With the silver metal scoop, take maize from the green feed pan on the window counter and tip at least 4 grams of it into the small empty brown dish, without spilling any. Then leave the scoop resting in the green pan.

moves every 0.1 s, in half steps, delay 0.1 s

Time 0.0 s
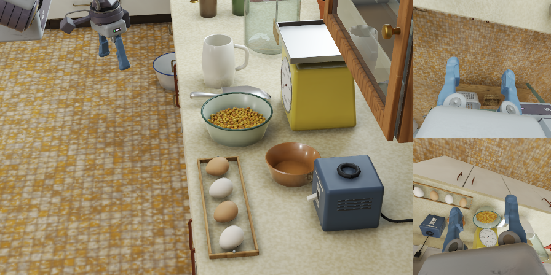C535 R447678579506600499441504581072e417608631 L448663762510599496498496400072e401605723

hold
B504497500
B514488500
B525479500
B531475500
B528478500
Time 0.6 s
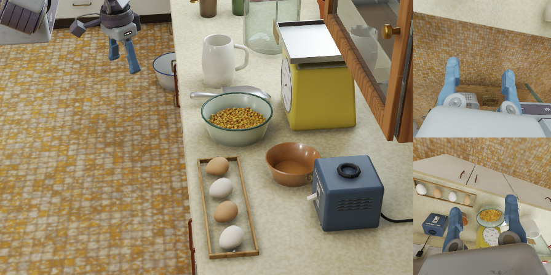C535 R455678573506600499441504581072e423608627 L456663757510599496498496400072e407605719

B517486500
hold
hold
hold
hold
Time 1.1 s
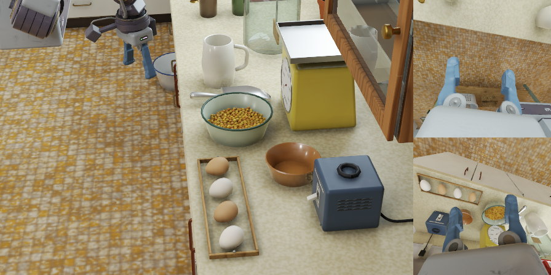C535 R461678569505600499441504581072e431608621 L462663752510599496498496400072e415605713

hold
hold
R503504501500498500500
R510514502499494498500e503502496
R520528503499486498500e505502493
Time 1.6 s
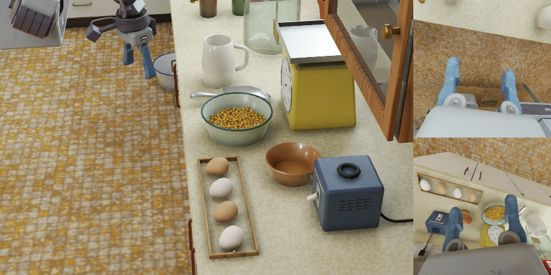C535 R461678569506600499440504580072e431608621 L462663752510599496498496400072e415605713

R531546504496476497500e508504489
R540562508494466497500e510506485
R548578513489456497500e514508484
R554592521487446496500e515508481
R556600529480434497500e518510479
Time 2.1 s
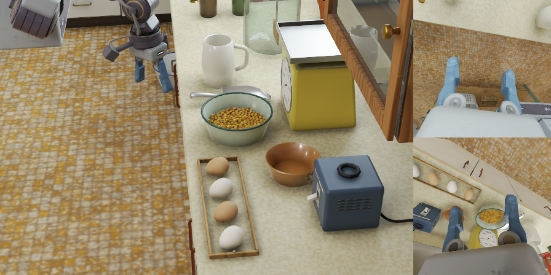C535 R469690570508600497425508565072e433609618 L462663752510599496498496400072e415605713

R554602539476422497500e517510477
R551598550470412498500e517512477
R550590562463400499500e517512477
R547574572456390498500e516512478
R548554583452382498500e515512476
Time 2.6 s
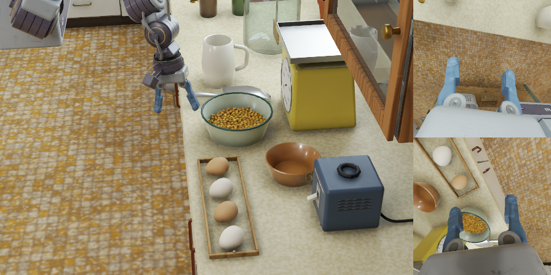C535 R480711580514598484402516508072e437612613 L462663752510599496498496400072e415605713

R547532598452378498500e512512476
R541518621459378503500e515514476
R528508648473386509500e517516477
R514500664485396515500e517518477
R502488668493406517500e517518477
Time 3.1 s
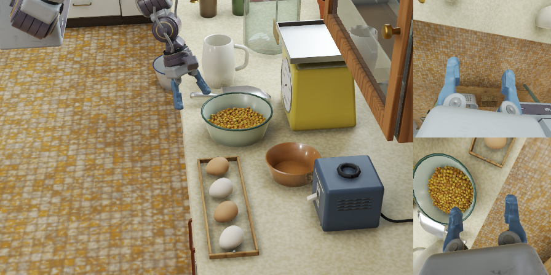C535 R488718604530592477431504427072e441615609 L462663752510599496498496400072e415605713

R493476659499414516500e516518478
R488466642502422512500e514516479
R487460622502432508500e511514478
R485458600503442505500e509514482
R486458582504452503500e507512483
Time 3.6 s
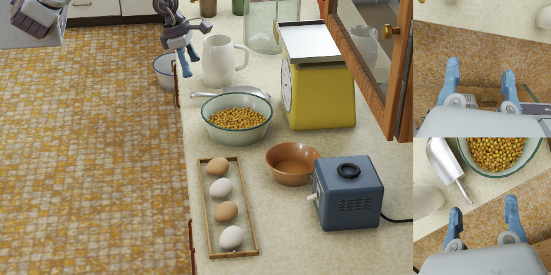C535 R487712635531595493484498401072e444618605 L462663752510599496498496400072e415605713

R489464560503464501500e504508487
R493472542502474499500e503506489
R495482525502484499500
hold
hold
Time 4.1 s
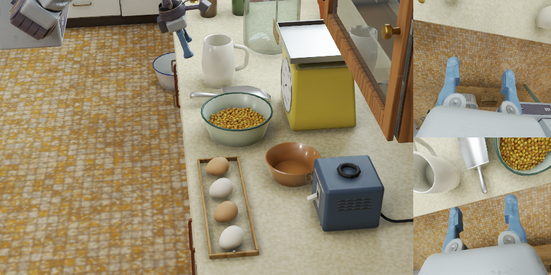C535 R485705645531595502506500400072e445620602 L462663752510599496498496400072e415605713

hold
R509530500
R518562500
R529596499
R535614498
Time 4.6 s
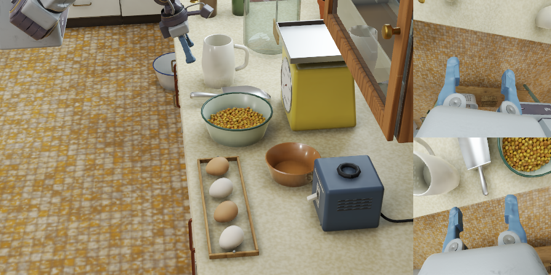C535 R487711646531595502507500400072e447622603 L462663752510599496498496400072e415605713

R533610498500498500500
R527592500
R517558498
hold
hold
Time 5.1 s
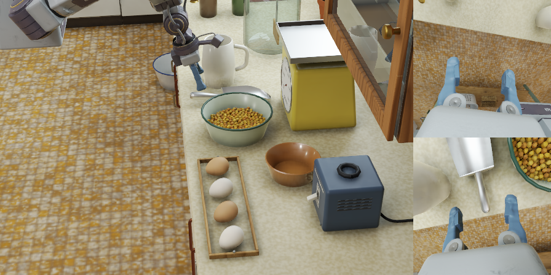C535 R492730645530595502508500400072e457635608 L462663752510599496498496400072e415605713

hold
hold
R507522501500500500468
R516544501
R520558503
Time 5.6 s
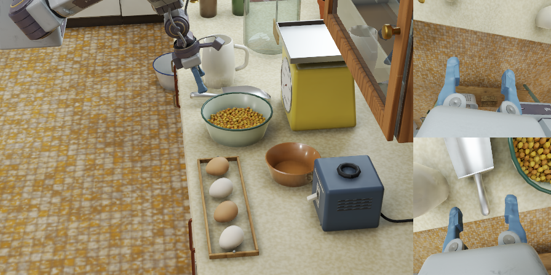C535 R493732645531595502507500400072e457636608 L462663752510599496498496400072e415605713

R522558502502500499500
R519554501
R516546501
R509530500
R504516500
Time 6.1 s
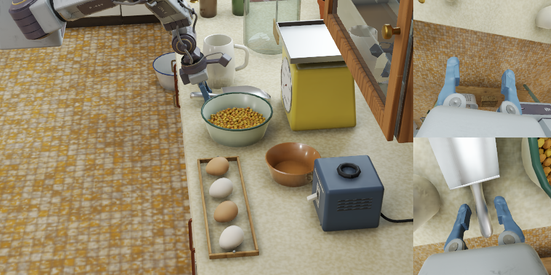C535 R497744646531595503507501400040e461645611 L462663752510599496498496400072e415605713

hold
R500500500500500500460
hold
hold
R500500500
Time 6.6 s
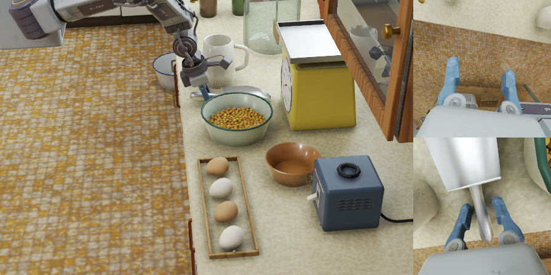C535 R497745646531595503507501400030e462647612 L462663752510599496498496400072e415605713

hold
hold
hold
hold
hold
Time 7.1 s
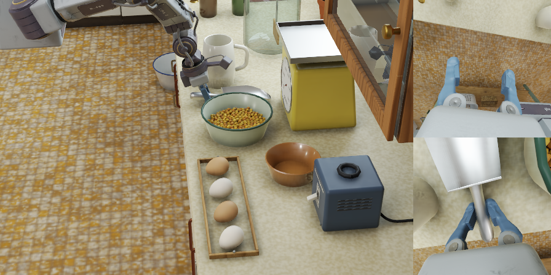C535 R497745646531595503507501400011e462646612 L462663752510599496498496400072e415605713

hold
R498478501501502502500e497490490
R496452502503504505500
R496416505505508509500
R491392505506512512500
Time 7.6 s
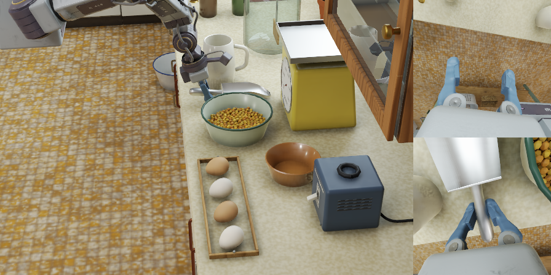C535 R497740646529596503506502400011e461645610 L462663752510599496498496400072e415605713

R483382502508518519500
R474384498510522524500
R469398493513526529500
R467412488514528531500
R468426485515530533500
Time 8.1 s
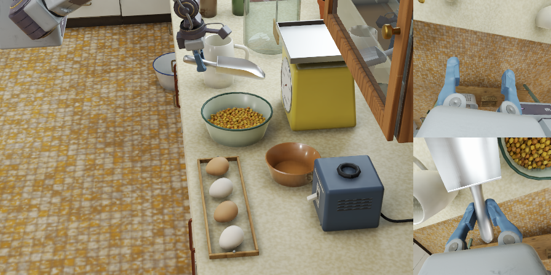C535 R492717646515599507491509401011e454631604 L462663752510599496498496400072e415605713

R471434484515530533500
R474442480516530535500
R477448478518530534500
R483452477517530532500
R485458476515530533500
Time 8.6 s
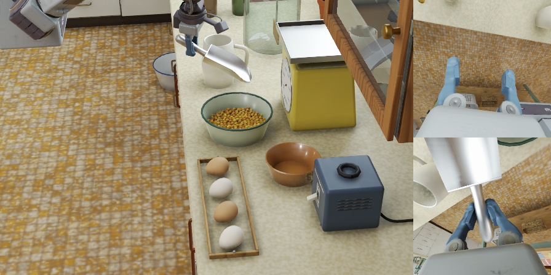C535 R487704641494598518467515407011e449627596 L462663752510599496498496400072e415605713

R491464473515530533500
R493468470515530533500
R497474468517530532500
R498480467517528532500
R501484468513526529500
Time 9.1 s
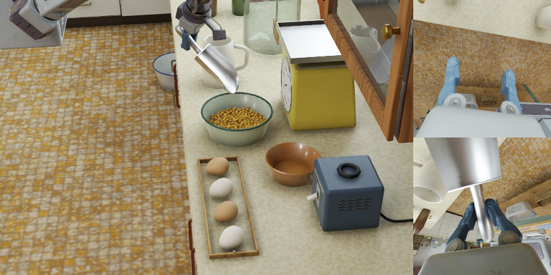C535 R485697635477592532444514419011e447629589 L462663752510599496498496400072e415605713

R503488471510522524500
R501492481506514515500
R500496491504506507500
R501500497
hold
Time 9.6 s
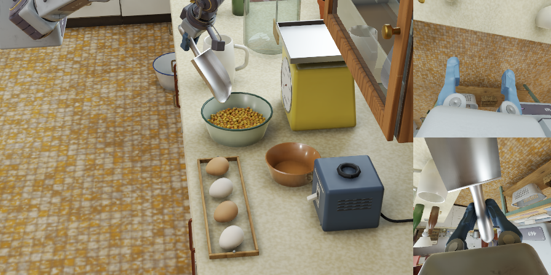C535 R485695631469586541433511427011e448631586 L462663752510599496498496400072e415605713

hold
hold
R507510496505500509500
R515522490511500517500
R522540486515500524500
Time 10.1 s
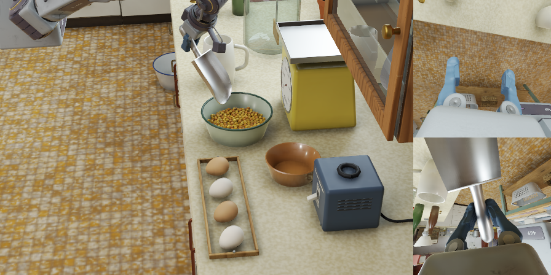C535 R486696631466584542433510427011e448632587 L462663752510599496498496400072e415605713

R526552482517500523500
R533554476514500518500
R541546470508500511500
R549530465
R555518462499500498500
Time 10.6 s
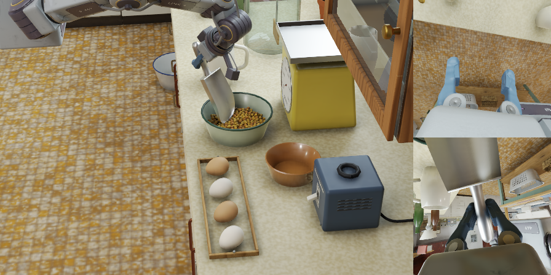C535 R492706626455574550431508428011e456641594 L462663752510599496498496400072e415605713

R549516465493500490500
R537520472485502481500
R513530491479502473500
R491536505475502466500
R474540516471500461500
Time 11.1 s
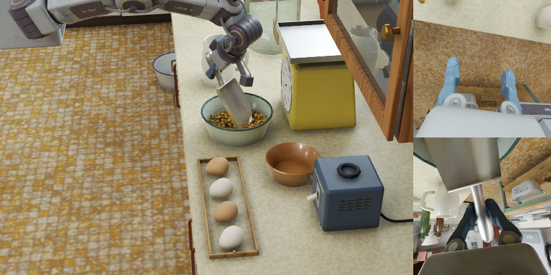C535 R500711621463582545432509427011e459645598 L462663752510599496498496400072e415605713

R468540521470498459500
R466538525470498459500
R467536524472500458500e473492453
R469530523473500458500
R473528521474500459500
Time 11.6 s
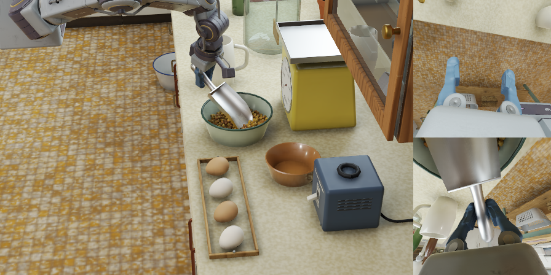C535 R493719626489596525435512425011e453639587 L462663752510599496498496400072e415605713

R476522519474500459500
R481520515472500460500
R484516513472500460500
R489514508472500460500
R494514505472500460500
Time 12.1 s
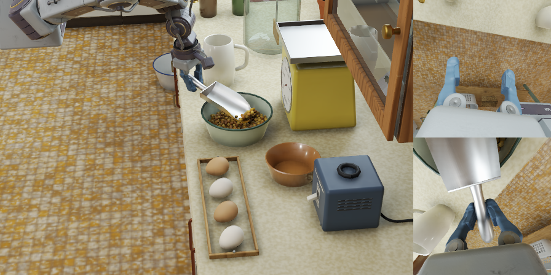C535 R488724629518598505439515422011e451637586 L462663752510599496498496400072e415605713

R496514502472500460500
R500516500472498460500
R504518498471500461500
R508520494471500461500
R511518492472500463500
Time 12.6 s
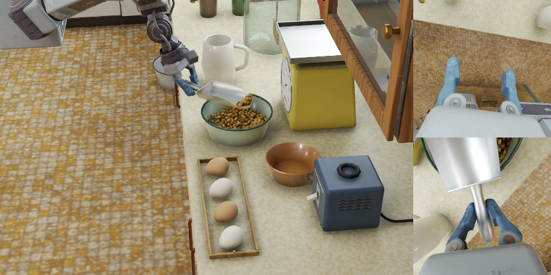C535 R488728629545588485444515419011e455636599 L462663752510599496498496400072e415605713

R513516491475498466500
R514512493480498470500
R509508495487500480500
R505502497
R498492501502500504500
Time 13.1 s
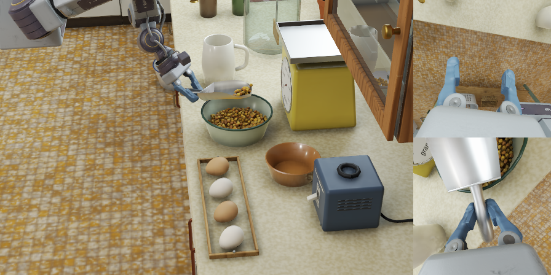C535 R491731627562574474447515416011e460641615 L462663752510599496498496400072e415605713

R495484503509500513500
R491476505516500521500
R492472506518500526500e478470423
R492472506517500525500
R494476505515500519500
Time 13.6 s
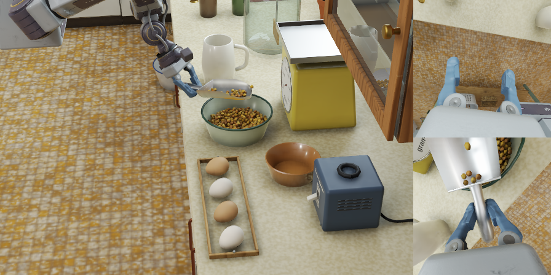C535 R489727628553582480445515418011e458637608 L462663752510599496498496400072e415605713

R497484504
hold
R500496500501500502500
R500498500
hold
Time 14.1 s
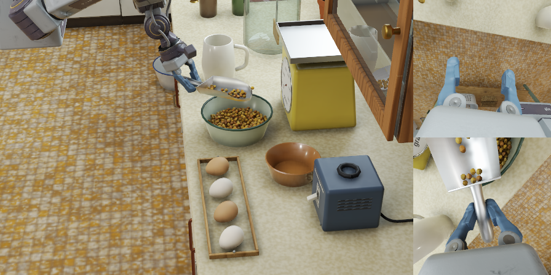C535 R489725629547587484444515419011e455634601 L462663752510599496498496400072e415605714

hold
hold
hold
hold
hold
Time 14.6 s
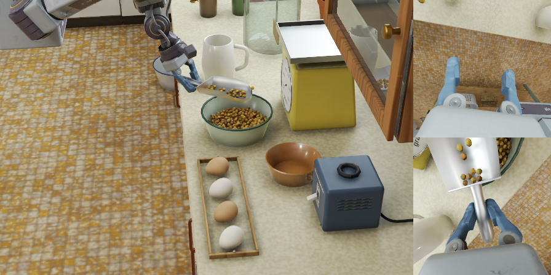C535 R489725629547587484444515419011e455634600 L462663752510599496498496400072e415605714

hold
hold
hold
hold
hold
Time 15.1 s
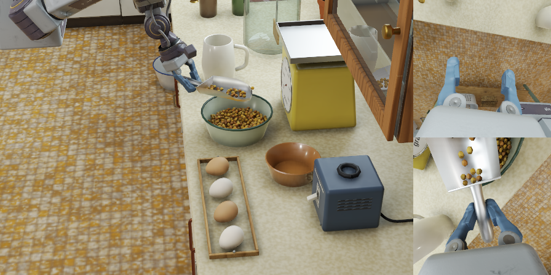C535 R489725629547587484444515419011e455634600 L462663752510599496498496400072e415605714

hold
hold
hold
hold
hold
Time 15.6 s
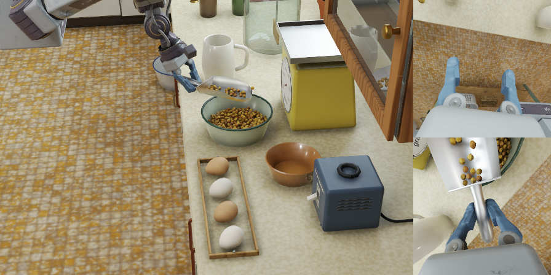C535 R489725629547587484444515419011e455634600 L462663752510599496498496400072e415605714

hold
hold
hold
hold
hold
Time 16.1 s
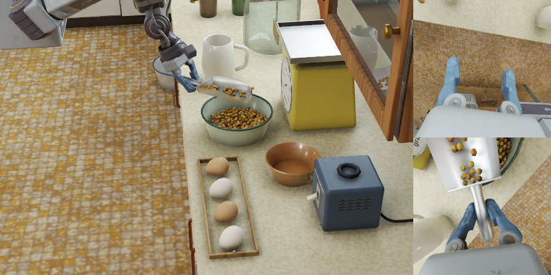C535 R489725629547587484444515419011e455634600 L462663752510599496498496400072e415605714

hold
hold
hold
hold
hold
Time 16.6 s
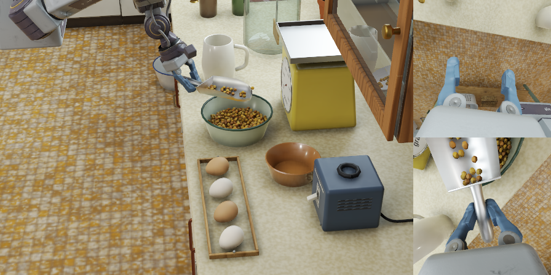C535 R489725629547587484444515419011e455634600 L462663752510599496498496400072e415605714

hold
hold
hold
hold
hold
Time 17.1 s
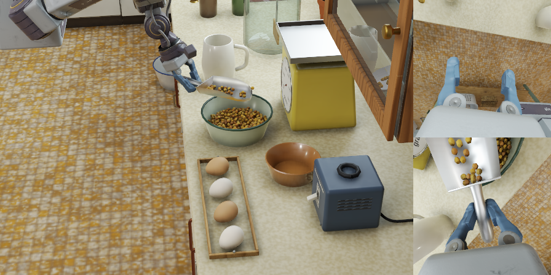C535 R489725629547587484444515419011e455634600 L462663752510599496498496400072e415605714

hold
hold
hold
hold
hold
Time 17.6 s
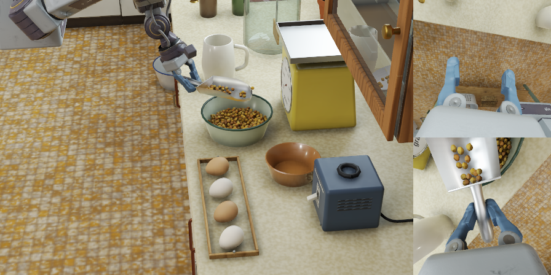C535 R489725629547587484444515419011e455634600 L462663752510599496498496400072e415605714

hold
hold
hold
hold
hold
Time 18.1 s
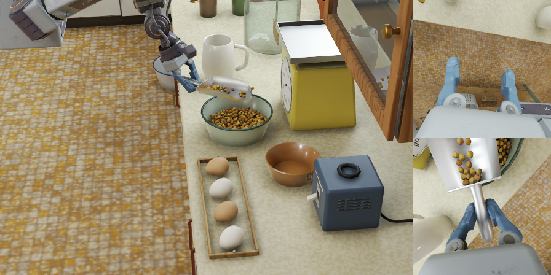C535 R489725629547587484444515419011e455634600 L462663752510599496498496400072e415605714

hold
hold
hold
hold
hold
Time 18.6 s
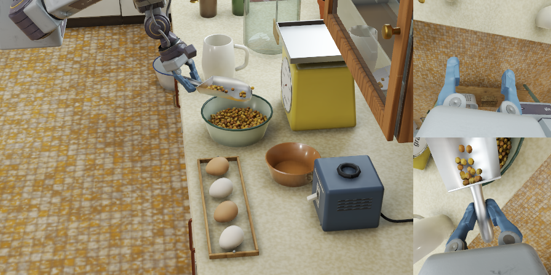C535 R489725629547587484444515419011e455634600 L462663752510599496498496400072e415605714

hold
hold
hold
hold
hold
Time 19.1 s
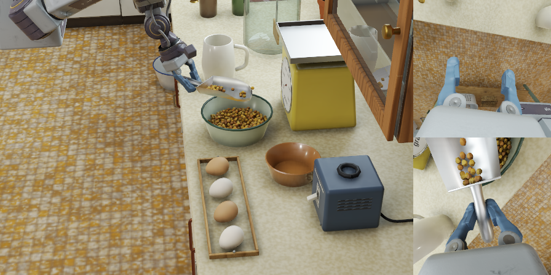C535 R489725629547587484444515419011e455634600 L462663752510599496498496400072e415605714

hold
hold
hold
hold
hold
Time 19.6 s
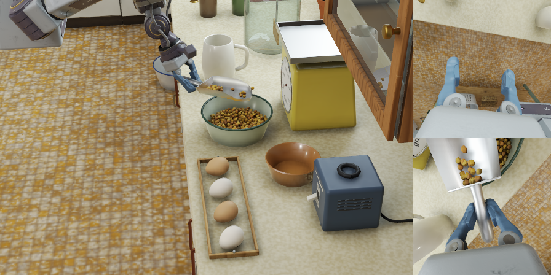C535 R489725629547587484444515419011e455634600 L462663752510599496498496400072e415605714

hold
hold
hold
hold
hold
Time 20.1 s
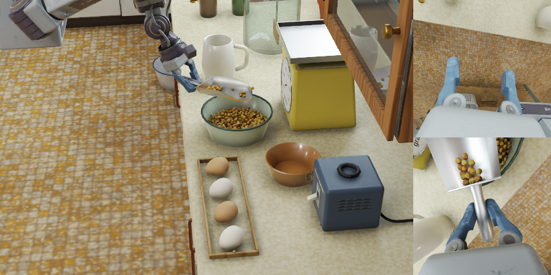C535 R489725629547587484444515419011e455634600 L462663752510599496498496400072e415605714

hold
hold
hold
hold
hold
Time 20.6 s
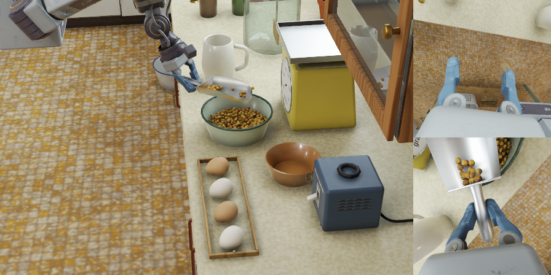C535 R489725629547587484444515419011e455634600 L462663752510599496498496400072e415605714

hold
hold
hold
hold
hold
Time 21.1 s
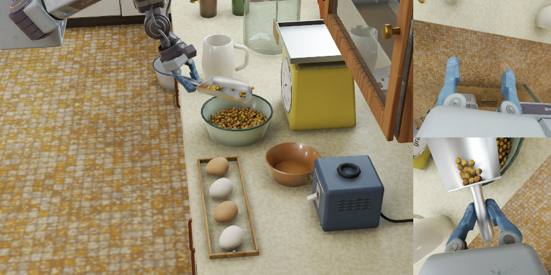C535 R489725629547587484444515419011e455634600 L462663752510599496498496400072e415605714

hold
hold
hold
hold
hold
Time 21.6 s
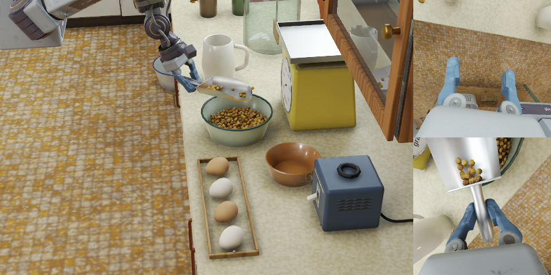C535 R489725629547587484444515419011e455634600 L462663752510599496498496400072e415605714

hold
hold
hold
R509498486
R519498472
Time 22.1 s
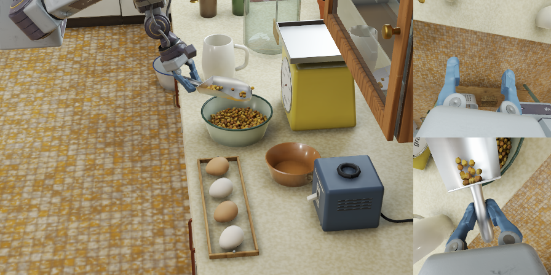C535 R489725629547587484444515419011e455634600 L462663752510599496498496400072e415605714

R533496451499502498500
R544494437499504498500
R552494423499506498500
R557494416
R559496410498506496500
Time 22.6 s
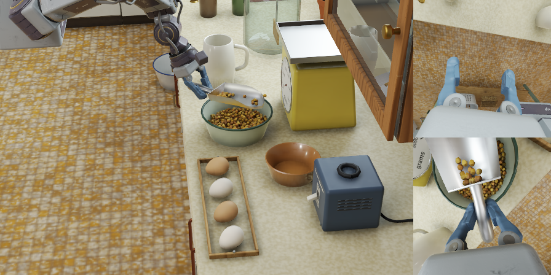C535 R497724617547587483442515420011e453635592 L462663752510599496498496400072e415605714

R561498409498506496500
R561502409498506496500
R562504411498506496500
R558506418498506496500
R552508427498506496500
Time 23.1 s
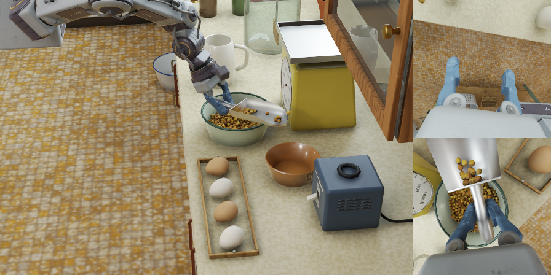C535 R510724598547586481440516422011e449638582 L462663752510599496498496400072e415605714

R540508443
R529506460499504498500
R517502476
Re501510493
R503500496
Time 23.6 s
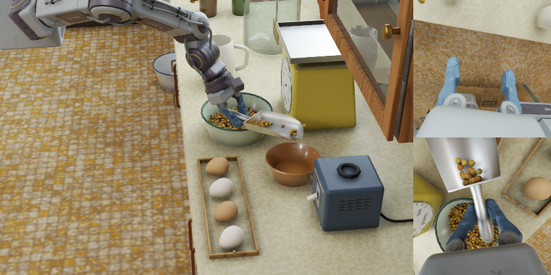C535 R517726588547586479437516424011e449642580 L462663752510599496498496400072e415605714

hold
R503500501499500498500
R500500500
hold
hold
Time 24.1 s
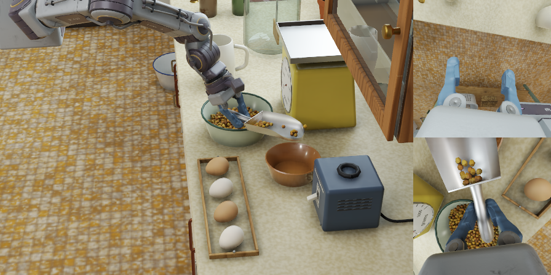C535 R517726588548585479437516424011e449643579 L462663752510599496498496400072e415605713

R499492503510500511500
R498484505522500520500
R498476505534502534500
R499470503542502541500
R507468501549502542500
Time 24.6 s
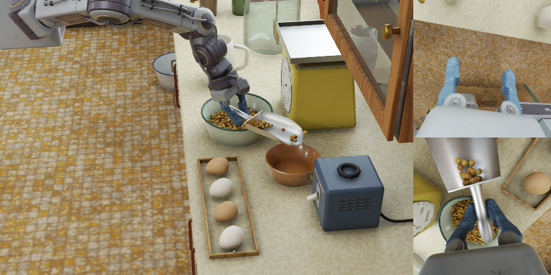C535 R517724589535593490435517426011e449642579 L462663752510599496498496400072e415605713

R512466498552504538500
R519468497552506529500
R523470497551510521500
R525474496551514512500
R526478493550518505500
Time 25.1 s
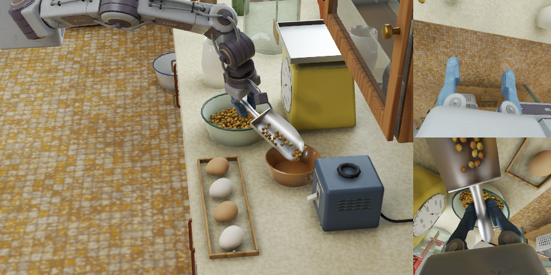C535 R520717588513596526427526437011e454647584 L462663752510599496498496400072e415605713

R523480492548522497500
R523484492546528489500
R520486492544532486500
R519486490546536480500
R519488490552544475500
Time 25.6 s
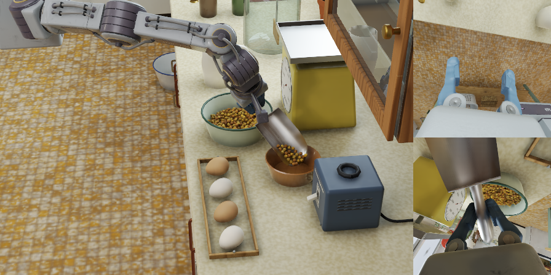C535 R524714587523581554419547464011e454655580 L462663752510599496498496400072e415605713

R523484488558554468500
R524480485559560462500
R524472481560566460500
R523470479561568457500
R518468479561568457500
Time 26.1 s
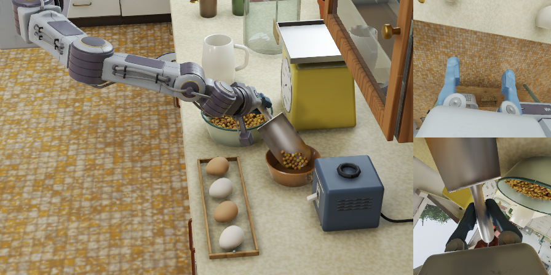C535 R529712585562546563429568519011e438668562 L462663752510599496498496400072e415605713

R515470481561568457500
R513474482559564458500
R509480486549552465500
R504488491538540473500
R502492495523524483500
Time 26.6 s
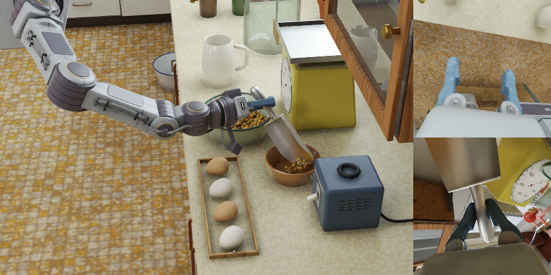C535 R533707581592504539469565569011e427679557 L462663752510599496498496400072e415605713

R502496499510510493500
R501500506494496501500
R498504514477482508500
R492512524455466517500
R487518532439454525500
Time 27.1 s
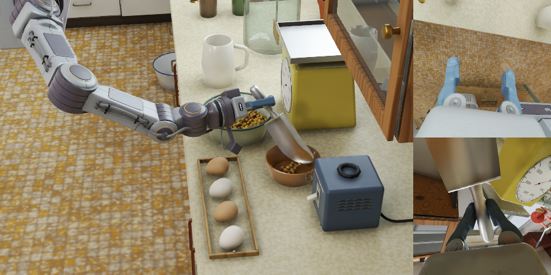C535 R533708582593502537471566569011e427681558 L462663752510599496498496400072e415605713

R482522534425444530500
R476524533420440533500
R470524529414442534500
R466524527411446533500
R464528521405452529500
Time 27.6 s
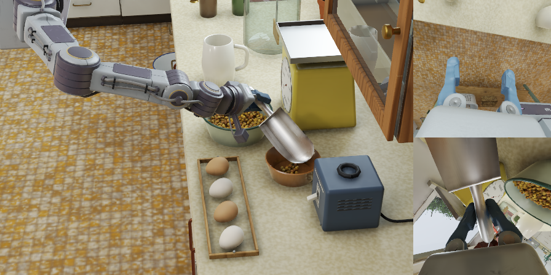C535 R529713589569547556439579510011e431671557 L462663752510599496498496400072e415605713

R461532516400460525500
R458538511396466521500e545452535
R451540510394472517500e541462535
R439538525401476513500
R425532546413480510500
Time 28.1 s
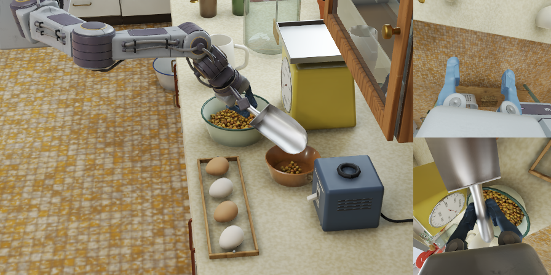C535 R520721593546586521433550444011e440660564 L462663752510599496498496400072e415605713

R418520568436482507500
R417510584455484505500
R419500596475488504500
R421496604488490506500e539460557
R423492608496492509500e536444565
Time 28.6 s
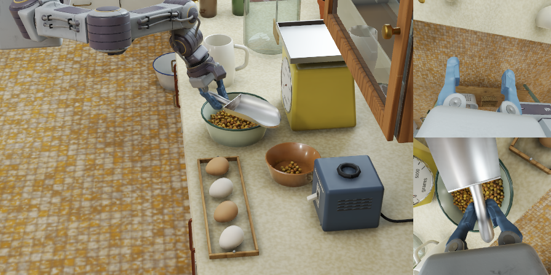C535 R503724609542590492439521424011e447655571 L462663752510599496498496400072e415605713

R427490602501492515500e531440567
R442488580514494531500
R463490555524496542500
R485514528522498534500
R498538513513498516500
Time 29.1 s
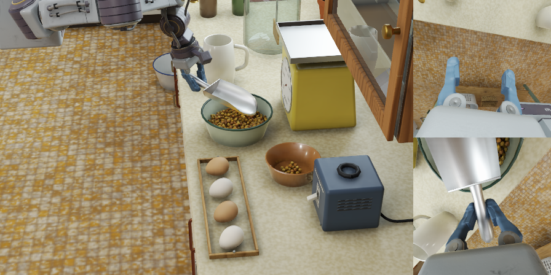C535 R491722626525597500439516422011e452646582 L462663752510599496498496400072e415605713

R502550504504500503500
R502546499499500498500
R500530500
hold
hold
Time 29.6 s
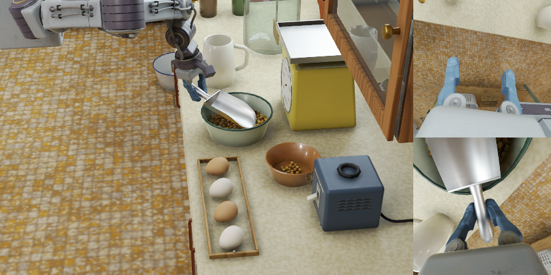C535 R491731627521598503439516422011e454651582 L462663752510599496498496400072e415605713

hold
hold
hold
hold
hold
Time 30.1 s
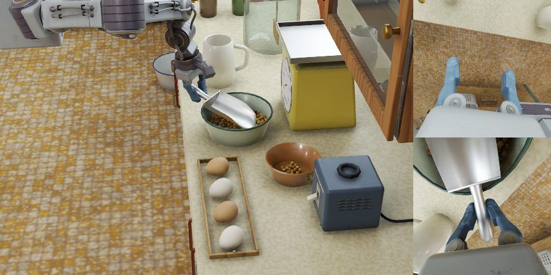C535 R491731627522598503439516422011e454651582 L462663752510599496498496400072e415605713

hold
hold
hold
hold
hold
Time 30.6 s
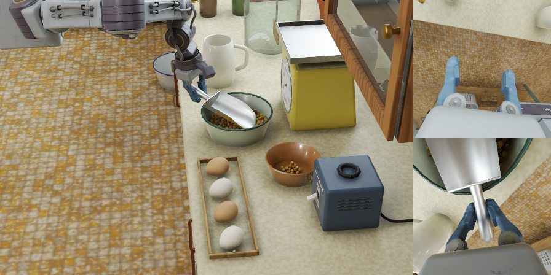C535 R491731627522598503439516422011e454651582 L462663752510599496498496400072e415605713

hold
hold
hold
hold
hold
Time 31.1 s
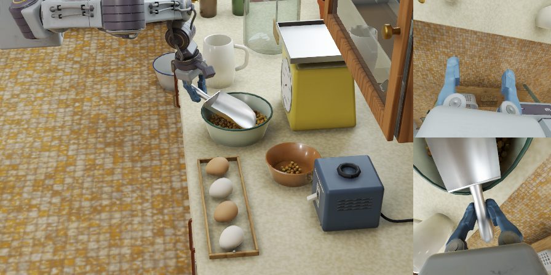C535 R491731627522598503439516422011e454651582 L462663752510599496498496400072e415605713

hold
hold
hold
hold
hold
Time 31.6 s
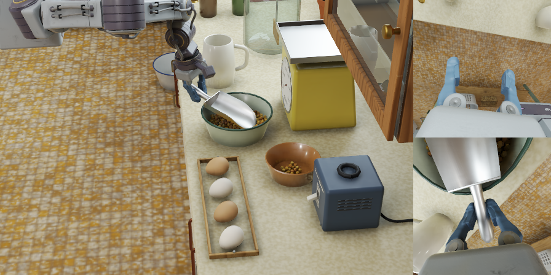C535 R491731627522598503439516422011e454651582 L462663752510599496498496400072e415605713

hold
hold
hold
hold
hold
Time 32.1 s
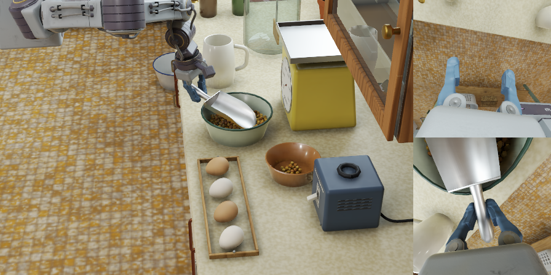C535 R491731627522598503439516422011e454651582 L462663752510599496498496400072e415605713

hold
hold
hold
hold
hold
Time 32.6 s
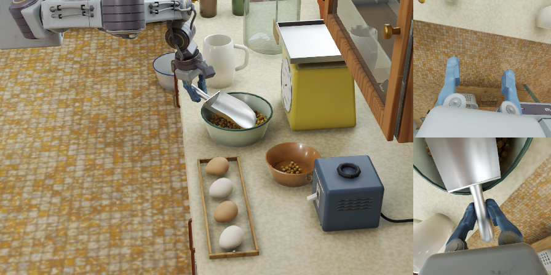C535 R491731627522598503439516422011e454651582 L462663752510599496498496400072e415605713

hold
hold
hold
hold
hold
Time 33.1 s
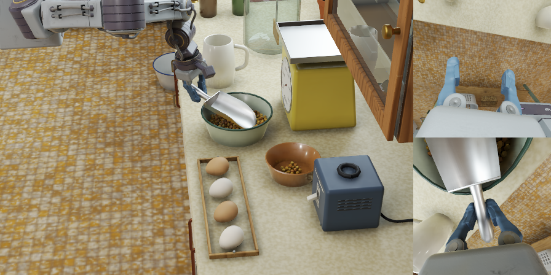C535 R491731627522598503439516422011e454651582 L462663752510599496498496400072e415605713

hold
hold
hold
hold
hold
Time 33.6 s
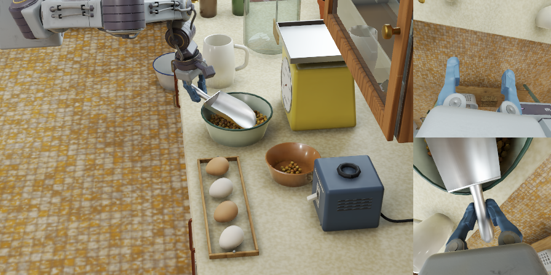C535 R491731627522598503439516422011e454651582 L462663752510599496498496400072e415605713

hold
hold
hold
hold
hold
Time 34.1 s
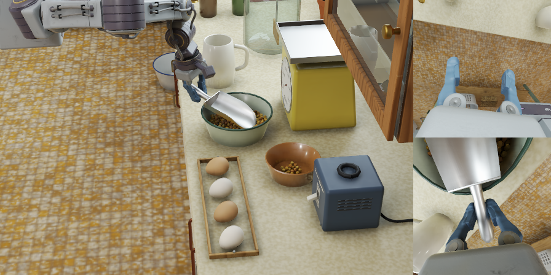C535 R491731627522598503439516422011e454651582 L462663752510599496498496400072e415605713

hold
hold
hold
hold
hold
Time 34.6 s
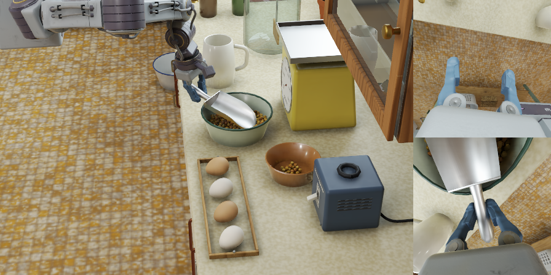C535 R491731627522598503439516422011e454651582 L462663752510599496498496400072e415605713

hold
hold
hold
hold
hold
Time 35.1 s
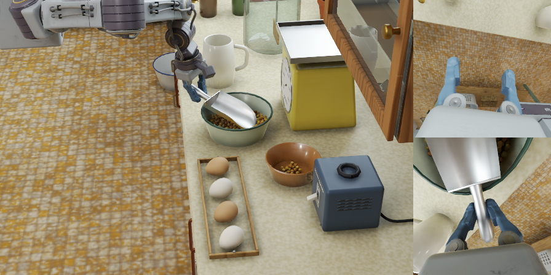C535 R491731627522598503439516422011e454651582 L462663752510599496498496400072e415605713

hold
hold
hold
hold
hold
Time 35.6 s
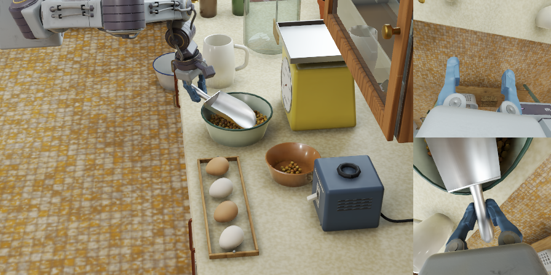C535 R491731627522598503439516422011e454651582 L462663752510599496498496400072e415605713

hold
hold
hold
hold
hold
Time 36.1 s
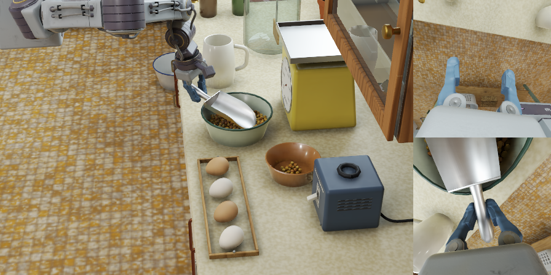C535 R491731627522598503439516422011e454651582 L462663752510599496498496400072e415605713

hold
hold
hold
hold
hold
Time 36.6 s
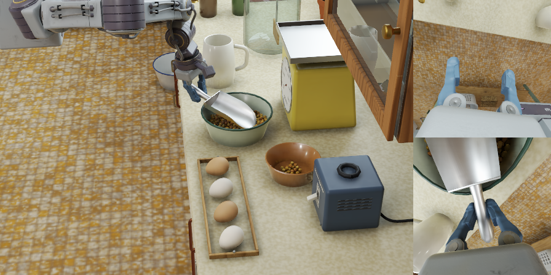C535 R491731627522598503439516422011e454651582 L462663752510599496498496400072e415605713

hold
hold
hold
hold
hold
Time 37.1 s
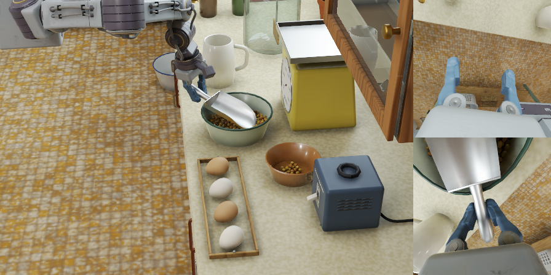C535 R491731627522598503439516422011e454651582 L462663752510599496498496400072e415605713

hold
hold
hold
hold
hold
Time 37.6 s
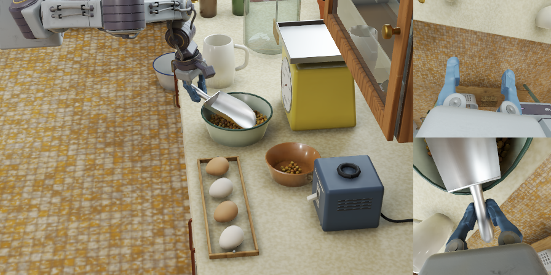C535 R491731627522598503439516422011e454651582 L462663752510599496498496400072e415605713

hold
hold
hold
hold
hold
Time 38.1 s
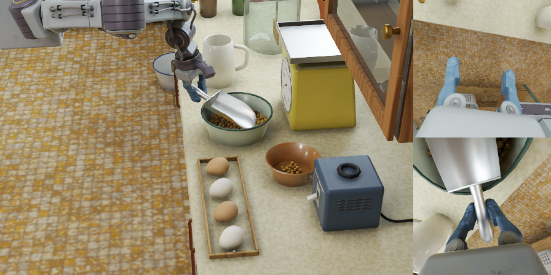C535 R491731627522598503439516422011e454651582 L462663752510599496498496400072e415605713

hold
hold
hold
hold
hold
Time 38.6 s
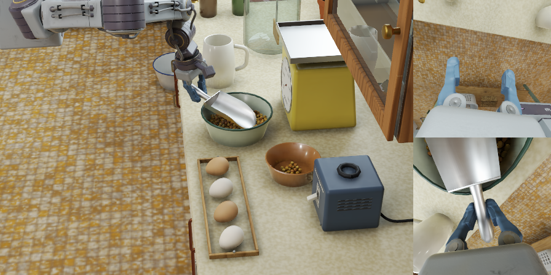C535 R491731627522598503439516422011e454651582 L462663752510599496498496400072e415605713

hold
hold
hold
hold
hold
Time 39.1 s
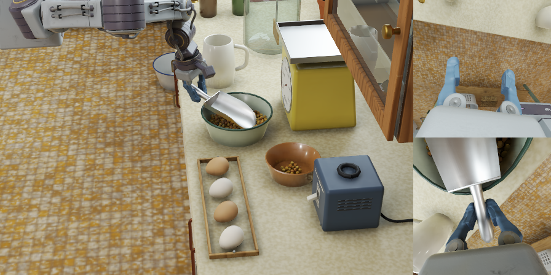C535 R491731627522598503439516422011e454651582 L462663752510599496498496400072e415605713

hold
hold
hold
hold
hold
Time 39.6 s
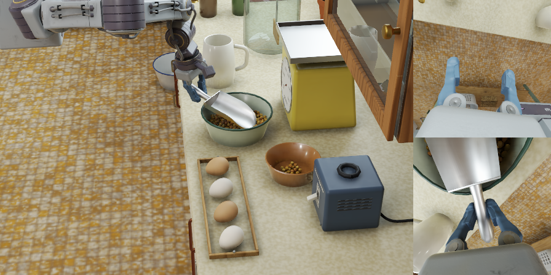C535 R491731627522598503439516422011e454651582 L462663752510599496498496400072e415605713

hold
hold
hold
hold
hold
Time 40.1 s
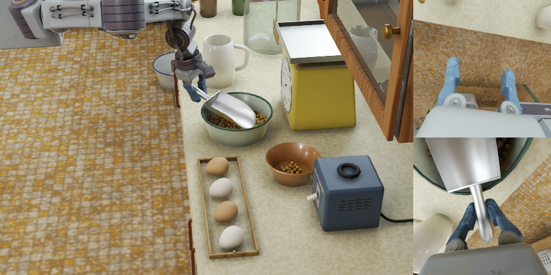C535 R491731627522598503439516422011e454651582 L462663752510599496498496400072e415605713

hold
hold
hold
hold
hold
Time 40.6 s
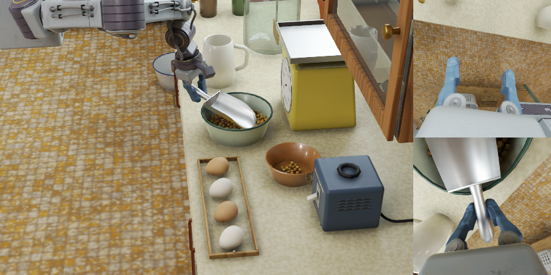C535 R491731627522598503439516422011e454651582 L462663752510599496498496400072e415605713

hold
hold
hold
hold
hold
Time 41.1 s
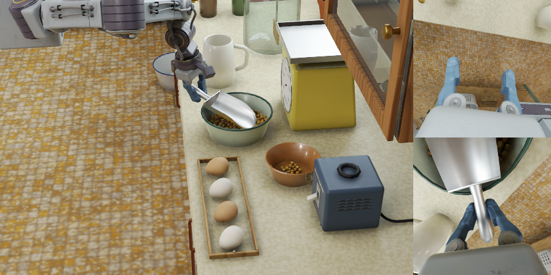C535 R491731627522598503439516422011e454651582 L462663752510599496498496400072e415605713

hold
hold
hold
hold
hold
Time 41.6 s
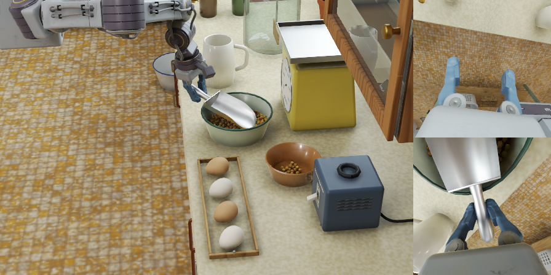C535 R491731627522598503439516422011e454651582 L462663752510599496498496400072e415605713

hold
hold
hold
hold
hold
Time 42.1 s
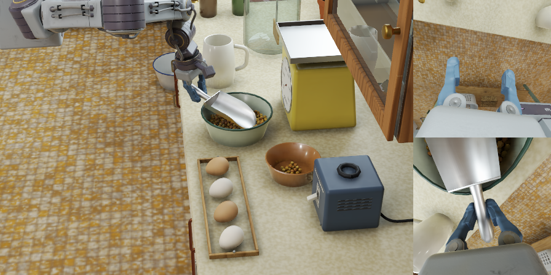C535 R491731627522598503439516422011e454651582 L462663752510599496498496400072e415605713

hold
hold
hold
hold
hold
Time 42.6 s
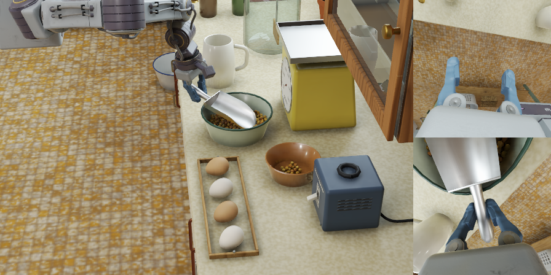C535 R491731627522598503439516422011e454651582 L462663752510599496498496400072e415605713

hold
hold
hold
hold
hold
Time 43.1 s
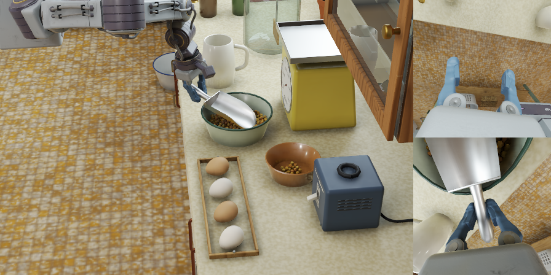C535 R491731627522598503439516422011e454651582 L462663752510599496498496400072e415605713

hold
hold
hold
hold
hold
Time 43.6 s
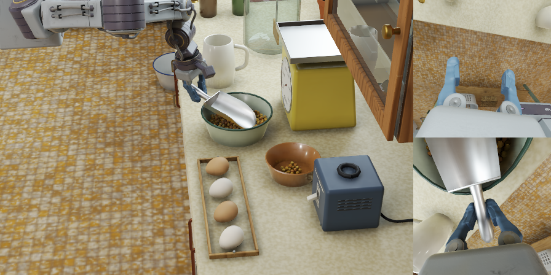C535 R491731627522598503439516422011e454651582 L462663752510599496498496400072e415605713

hold
hold
hold
hold
hold
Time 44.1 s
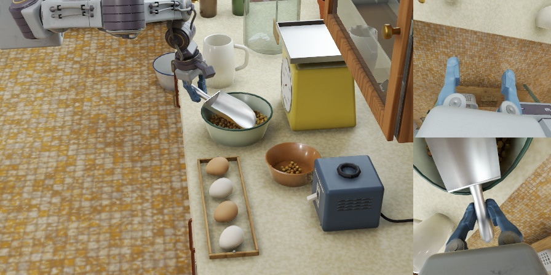C535 R491731627522598503439516422011e454651582 L462663752510599496498496400072e415605713

hold
hold
hold
hold
hold
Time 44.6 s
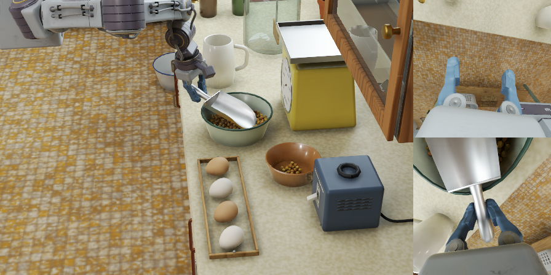C535 R491731627522598503439516422011e454651582 L462663752510599496498496400072e415605713

hold
hold
hold
hold
hold
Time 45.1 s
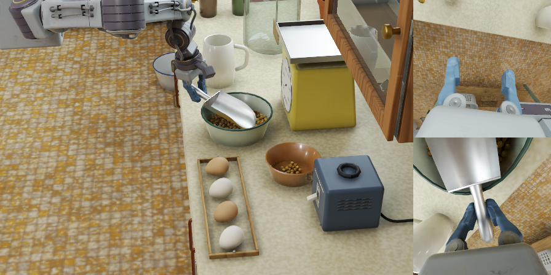C535 R491731627522598503439516422011e454651582 L462663752510599496498496400072e415605713

hold
hold
hold
hold
hold
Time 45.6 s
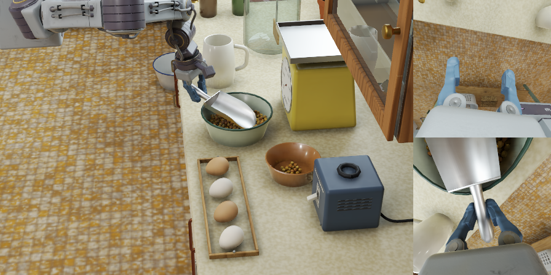C535 R491731627522598503439516422011e454651582 L462663752510599496498496400072e415605713

hold
hold
hold
hold
hold
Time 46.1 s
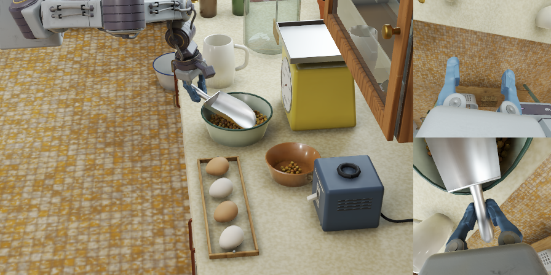C535 R491731627522598503439516422011e454651582 L462663752510599496498496400072e415605713

hold
hold
hold
hold
hold
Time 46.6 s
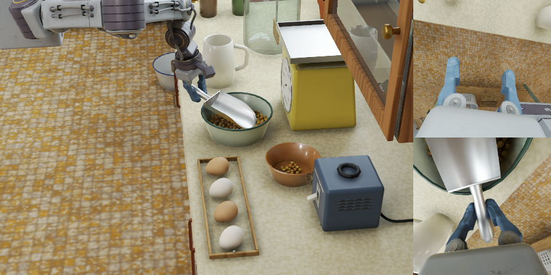C535 R491731627522598503439516422011e454651582 L462663752510599496498496400072e415605713

hold
hold
hold
hold
hold
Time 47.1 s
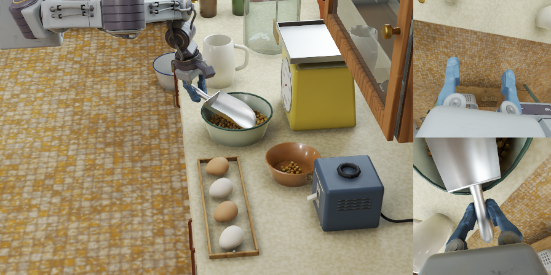C535 R491731627522598503439516422011e454651582 L462663752510599496498496400072e415605713

hold
hold
hold
hold
hold
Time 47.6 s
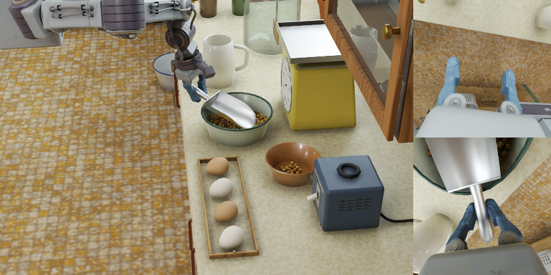C535 R491731627522598503439516422011e454651582 L462663752510599496498496400072e415605713

hold
hold
hold
hold
hold
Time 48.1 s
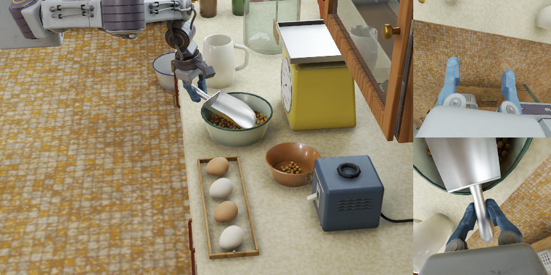C535 R491731627522598503439516422011e454651582 L462663752510599496498496400072e415605713

hold
hold
hold
hold
hold
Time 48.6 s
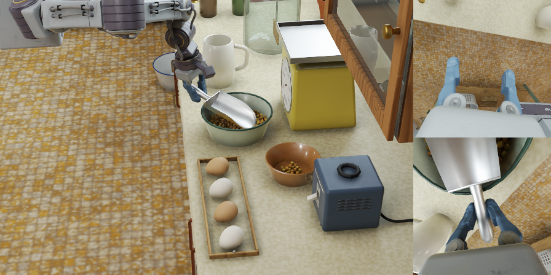C535 R491731627522598503439516422011e454651582 L462663752510599496498496400072e415605713

hold
hold
hold
hold
hold
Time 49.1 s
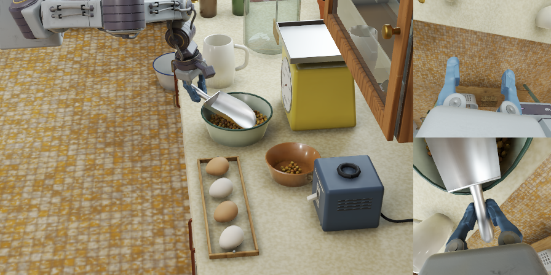C535 R491731627522598503439516422011e454651582 L462663752510599496498496400072e415605713

hold
hold
hold
hold
hold
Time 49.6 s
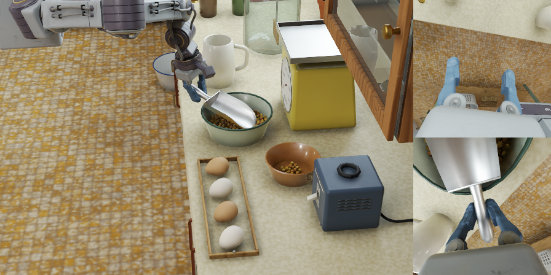C535 R491731627522598503439516422011e454651582 L462663752510599496498496400072e415605713

hold
hold
hold
hold
hold
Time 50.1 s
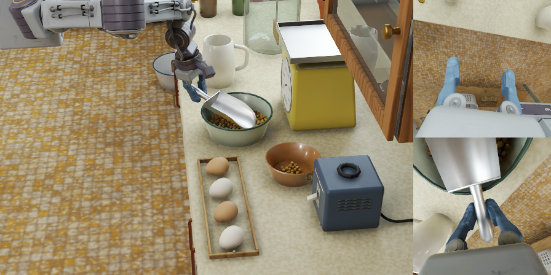C535 R491731627522598503439516422011e454651582 L462663752510599496498496400072e415605713

hold
hold
hold
hold
hold
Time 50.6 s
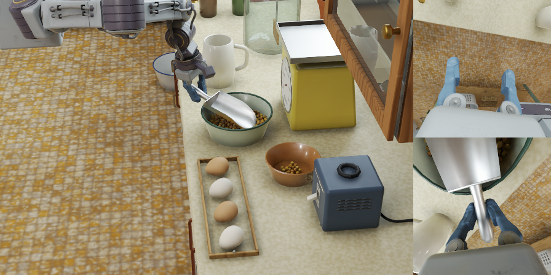C535 R491731627522598503439516422011e454651582 L462663752510599496498496400072e415605713

hold
hold
hold
hold
hold
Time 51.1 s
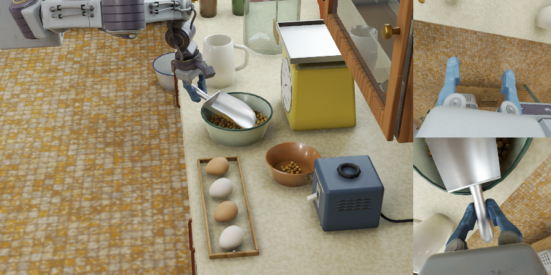C535 R491731627522598503439516422011e454651582 L462663752510599496498496400072e415605713

hold
hold
hold
hold
hold
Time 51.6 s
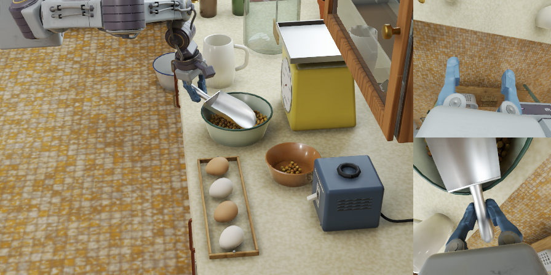C535 R491731627522598503439516422011e454651582 L462663752510599496498496400072e415605713

hold
hold
hold
hold
hold
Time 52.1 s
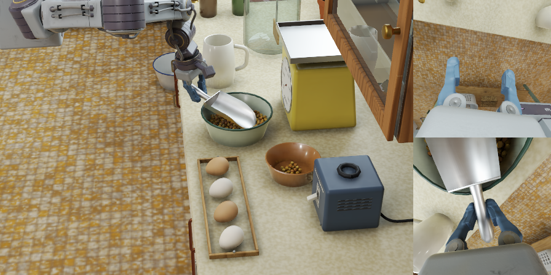C535 R491731627522598503439516422011e454651582 L462663752510599496498496400072e415605713

hold
hold
hold
hold
hold
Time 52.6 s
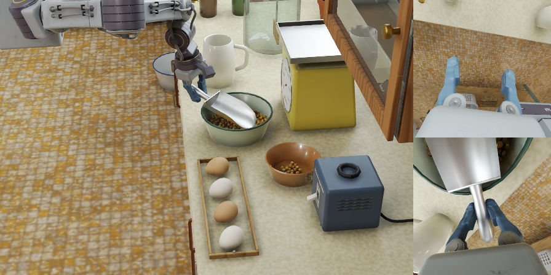C535 R491731627522598503439516422011e454651582 L462663752510599496498496400072e415605713

hold
hold
hold
hold
hold
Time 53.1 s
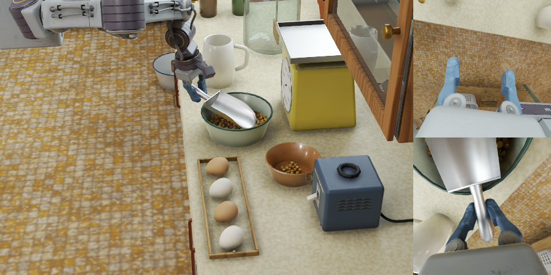C535 R491731627522598503439516422011e454651582 L462663752510599496498496400072e415605713

hold
hold
hold
hold
hold
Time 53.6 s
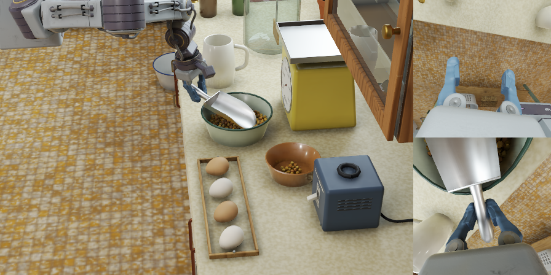C535 R491731627522598503439516422011e454651582 L462663752510599496498496400072e415605713

hold
hold
hold
hold
hold
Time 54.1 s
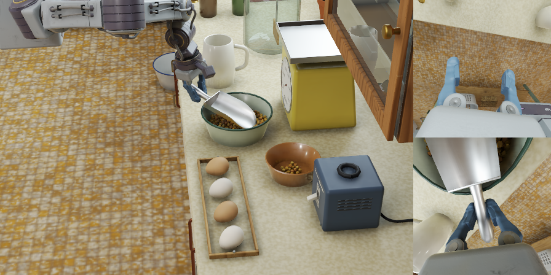C535 R491731627522598503439516422011e454651582 L462663752510599496498496400072e415605713

hold
hold
hold
hold
hold
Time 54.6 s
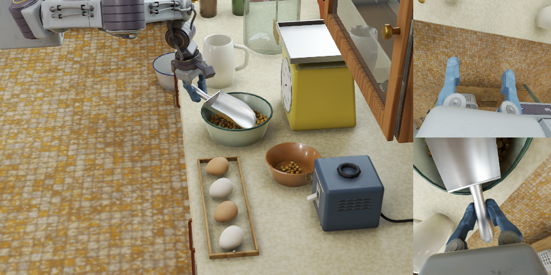C535 R491731627522598503439516422011e454651582 L462663752510599496498496400072e415605713

hold
hold
hold
hold
R500500500500500500525
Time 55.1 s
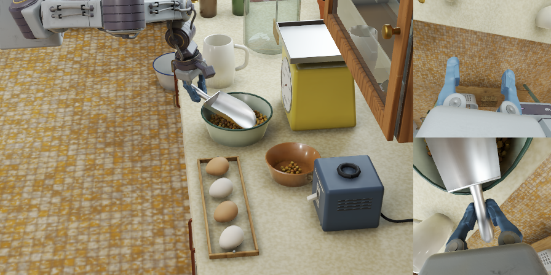C535 R491731627522598503439516422011e454651582 L462663752510599496498496400072e415605713

hold
hold
hold
hold
hold
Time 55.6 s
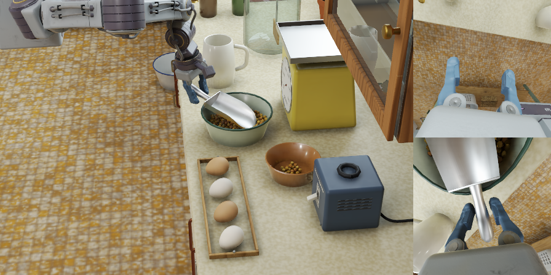C535 R491731627522598503439516422029e454651582 L462663752510599496498496400072e415605713

hold
hold
R500498500500500500511
R500484500
R500466500
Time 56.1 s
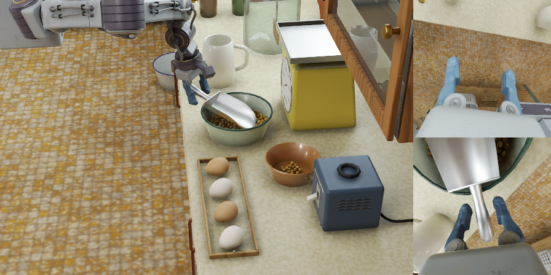C535 R491731627522598503439516422037e454651582 L462663752510599496498496400072e415605713

R503438496496502502500
R505414493492504502500e487442514
R510402488485510506500e486420534
R515404481480514508500e489410556
R515420481478516509500e490418562
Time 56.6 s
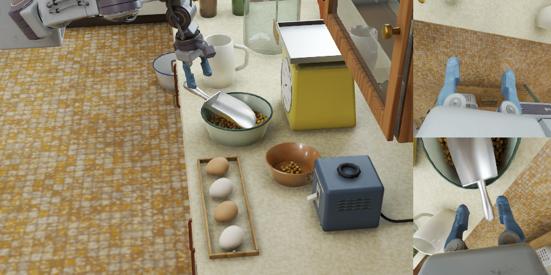C535 R492716626520598498437511423047e452642584 L462663752510599496498496400072e415605713

R514440484481514508500e489436557
R508464489487508505500e492460540
hold
hold
hold
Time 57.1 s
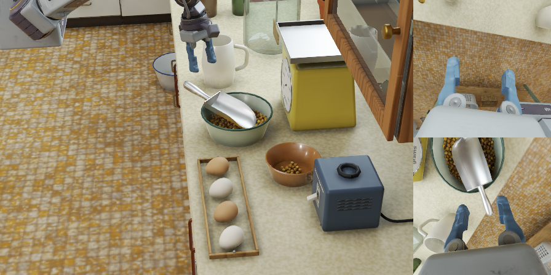C535 R494706623515598486431501428047e450630594 L462663752510599496498496400072e415605713

hold
hold
hold
hold
hold
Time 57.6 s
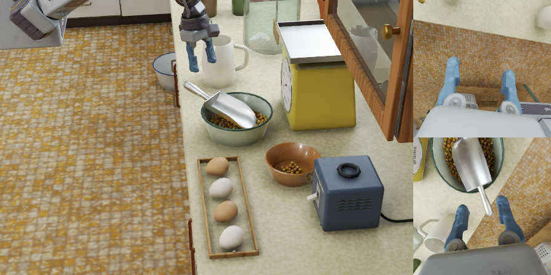C535 R494706623515598486431500427047e450630594 L462663752510599496498496400072e415605713

hold
hold
hold
hold
hold
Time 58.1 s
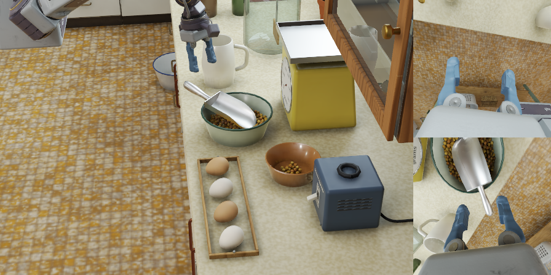C535 R494706623515598486431500427047e450630594 L462663752510599496498496400072e415605713

B502500500
B512498500
B527495500
B541492500
B548491500
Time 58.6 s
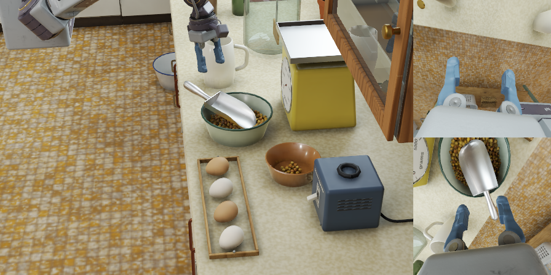C535 R502706622515598486431500427047e456630593 L470663751510599496498496400072e421605713

B547492500
B539493500
B525495500
hold
hold
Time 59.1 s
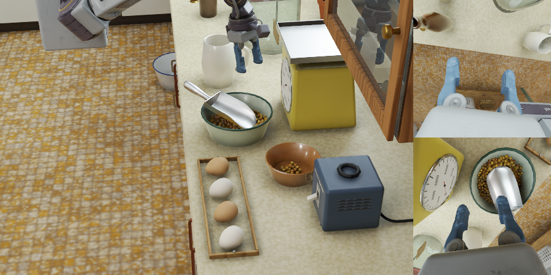C535 R523706620515598486431500427047e478630591 L491663749510599496498496400072e443605711

hold
hold
hold
hold
hold
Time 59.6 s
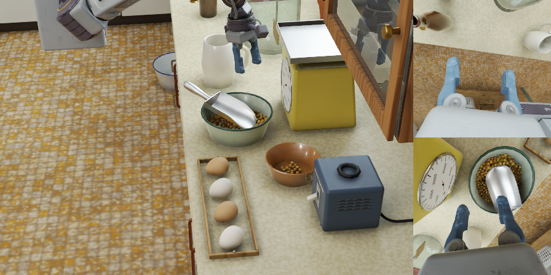C535 R522706620515598486431500427047e478630591 L490663749510599496498496400072e443605711

hold
hold
hold
hold
R503508485503504501477
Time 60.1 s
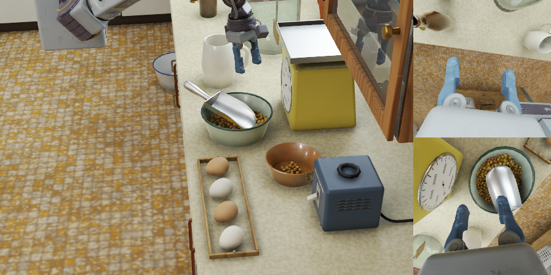C535 R522706620515598486431500427047e478630591 L490663749510599496498496400072e443605711

R509516466505508502500
R515528438509514504500
R520536417513520504500
R526544403516524505500
R531550400516526505500
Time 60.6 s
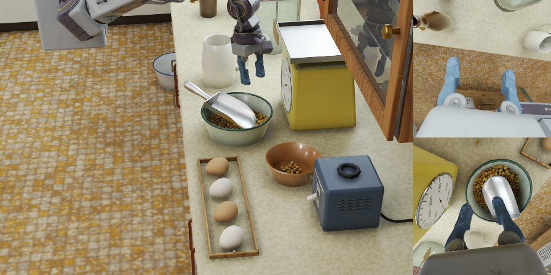C535 R525711610512599491425503434029e477633585 L490663749510599496498496400072e443605711

R538554408516524505500
R542556421513522504500
R551558437513518502500
R554560452511516503500
R550558467508512503500
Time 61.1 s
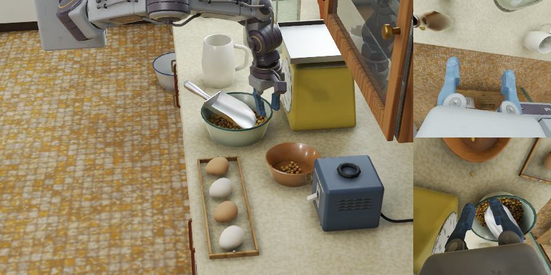C535 R533722592507600500415506448024e478642578 L490663749510599496498496400072e443605710

R543554478504510500500
R532548488
R521542493
R513528500
hold
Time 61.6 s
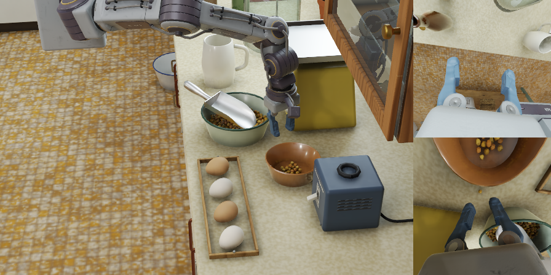C535 R541733588506600503412507453024e484652584 L490663749510599496498496400072e443605710

R503506501
hold
hold
hold
hold
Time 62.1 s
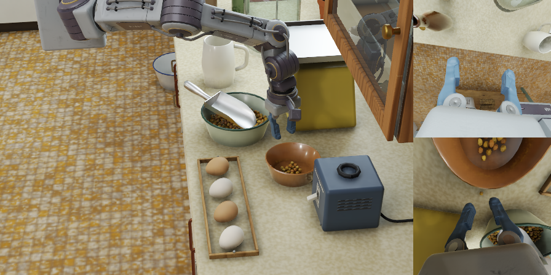C535 R541734588506600503412507453024e485653584 L490663749510599496498496400072e443605710

hold
hold
hold
hold
hold
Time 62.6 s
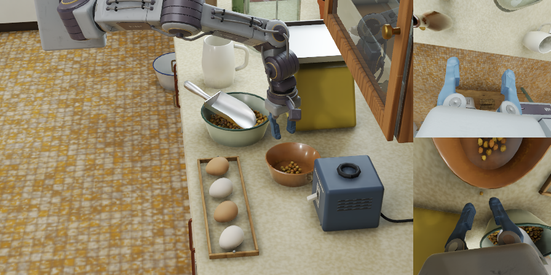C535 R541734588506600503412507453024e485653584 L490663749510599496498496400072e443605711

hold
hold
R503514501501500502496
R504530503
R505542504
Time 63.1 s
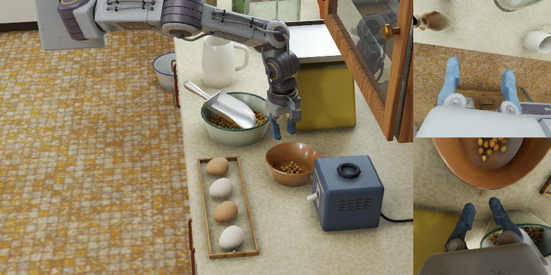C535 R541735588506600503412507453022e485653584 L490663749510599496498496400072e443605711

R505544504
R504540503
R501534502502500499500
R501528502
R501524502
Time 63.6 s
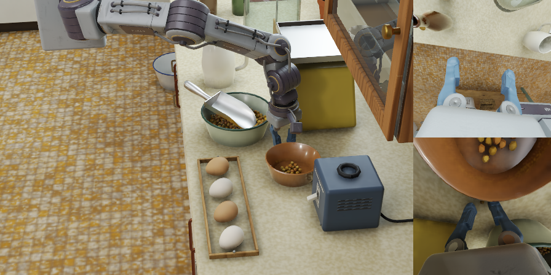C535 R542744589506600504412507453020e487659587 L490663749510599496498496400072e443605710

hold
hold
hold
R502502499500500500487
hold
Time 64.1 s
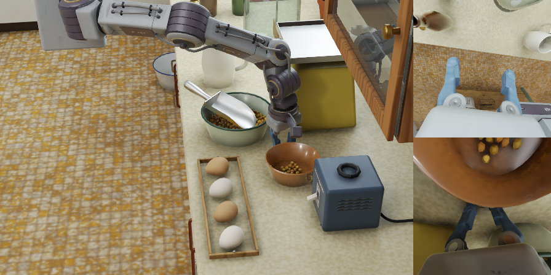C535 R542746589506600504412507453020e487661587 L490663749510599496498496400072e443605710

hold
R500502500
hold
hold
hold
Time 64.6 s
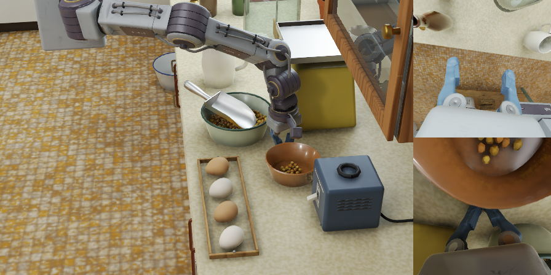C535 R542746589506600504412507453004e487662587 L490663749510599496498496400072e443605711

hold
hold
hold
hold
hold
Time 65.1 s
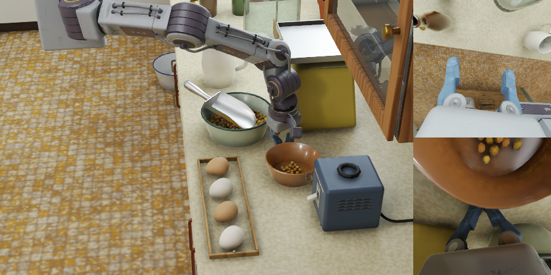C535 R542746589506600504412507453004e487661587 L490663749510599496498496400072e443605711

hold
hold
hold
hold
hold
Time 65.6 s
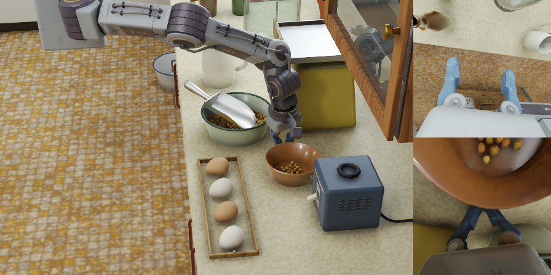C535 R542746589506600504412507453004e487661587 L490663749510599496498496400072e443605711

hold
hold
hold
hold
hold
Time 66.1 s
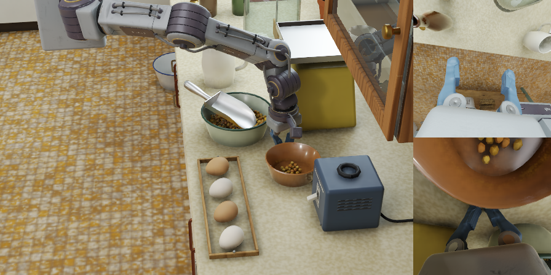C535 R542746589506600504412507453004e487661587 L490663749510599496498496400072e443605711

hold
hold
hold
hold
hold
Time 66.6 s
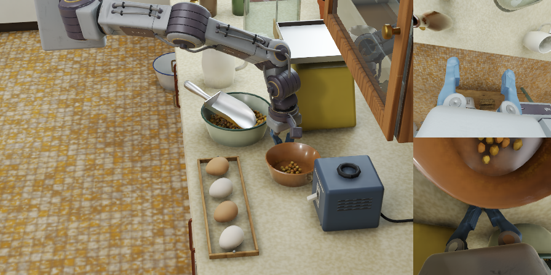C535 R542746589506600504412507453004e487661587 L490663749510599496498496400072e443605711

hold
hold
hold
hold
hold
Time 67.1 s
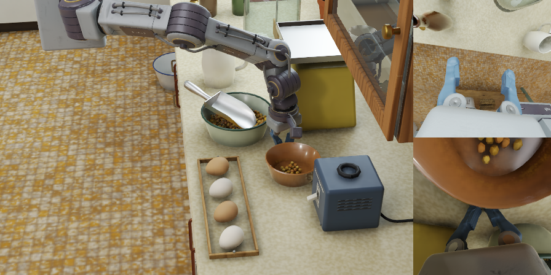C535 R542746589506600504412507453004e487661587 L490663749510599496498496400072e443605711

hold
hold
hold
hold
hold
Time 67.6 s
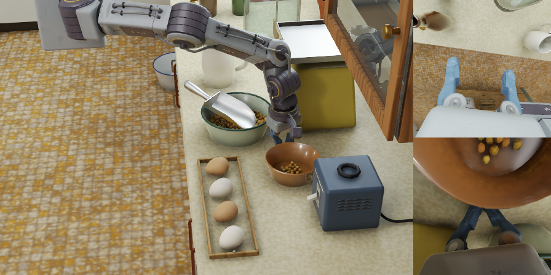C535 R542746589506600504412507453004e487661587 L490663749510599496498496400072e443605711

hold
hold
hold
hold
hold
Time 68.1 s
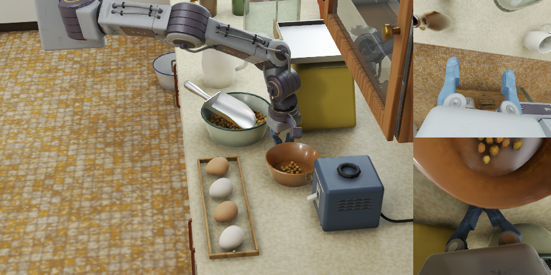C535 R542746589506600504412507453004e487661587 L490663749510599496498496400072e443605711

hold
hold
hold
hold
hold
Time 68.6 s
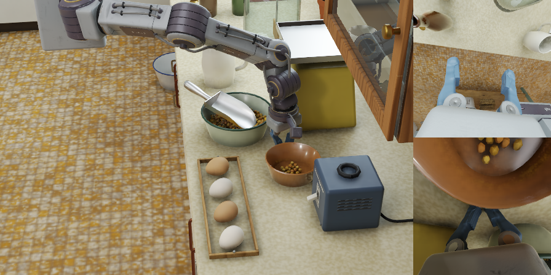C535 R542746589506600504412507453004e487661587 L490663749510599496498496400072e443605711

hold
hold
hold
hold
hold
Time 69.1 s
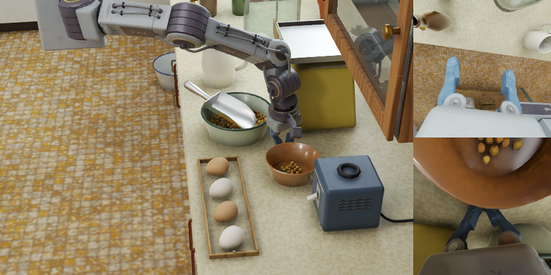C535 R542746589506600504412507453004e487661587 L490663749510599496498496400072e443605711

hold
hold
hold
hold
hold
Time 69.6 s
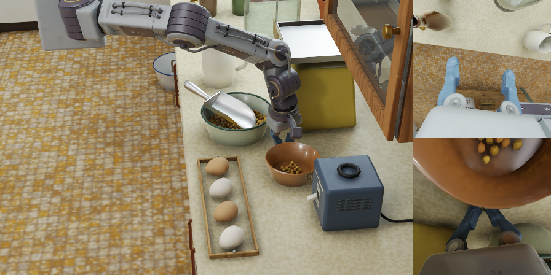C535 R542746589506600504412507453004e487661587 L490663749510599496498496400072e443605711

hold
hold
hold
hold
hold
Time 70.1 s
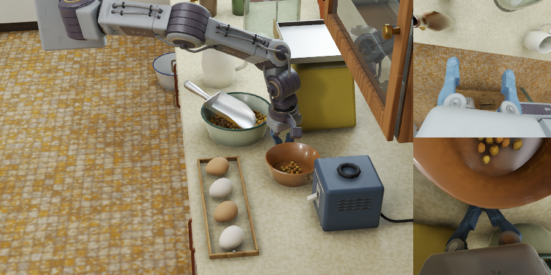C535 R542746589506600504412507453004e487661587 L490663749510599496498496400072e443605711

hold
hold
hold
hold
hold
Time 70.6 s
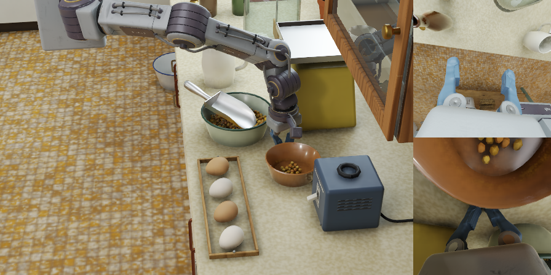C535 R542746589506600504412507453004e487661587 L490663749510599496498496400072e443605711

hold
hold
hold
hold
hold
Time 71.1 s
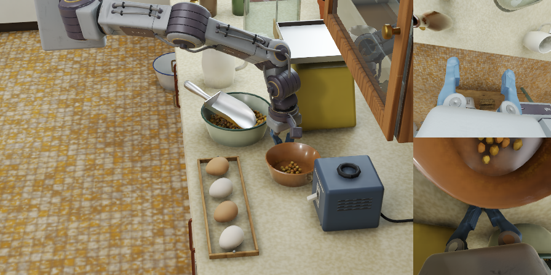C535 R542746589506600504412507453004e487661587 L490663749510599496498496400072e443605711

hold
hold
hold
hold
hold
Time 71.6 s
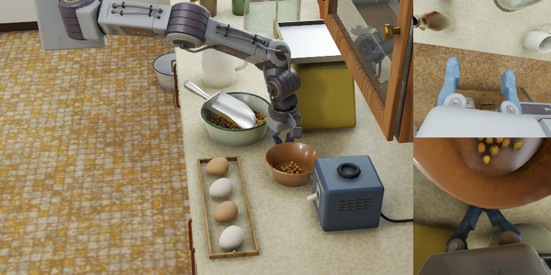C535 R542746589506600504412507453004e487661587 L490663749510599496498496400072e443605711

hold
hold
hold
hold
hold
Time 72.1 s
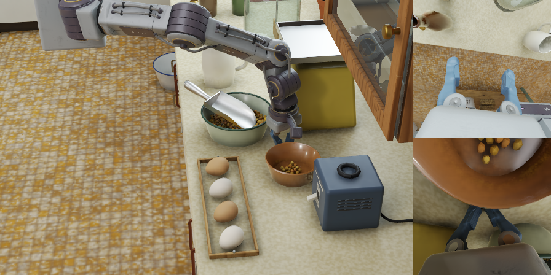C535 R542746589506600504412507453004e487661587 L490663749510599496498496400072e443605711

hold
hold
hold
hold
hold
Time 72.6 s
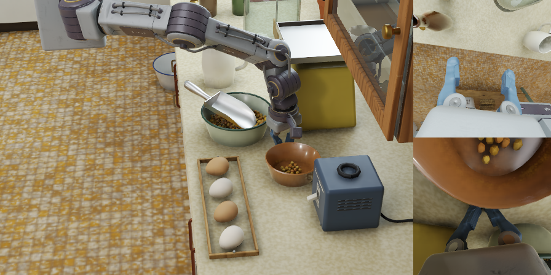C535 R542746589506600504412507453004e487661587 L490663749510599496498496400072e443605711

hold
hold
hold
hold
hold
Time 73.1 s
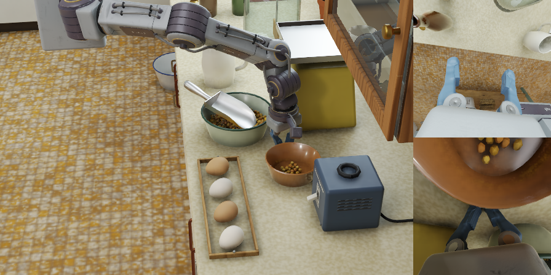C535 R542746589506600504412507453004e487661587 L490663749510599496498496400072e443605711

hold
hold
hold
hold
hold
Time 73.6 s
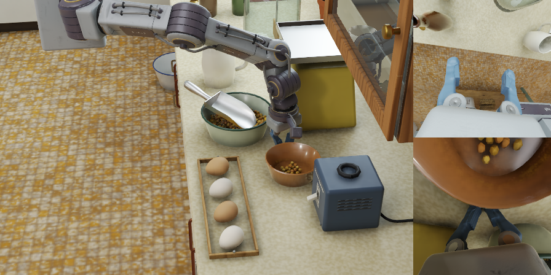C535 R542746589506600504412507453004e487661587 L490663749510599496498496400072e443605711

hold
hold
hold
hold
hold
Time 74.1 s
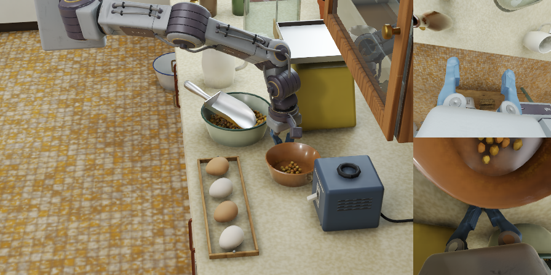C535 R542746589506600504412507453004e487661587 L490663749510599496498496400072e443605711

R500500500500500500510
hold
hold
hold
hold
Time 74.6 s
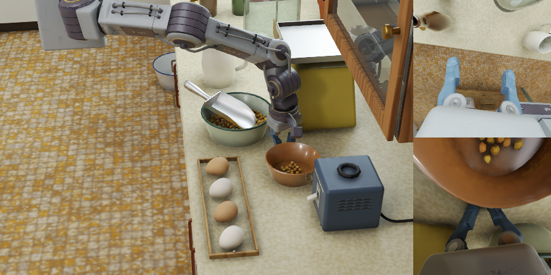C535 R542746589506600504412507453014e487661587 L490663749510599496498496400072e443605711

hold
hold
R499504498
R499504498500500500493
R499506498
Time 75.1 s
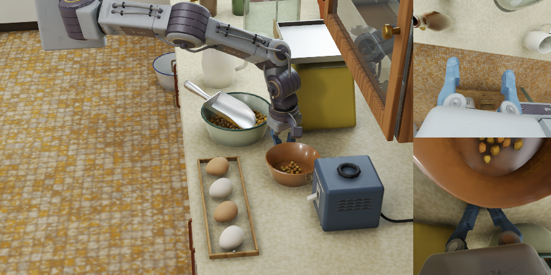C535 R542746589506600504412507453014e487661587 L490663749510599496498496400072e443605711

hold
hold
hold
hold
hold
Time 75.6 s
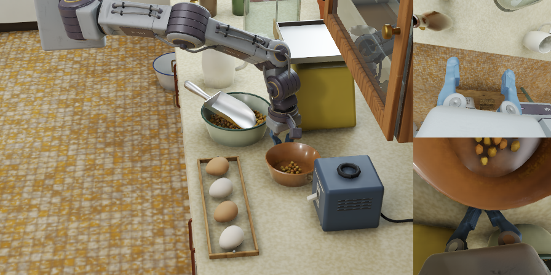C535 R542746589505600504412506453005e487662587 L490663749510599496498496400072e443605710

hold
hold
hold
hold
hold
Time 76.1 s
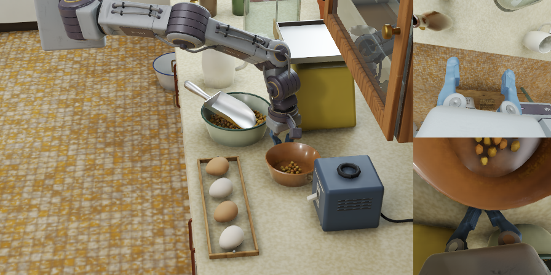C535 R542746589505600504412506453005e487662587 L490663749510599496498496400072e443605710

hold
hold
hold
hold
hold
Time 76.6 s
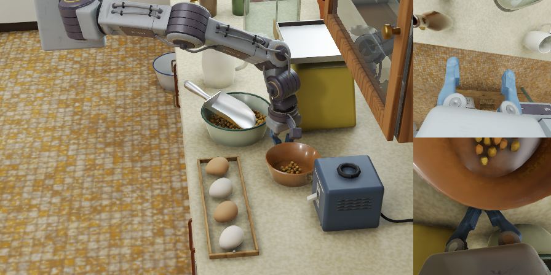C535 R542746589505600504412506453005e487662587 L490663749510599496498496400072e443605711

hold
hold
hold
hold
hold
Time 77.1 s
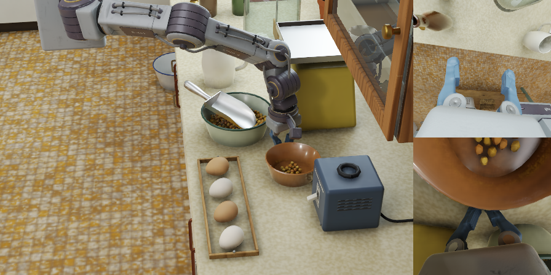C535 R542746589505600504412506453005e487662587 L490663749510599496498496400072e443605711

hold
hold
hold
hold
hold
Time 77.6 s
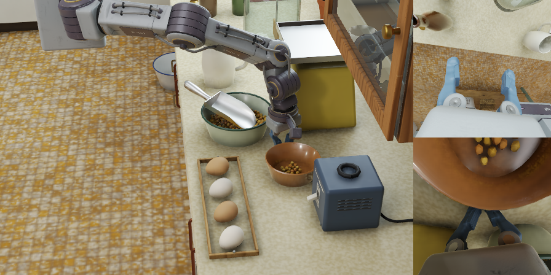C535 R542746589505600504412506453005e487662587 L490663749510599496498496400072e443605711

hold
hold
hold
hold
hold
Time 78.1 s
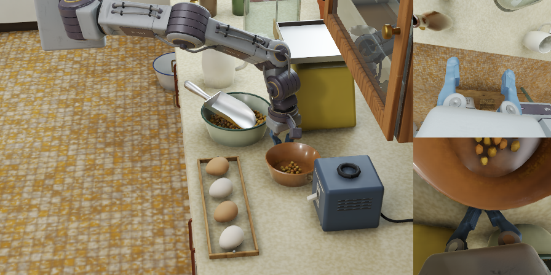C535 R542746589505600504412506453005e487662587 L490663749510599496498496400072e443605711

hold
hold
hold
hold
hold
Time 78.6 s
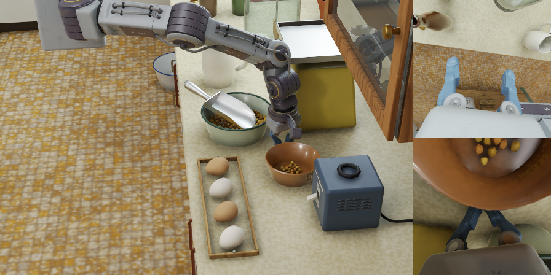C535 R542746589505600504412506453005e487662587 L490663749510599496498496400072e443605711

hold
hold
hold
hold
hold
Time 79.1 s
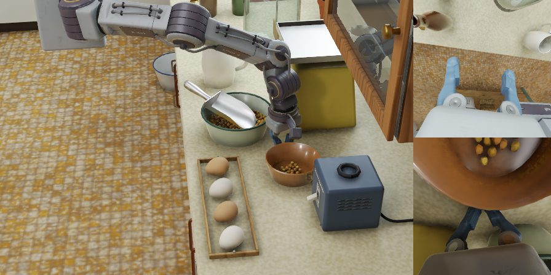C535 R542746589505600504412506453005e487662587 L490663749510599496498496400072e443605711

hold
hold
hold
hold
hold
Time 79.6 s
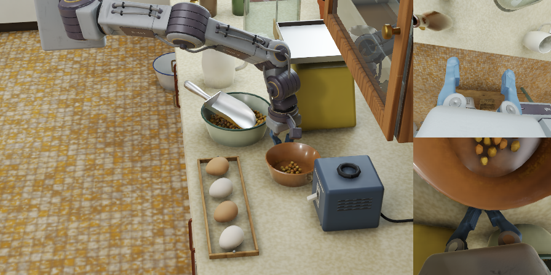C535 R542746589505600504412506453005e487662587 L490663749510599496498496400072e443605711

hold
hold
hold
hold
hold
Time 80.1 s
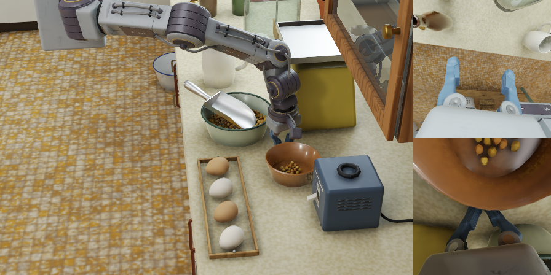C535 R542746589505600504412506453005e487662587 L490663749510599496498496400072e443605711

hold
hold
hold
hold
hold
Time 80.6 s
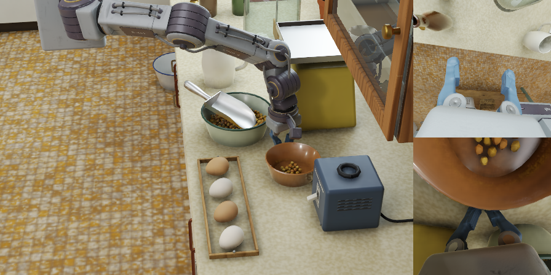C535 R542746589505600504412506453005e487662587 L490663749510599496498496400072e443605711

hold
hold
hold
hold
hold
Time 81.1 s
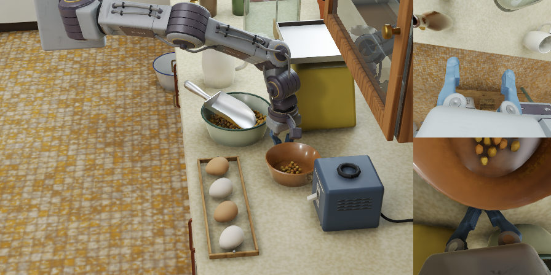C535 R542746589505600504412506453005e487662587 L490663749510599496498496400072e443605711

hold
hold
hold
hold
hold
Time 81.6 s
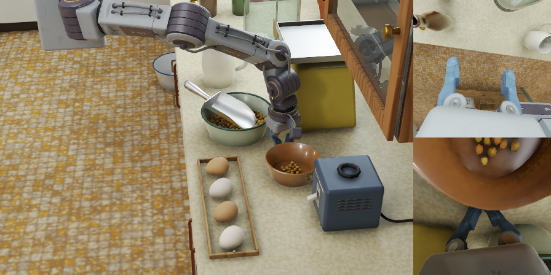C535 R542746589505600504412506453005e487662587 L490663749510599496498496400072e443605711

R501484502
R498464501
R491438500
R485422501
R476418510496498500500
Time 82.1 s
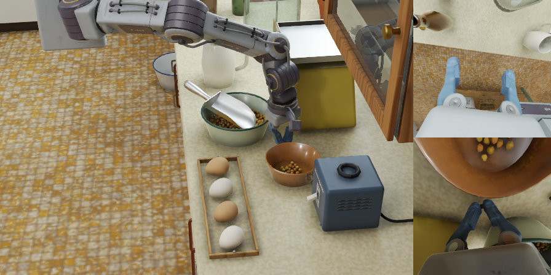C535 R541740589506600504412507453004e486658586 L490663749510599496498496400072e443605711

R464422521491496500500
R450442538487494500500e475452477
R442464553484492499500e481464485
R451488566483492498500
R467504571483492498500
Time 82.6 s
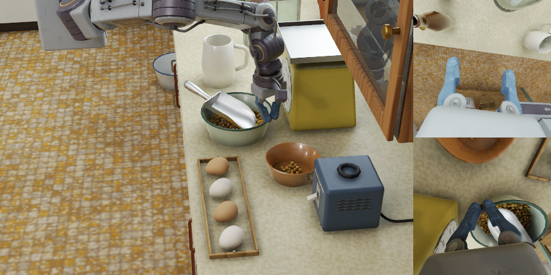C535 R532727596507600496414504449004e481646580 L490663749510599496498496400072e443605711

R484514565487494500500
R493514551491496500500
R498510530
R499504516497498499500
R500502504
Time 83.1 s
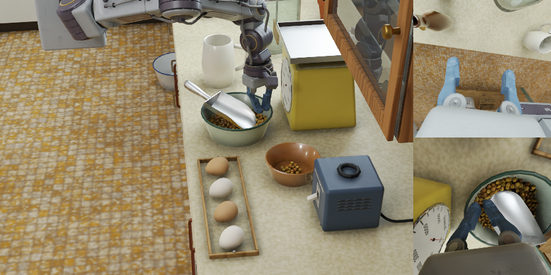C535 R529729607508599489416501446004e484645587 L490663749510599496498496400072e443605710

hold
hold
hold
hold
hold
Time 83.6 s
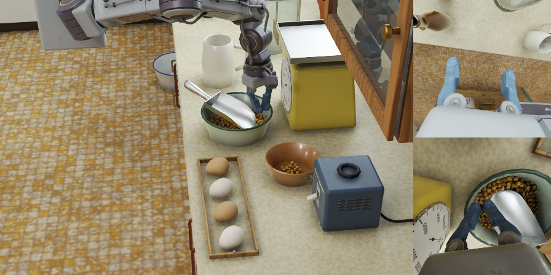C535 R529729607508599488416501446004e484645587 L490663749510599496498496400072e443605710

hold
hold
hold
hold
hold
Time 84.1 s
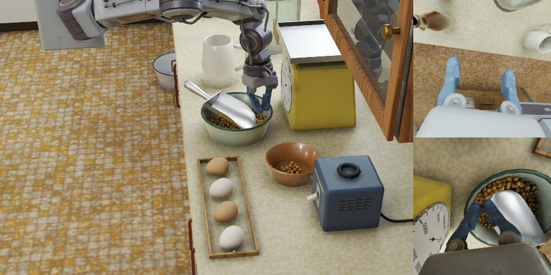C535 R529729607508599488416501446004e484645587 L490663749510599496498496400072e443605710

hold
hold
hold
hold
hold
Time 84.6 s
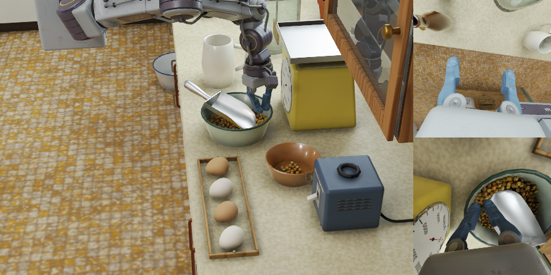C535 R529729607508599488416501446004e484645587 L490663749510599496498496400072e443605710

hold
hold
hold
hold
hold
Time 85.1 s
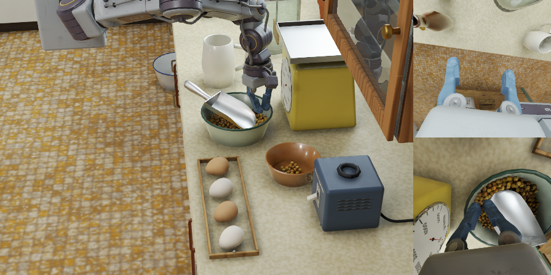C535 R529729607508599488416501446004e484645587 L490663749510599496498496400072e443605710

hold
hold
hold
hold
hold
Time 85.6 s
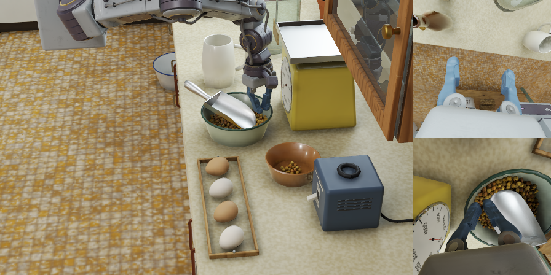C535 R529729607508599488416501446004e484645587 L490663749510599496498496400072e443605710

hold
hold
hold
hold
hold
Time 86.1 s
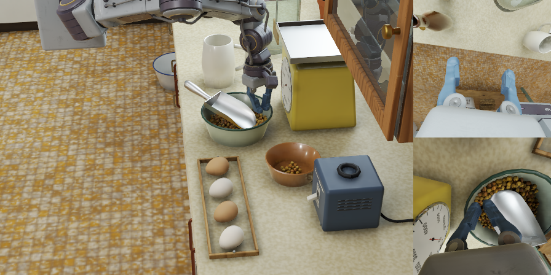C535 R529729607508599488416501446004e484645587 L490663749510599496498496400072e443605710

hold
hold
hold
hold
R492502502
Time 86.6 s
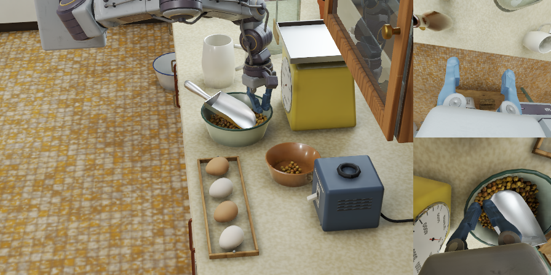C535 R529729607508599488416501446004e484645587 L490663749510599496498496400072e443605710

R484504504500500500510
hold
R492504502
R498502501
hold
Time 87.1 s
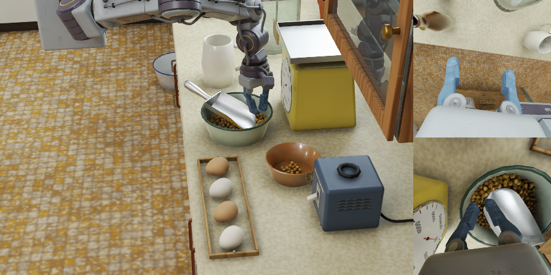C535 R527730607508599488416501446013e484645586 L490663749510599496498496400072e443605710

hold
R497496499
R491482496
R481464490500500500540
R467440479499498498540
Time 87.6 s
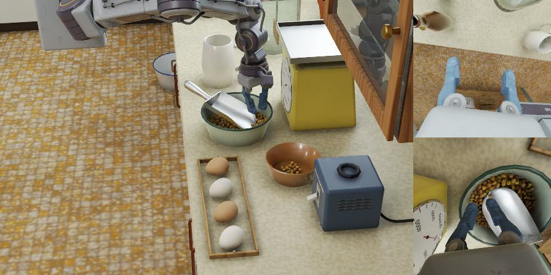C535 R526728607508599488416501446014e483644586 L490663749510599496498496400072e443605710

R456420471496492497540
R449412459493482495540
R448414453487474493540e431438455
R450422447486468491539e423436461
R453432450486466491500e423444466
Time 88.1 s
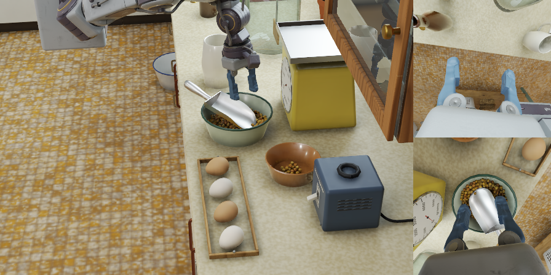C535 R517712600514598485422502437047e473635576 L490663749510599496498496400072e443605711

R462446457487472493500e436464468
R473460469490478494500
R484476482
hold
R498496496498498501500
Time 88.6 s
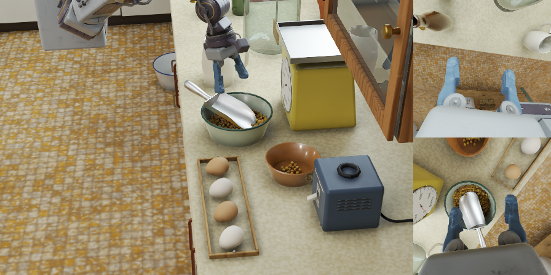C535 R511702593522596481434500425072e460627570 L490663749510599496498496400072e443605711

R500500500
hold
hold
hold
hold
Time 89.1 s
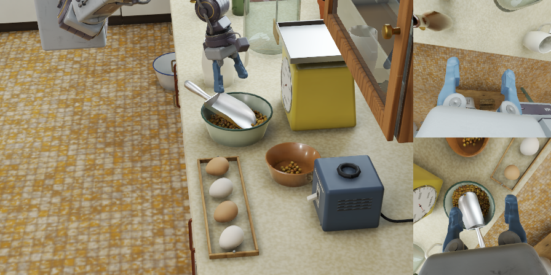C535 R511702592522596481435500424072e460627570 L490663749510599496498496400072e443605710

hold
hold
hold
hold
hold
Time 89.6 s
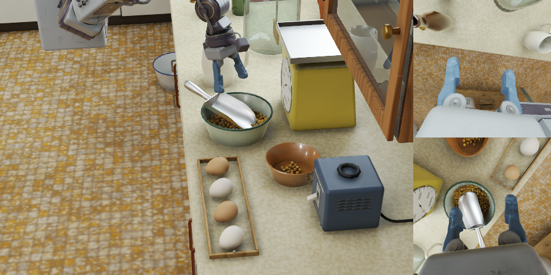C535 R511702592522596481435500424072e460627570 L490663749510599496498496400072e443605710

hold
hold
hold
hold
hold
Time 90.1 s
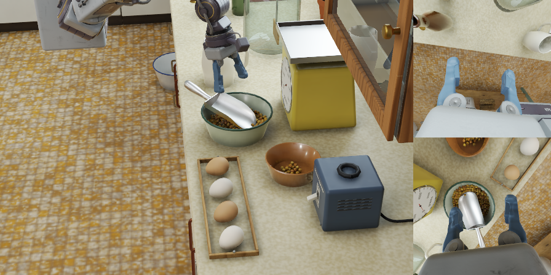C535 R511702592522596481435500424072e460627570 L490663749510599496498496400072e443605710

hold
hold
hold
hold
hold
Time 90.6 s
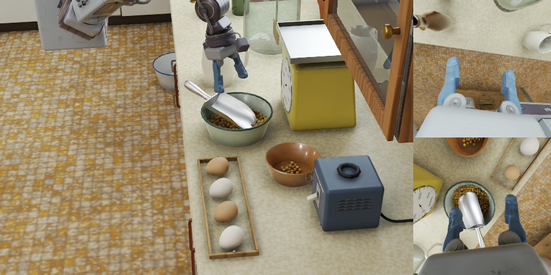C535 R511702592522596481435500424072e460627570 L490663749510599496498496400072e443605710

hold
hold
hold
hold
hold
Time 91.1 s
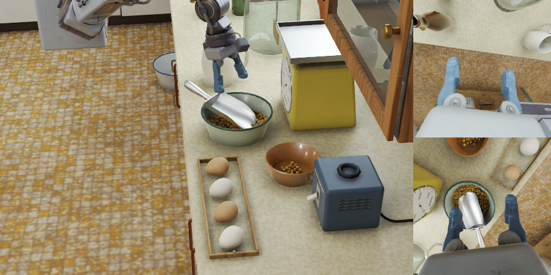C535 R511702592522596481435500424072e460627570 L490663749510599496498496400072e443605710

done
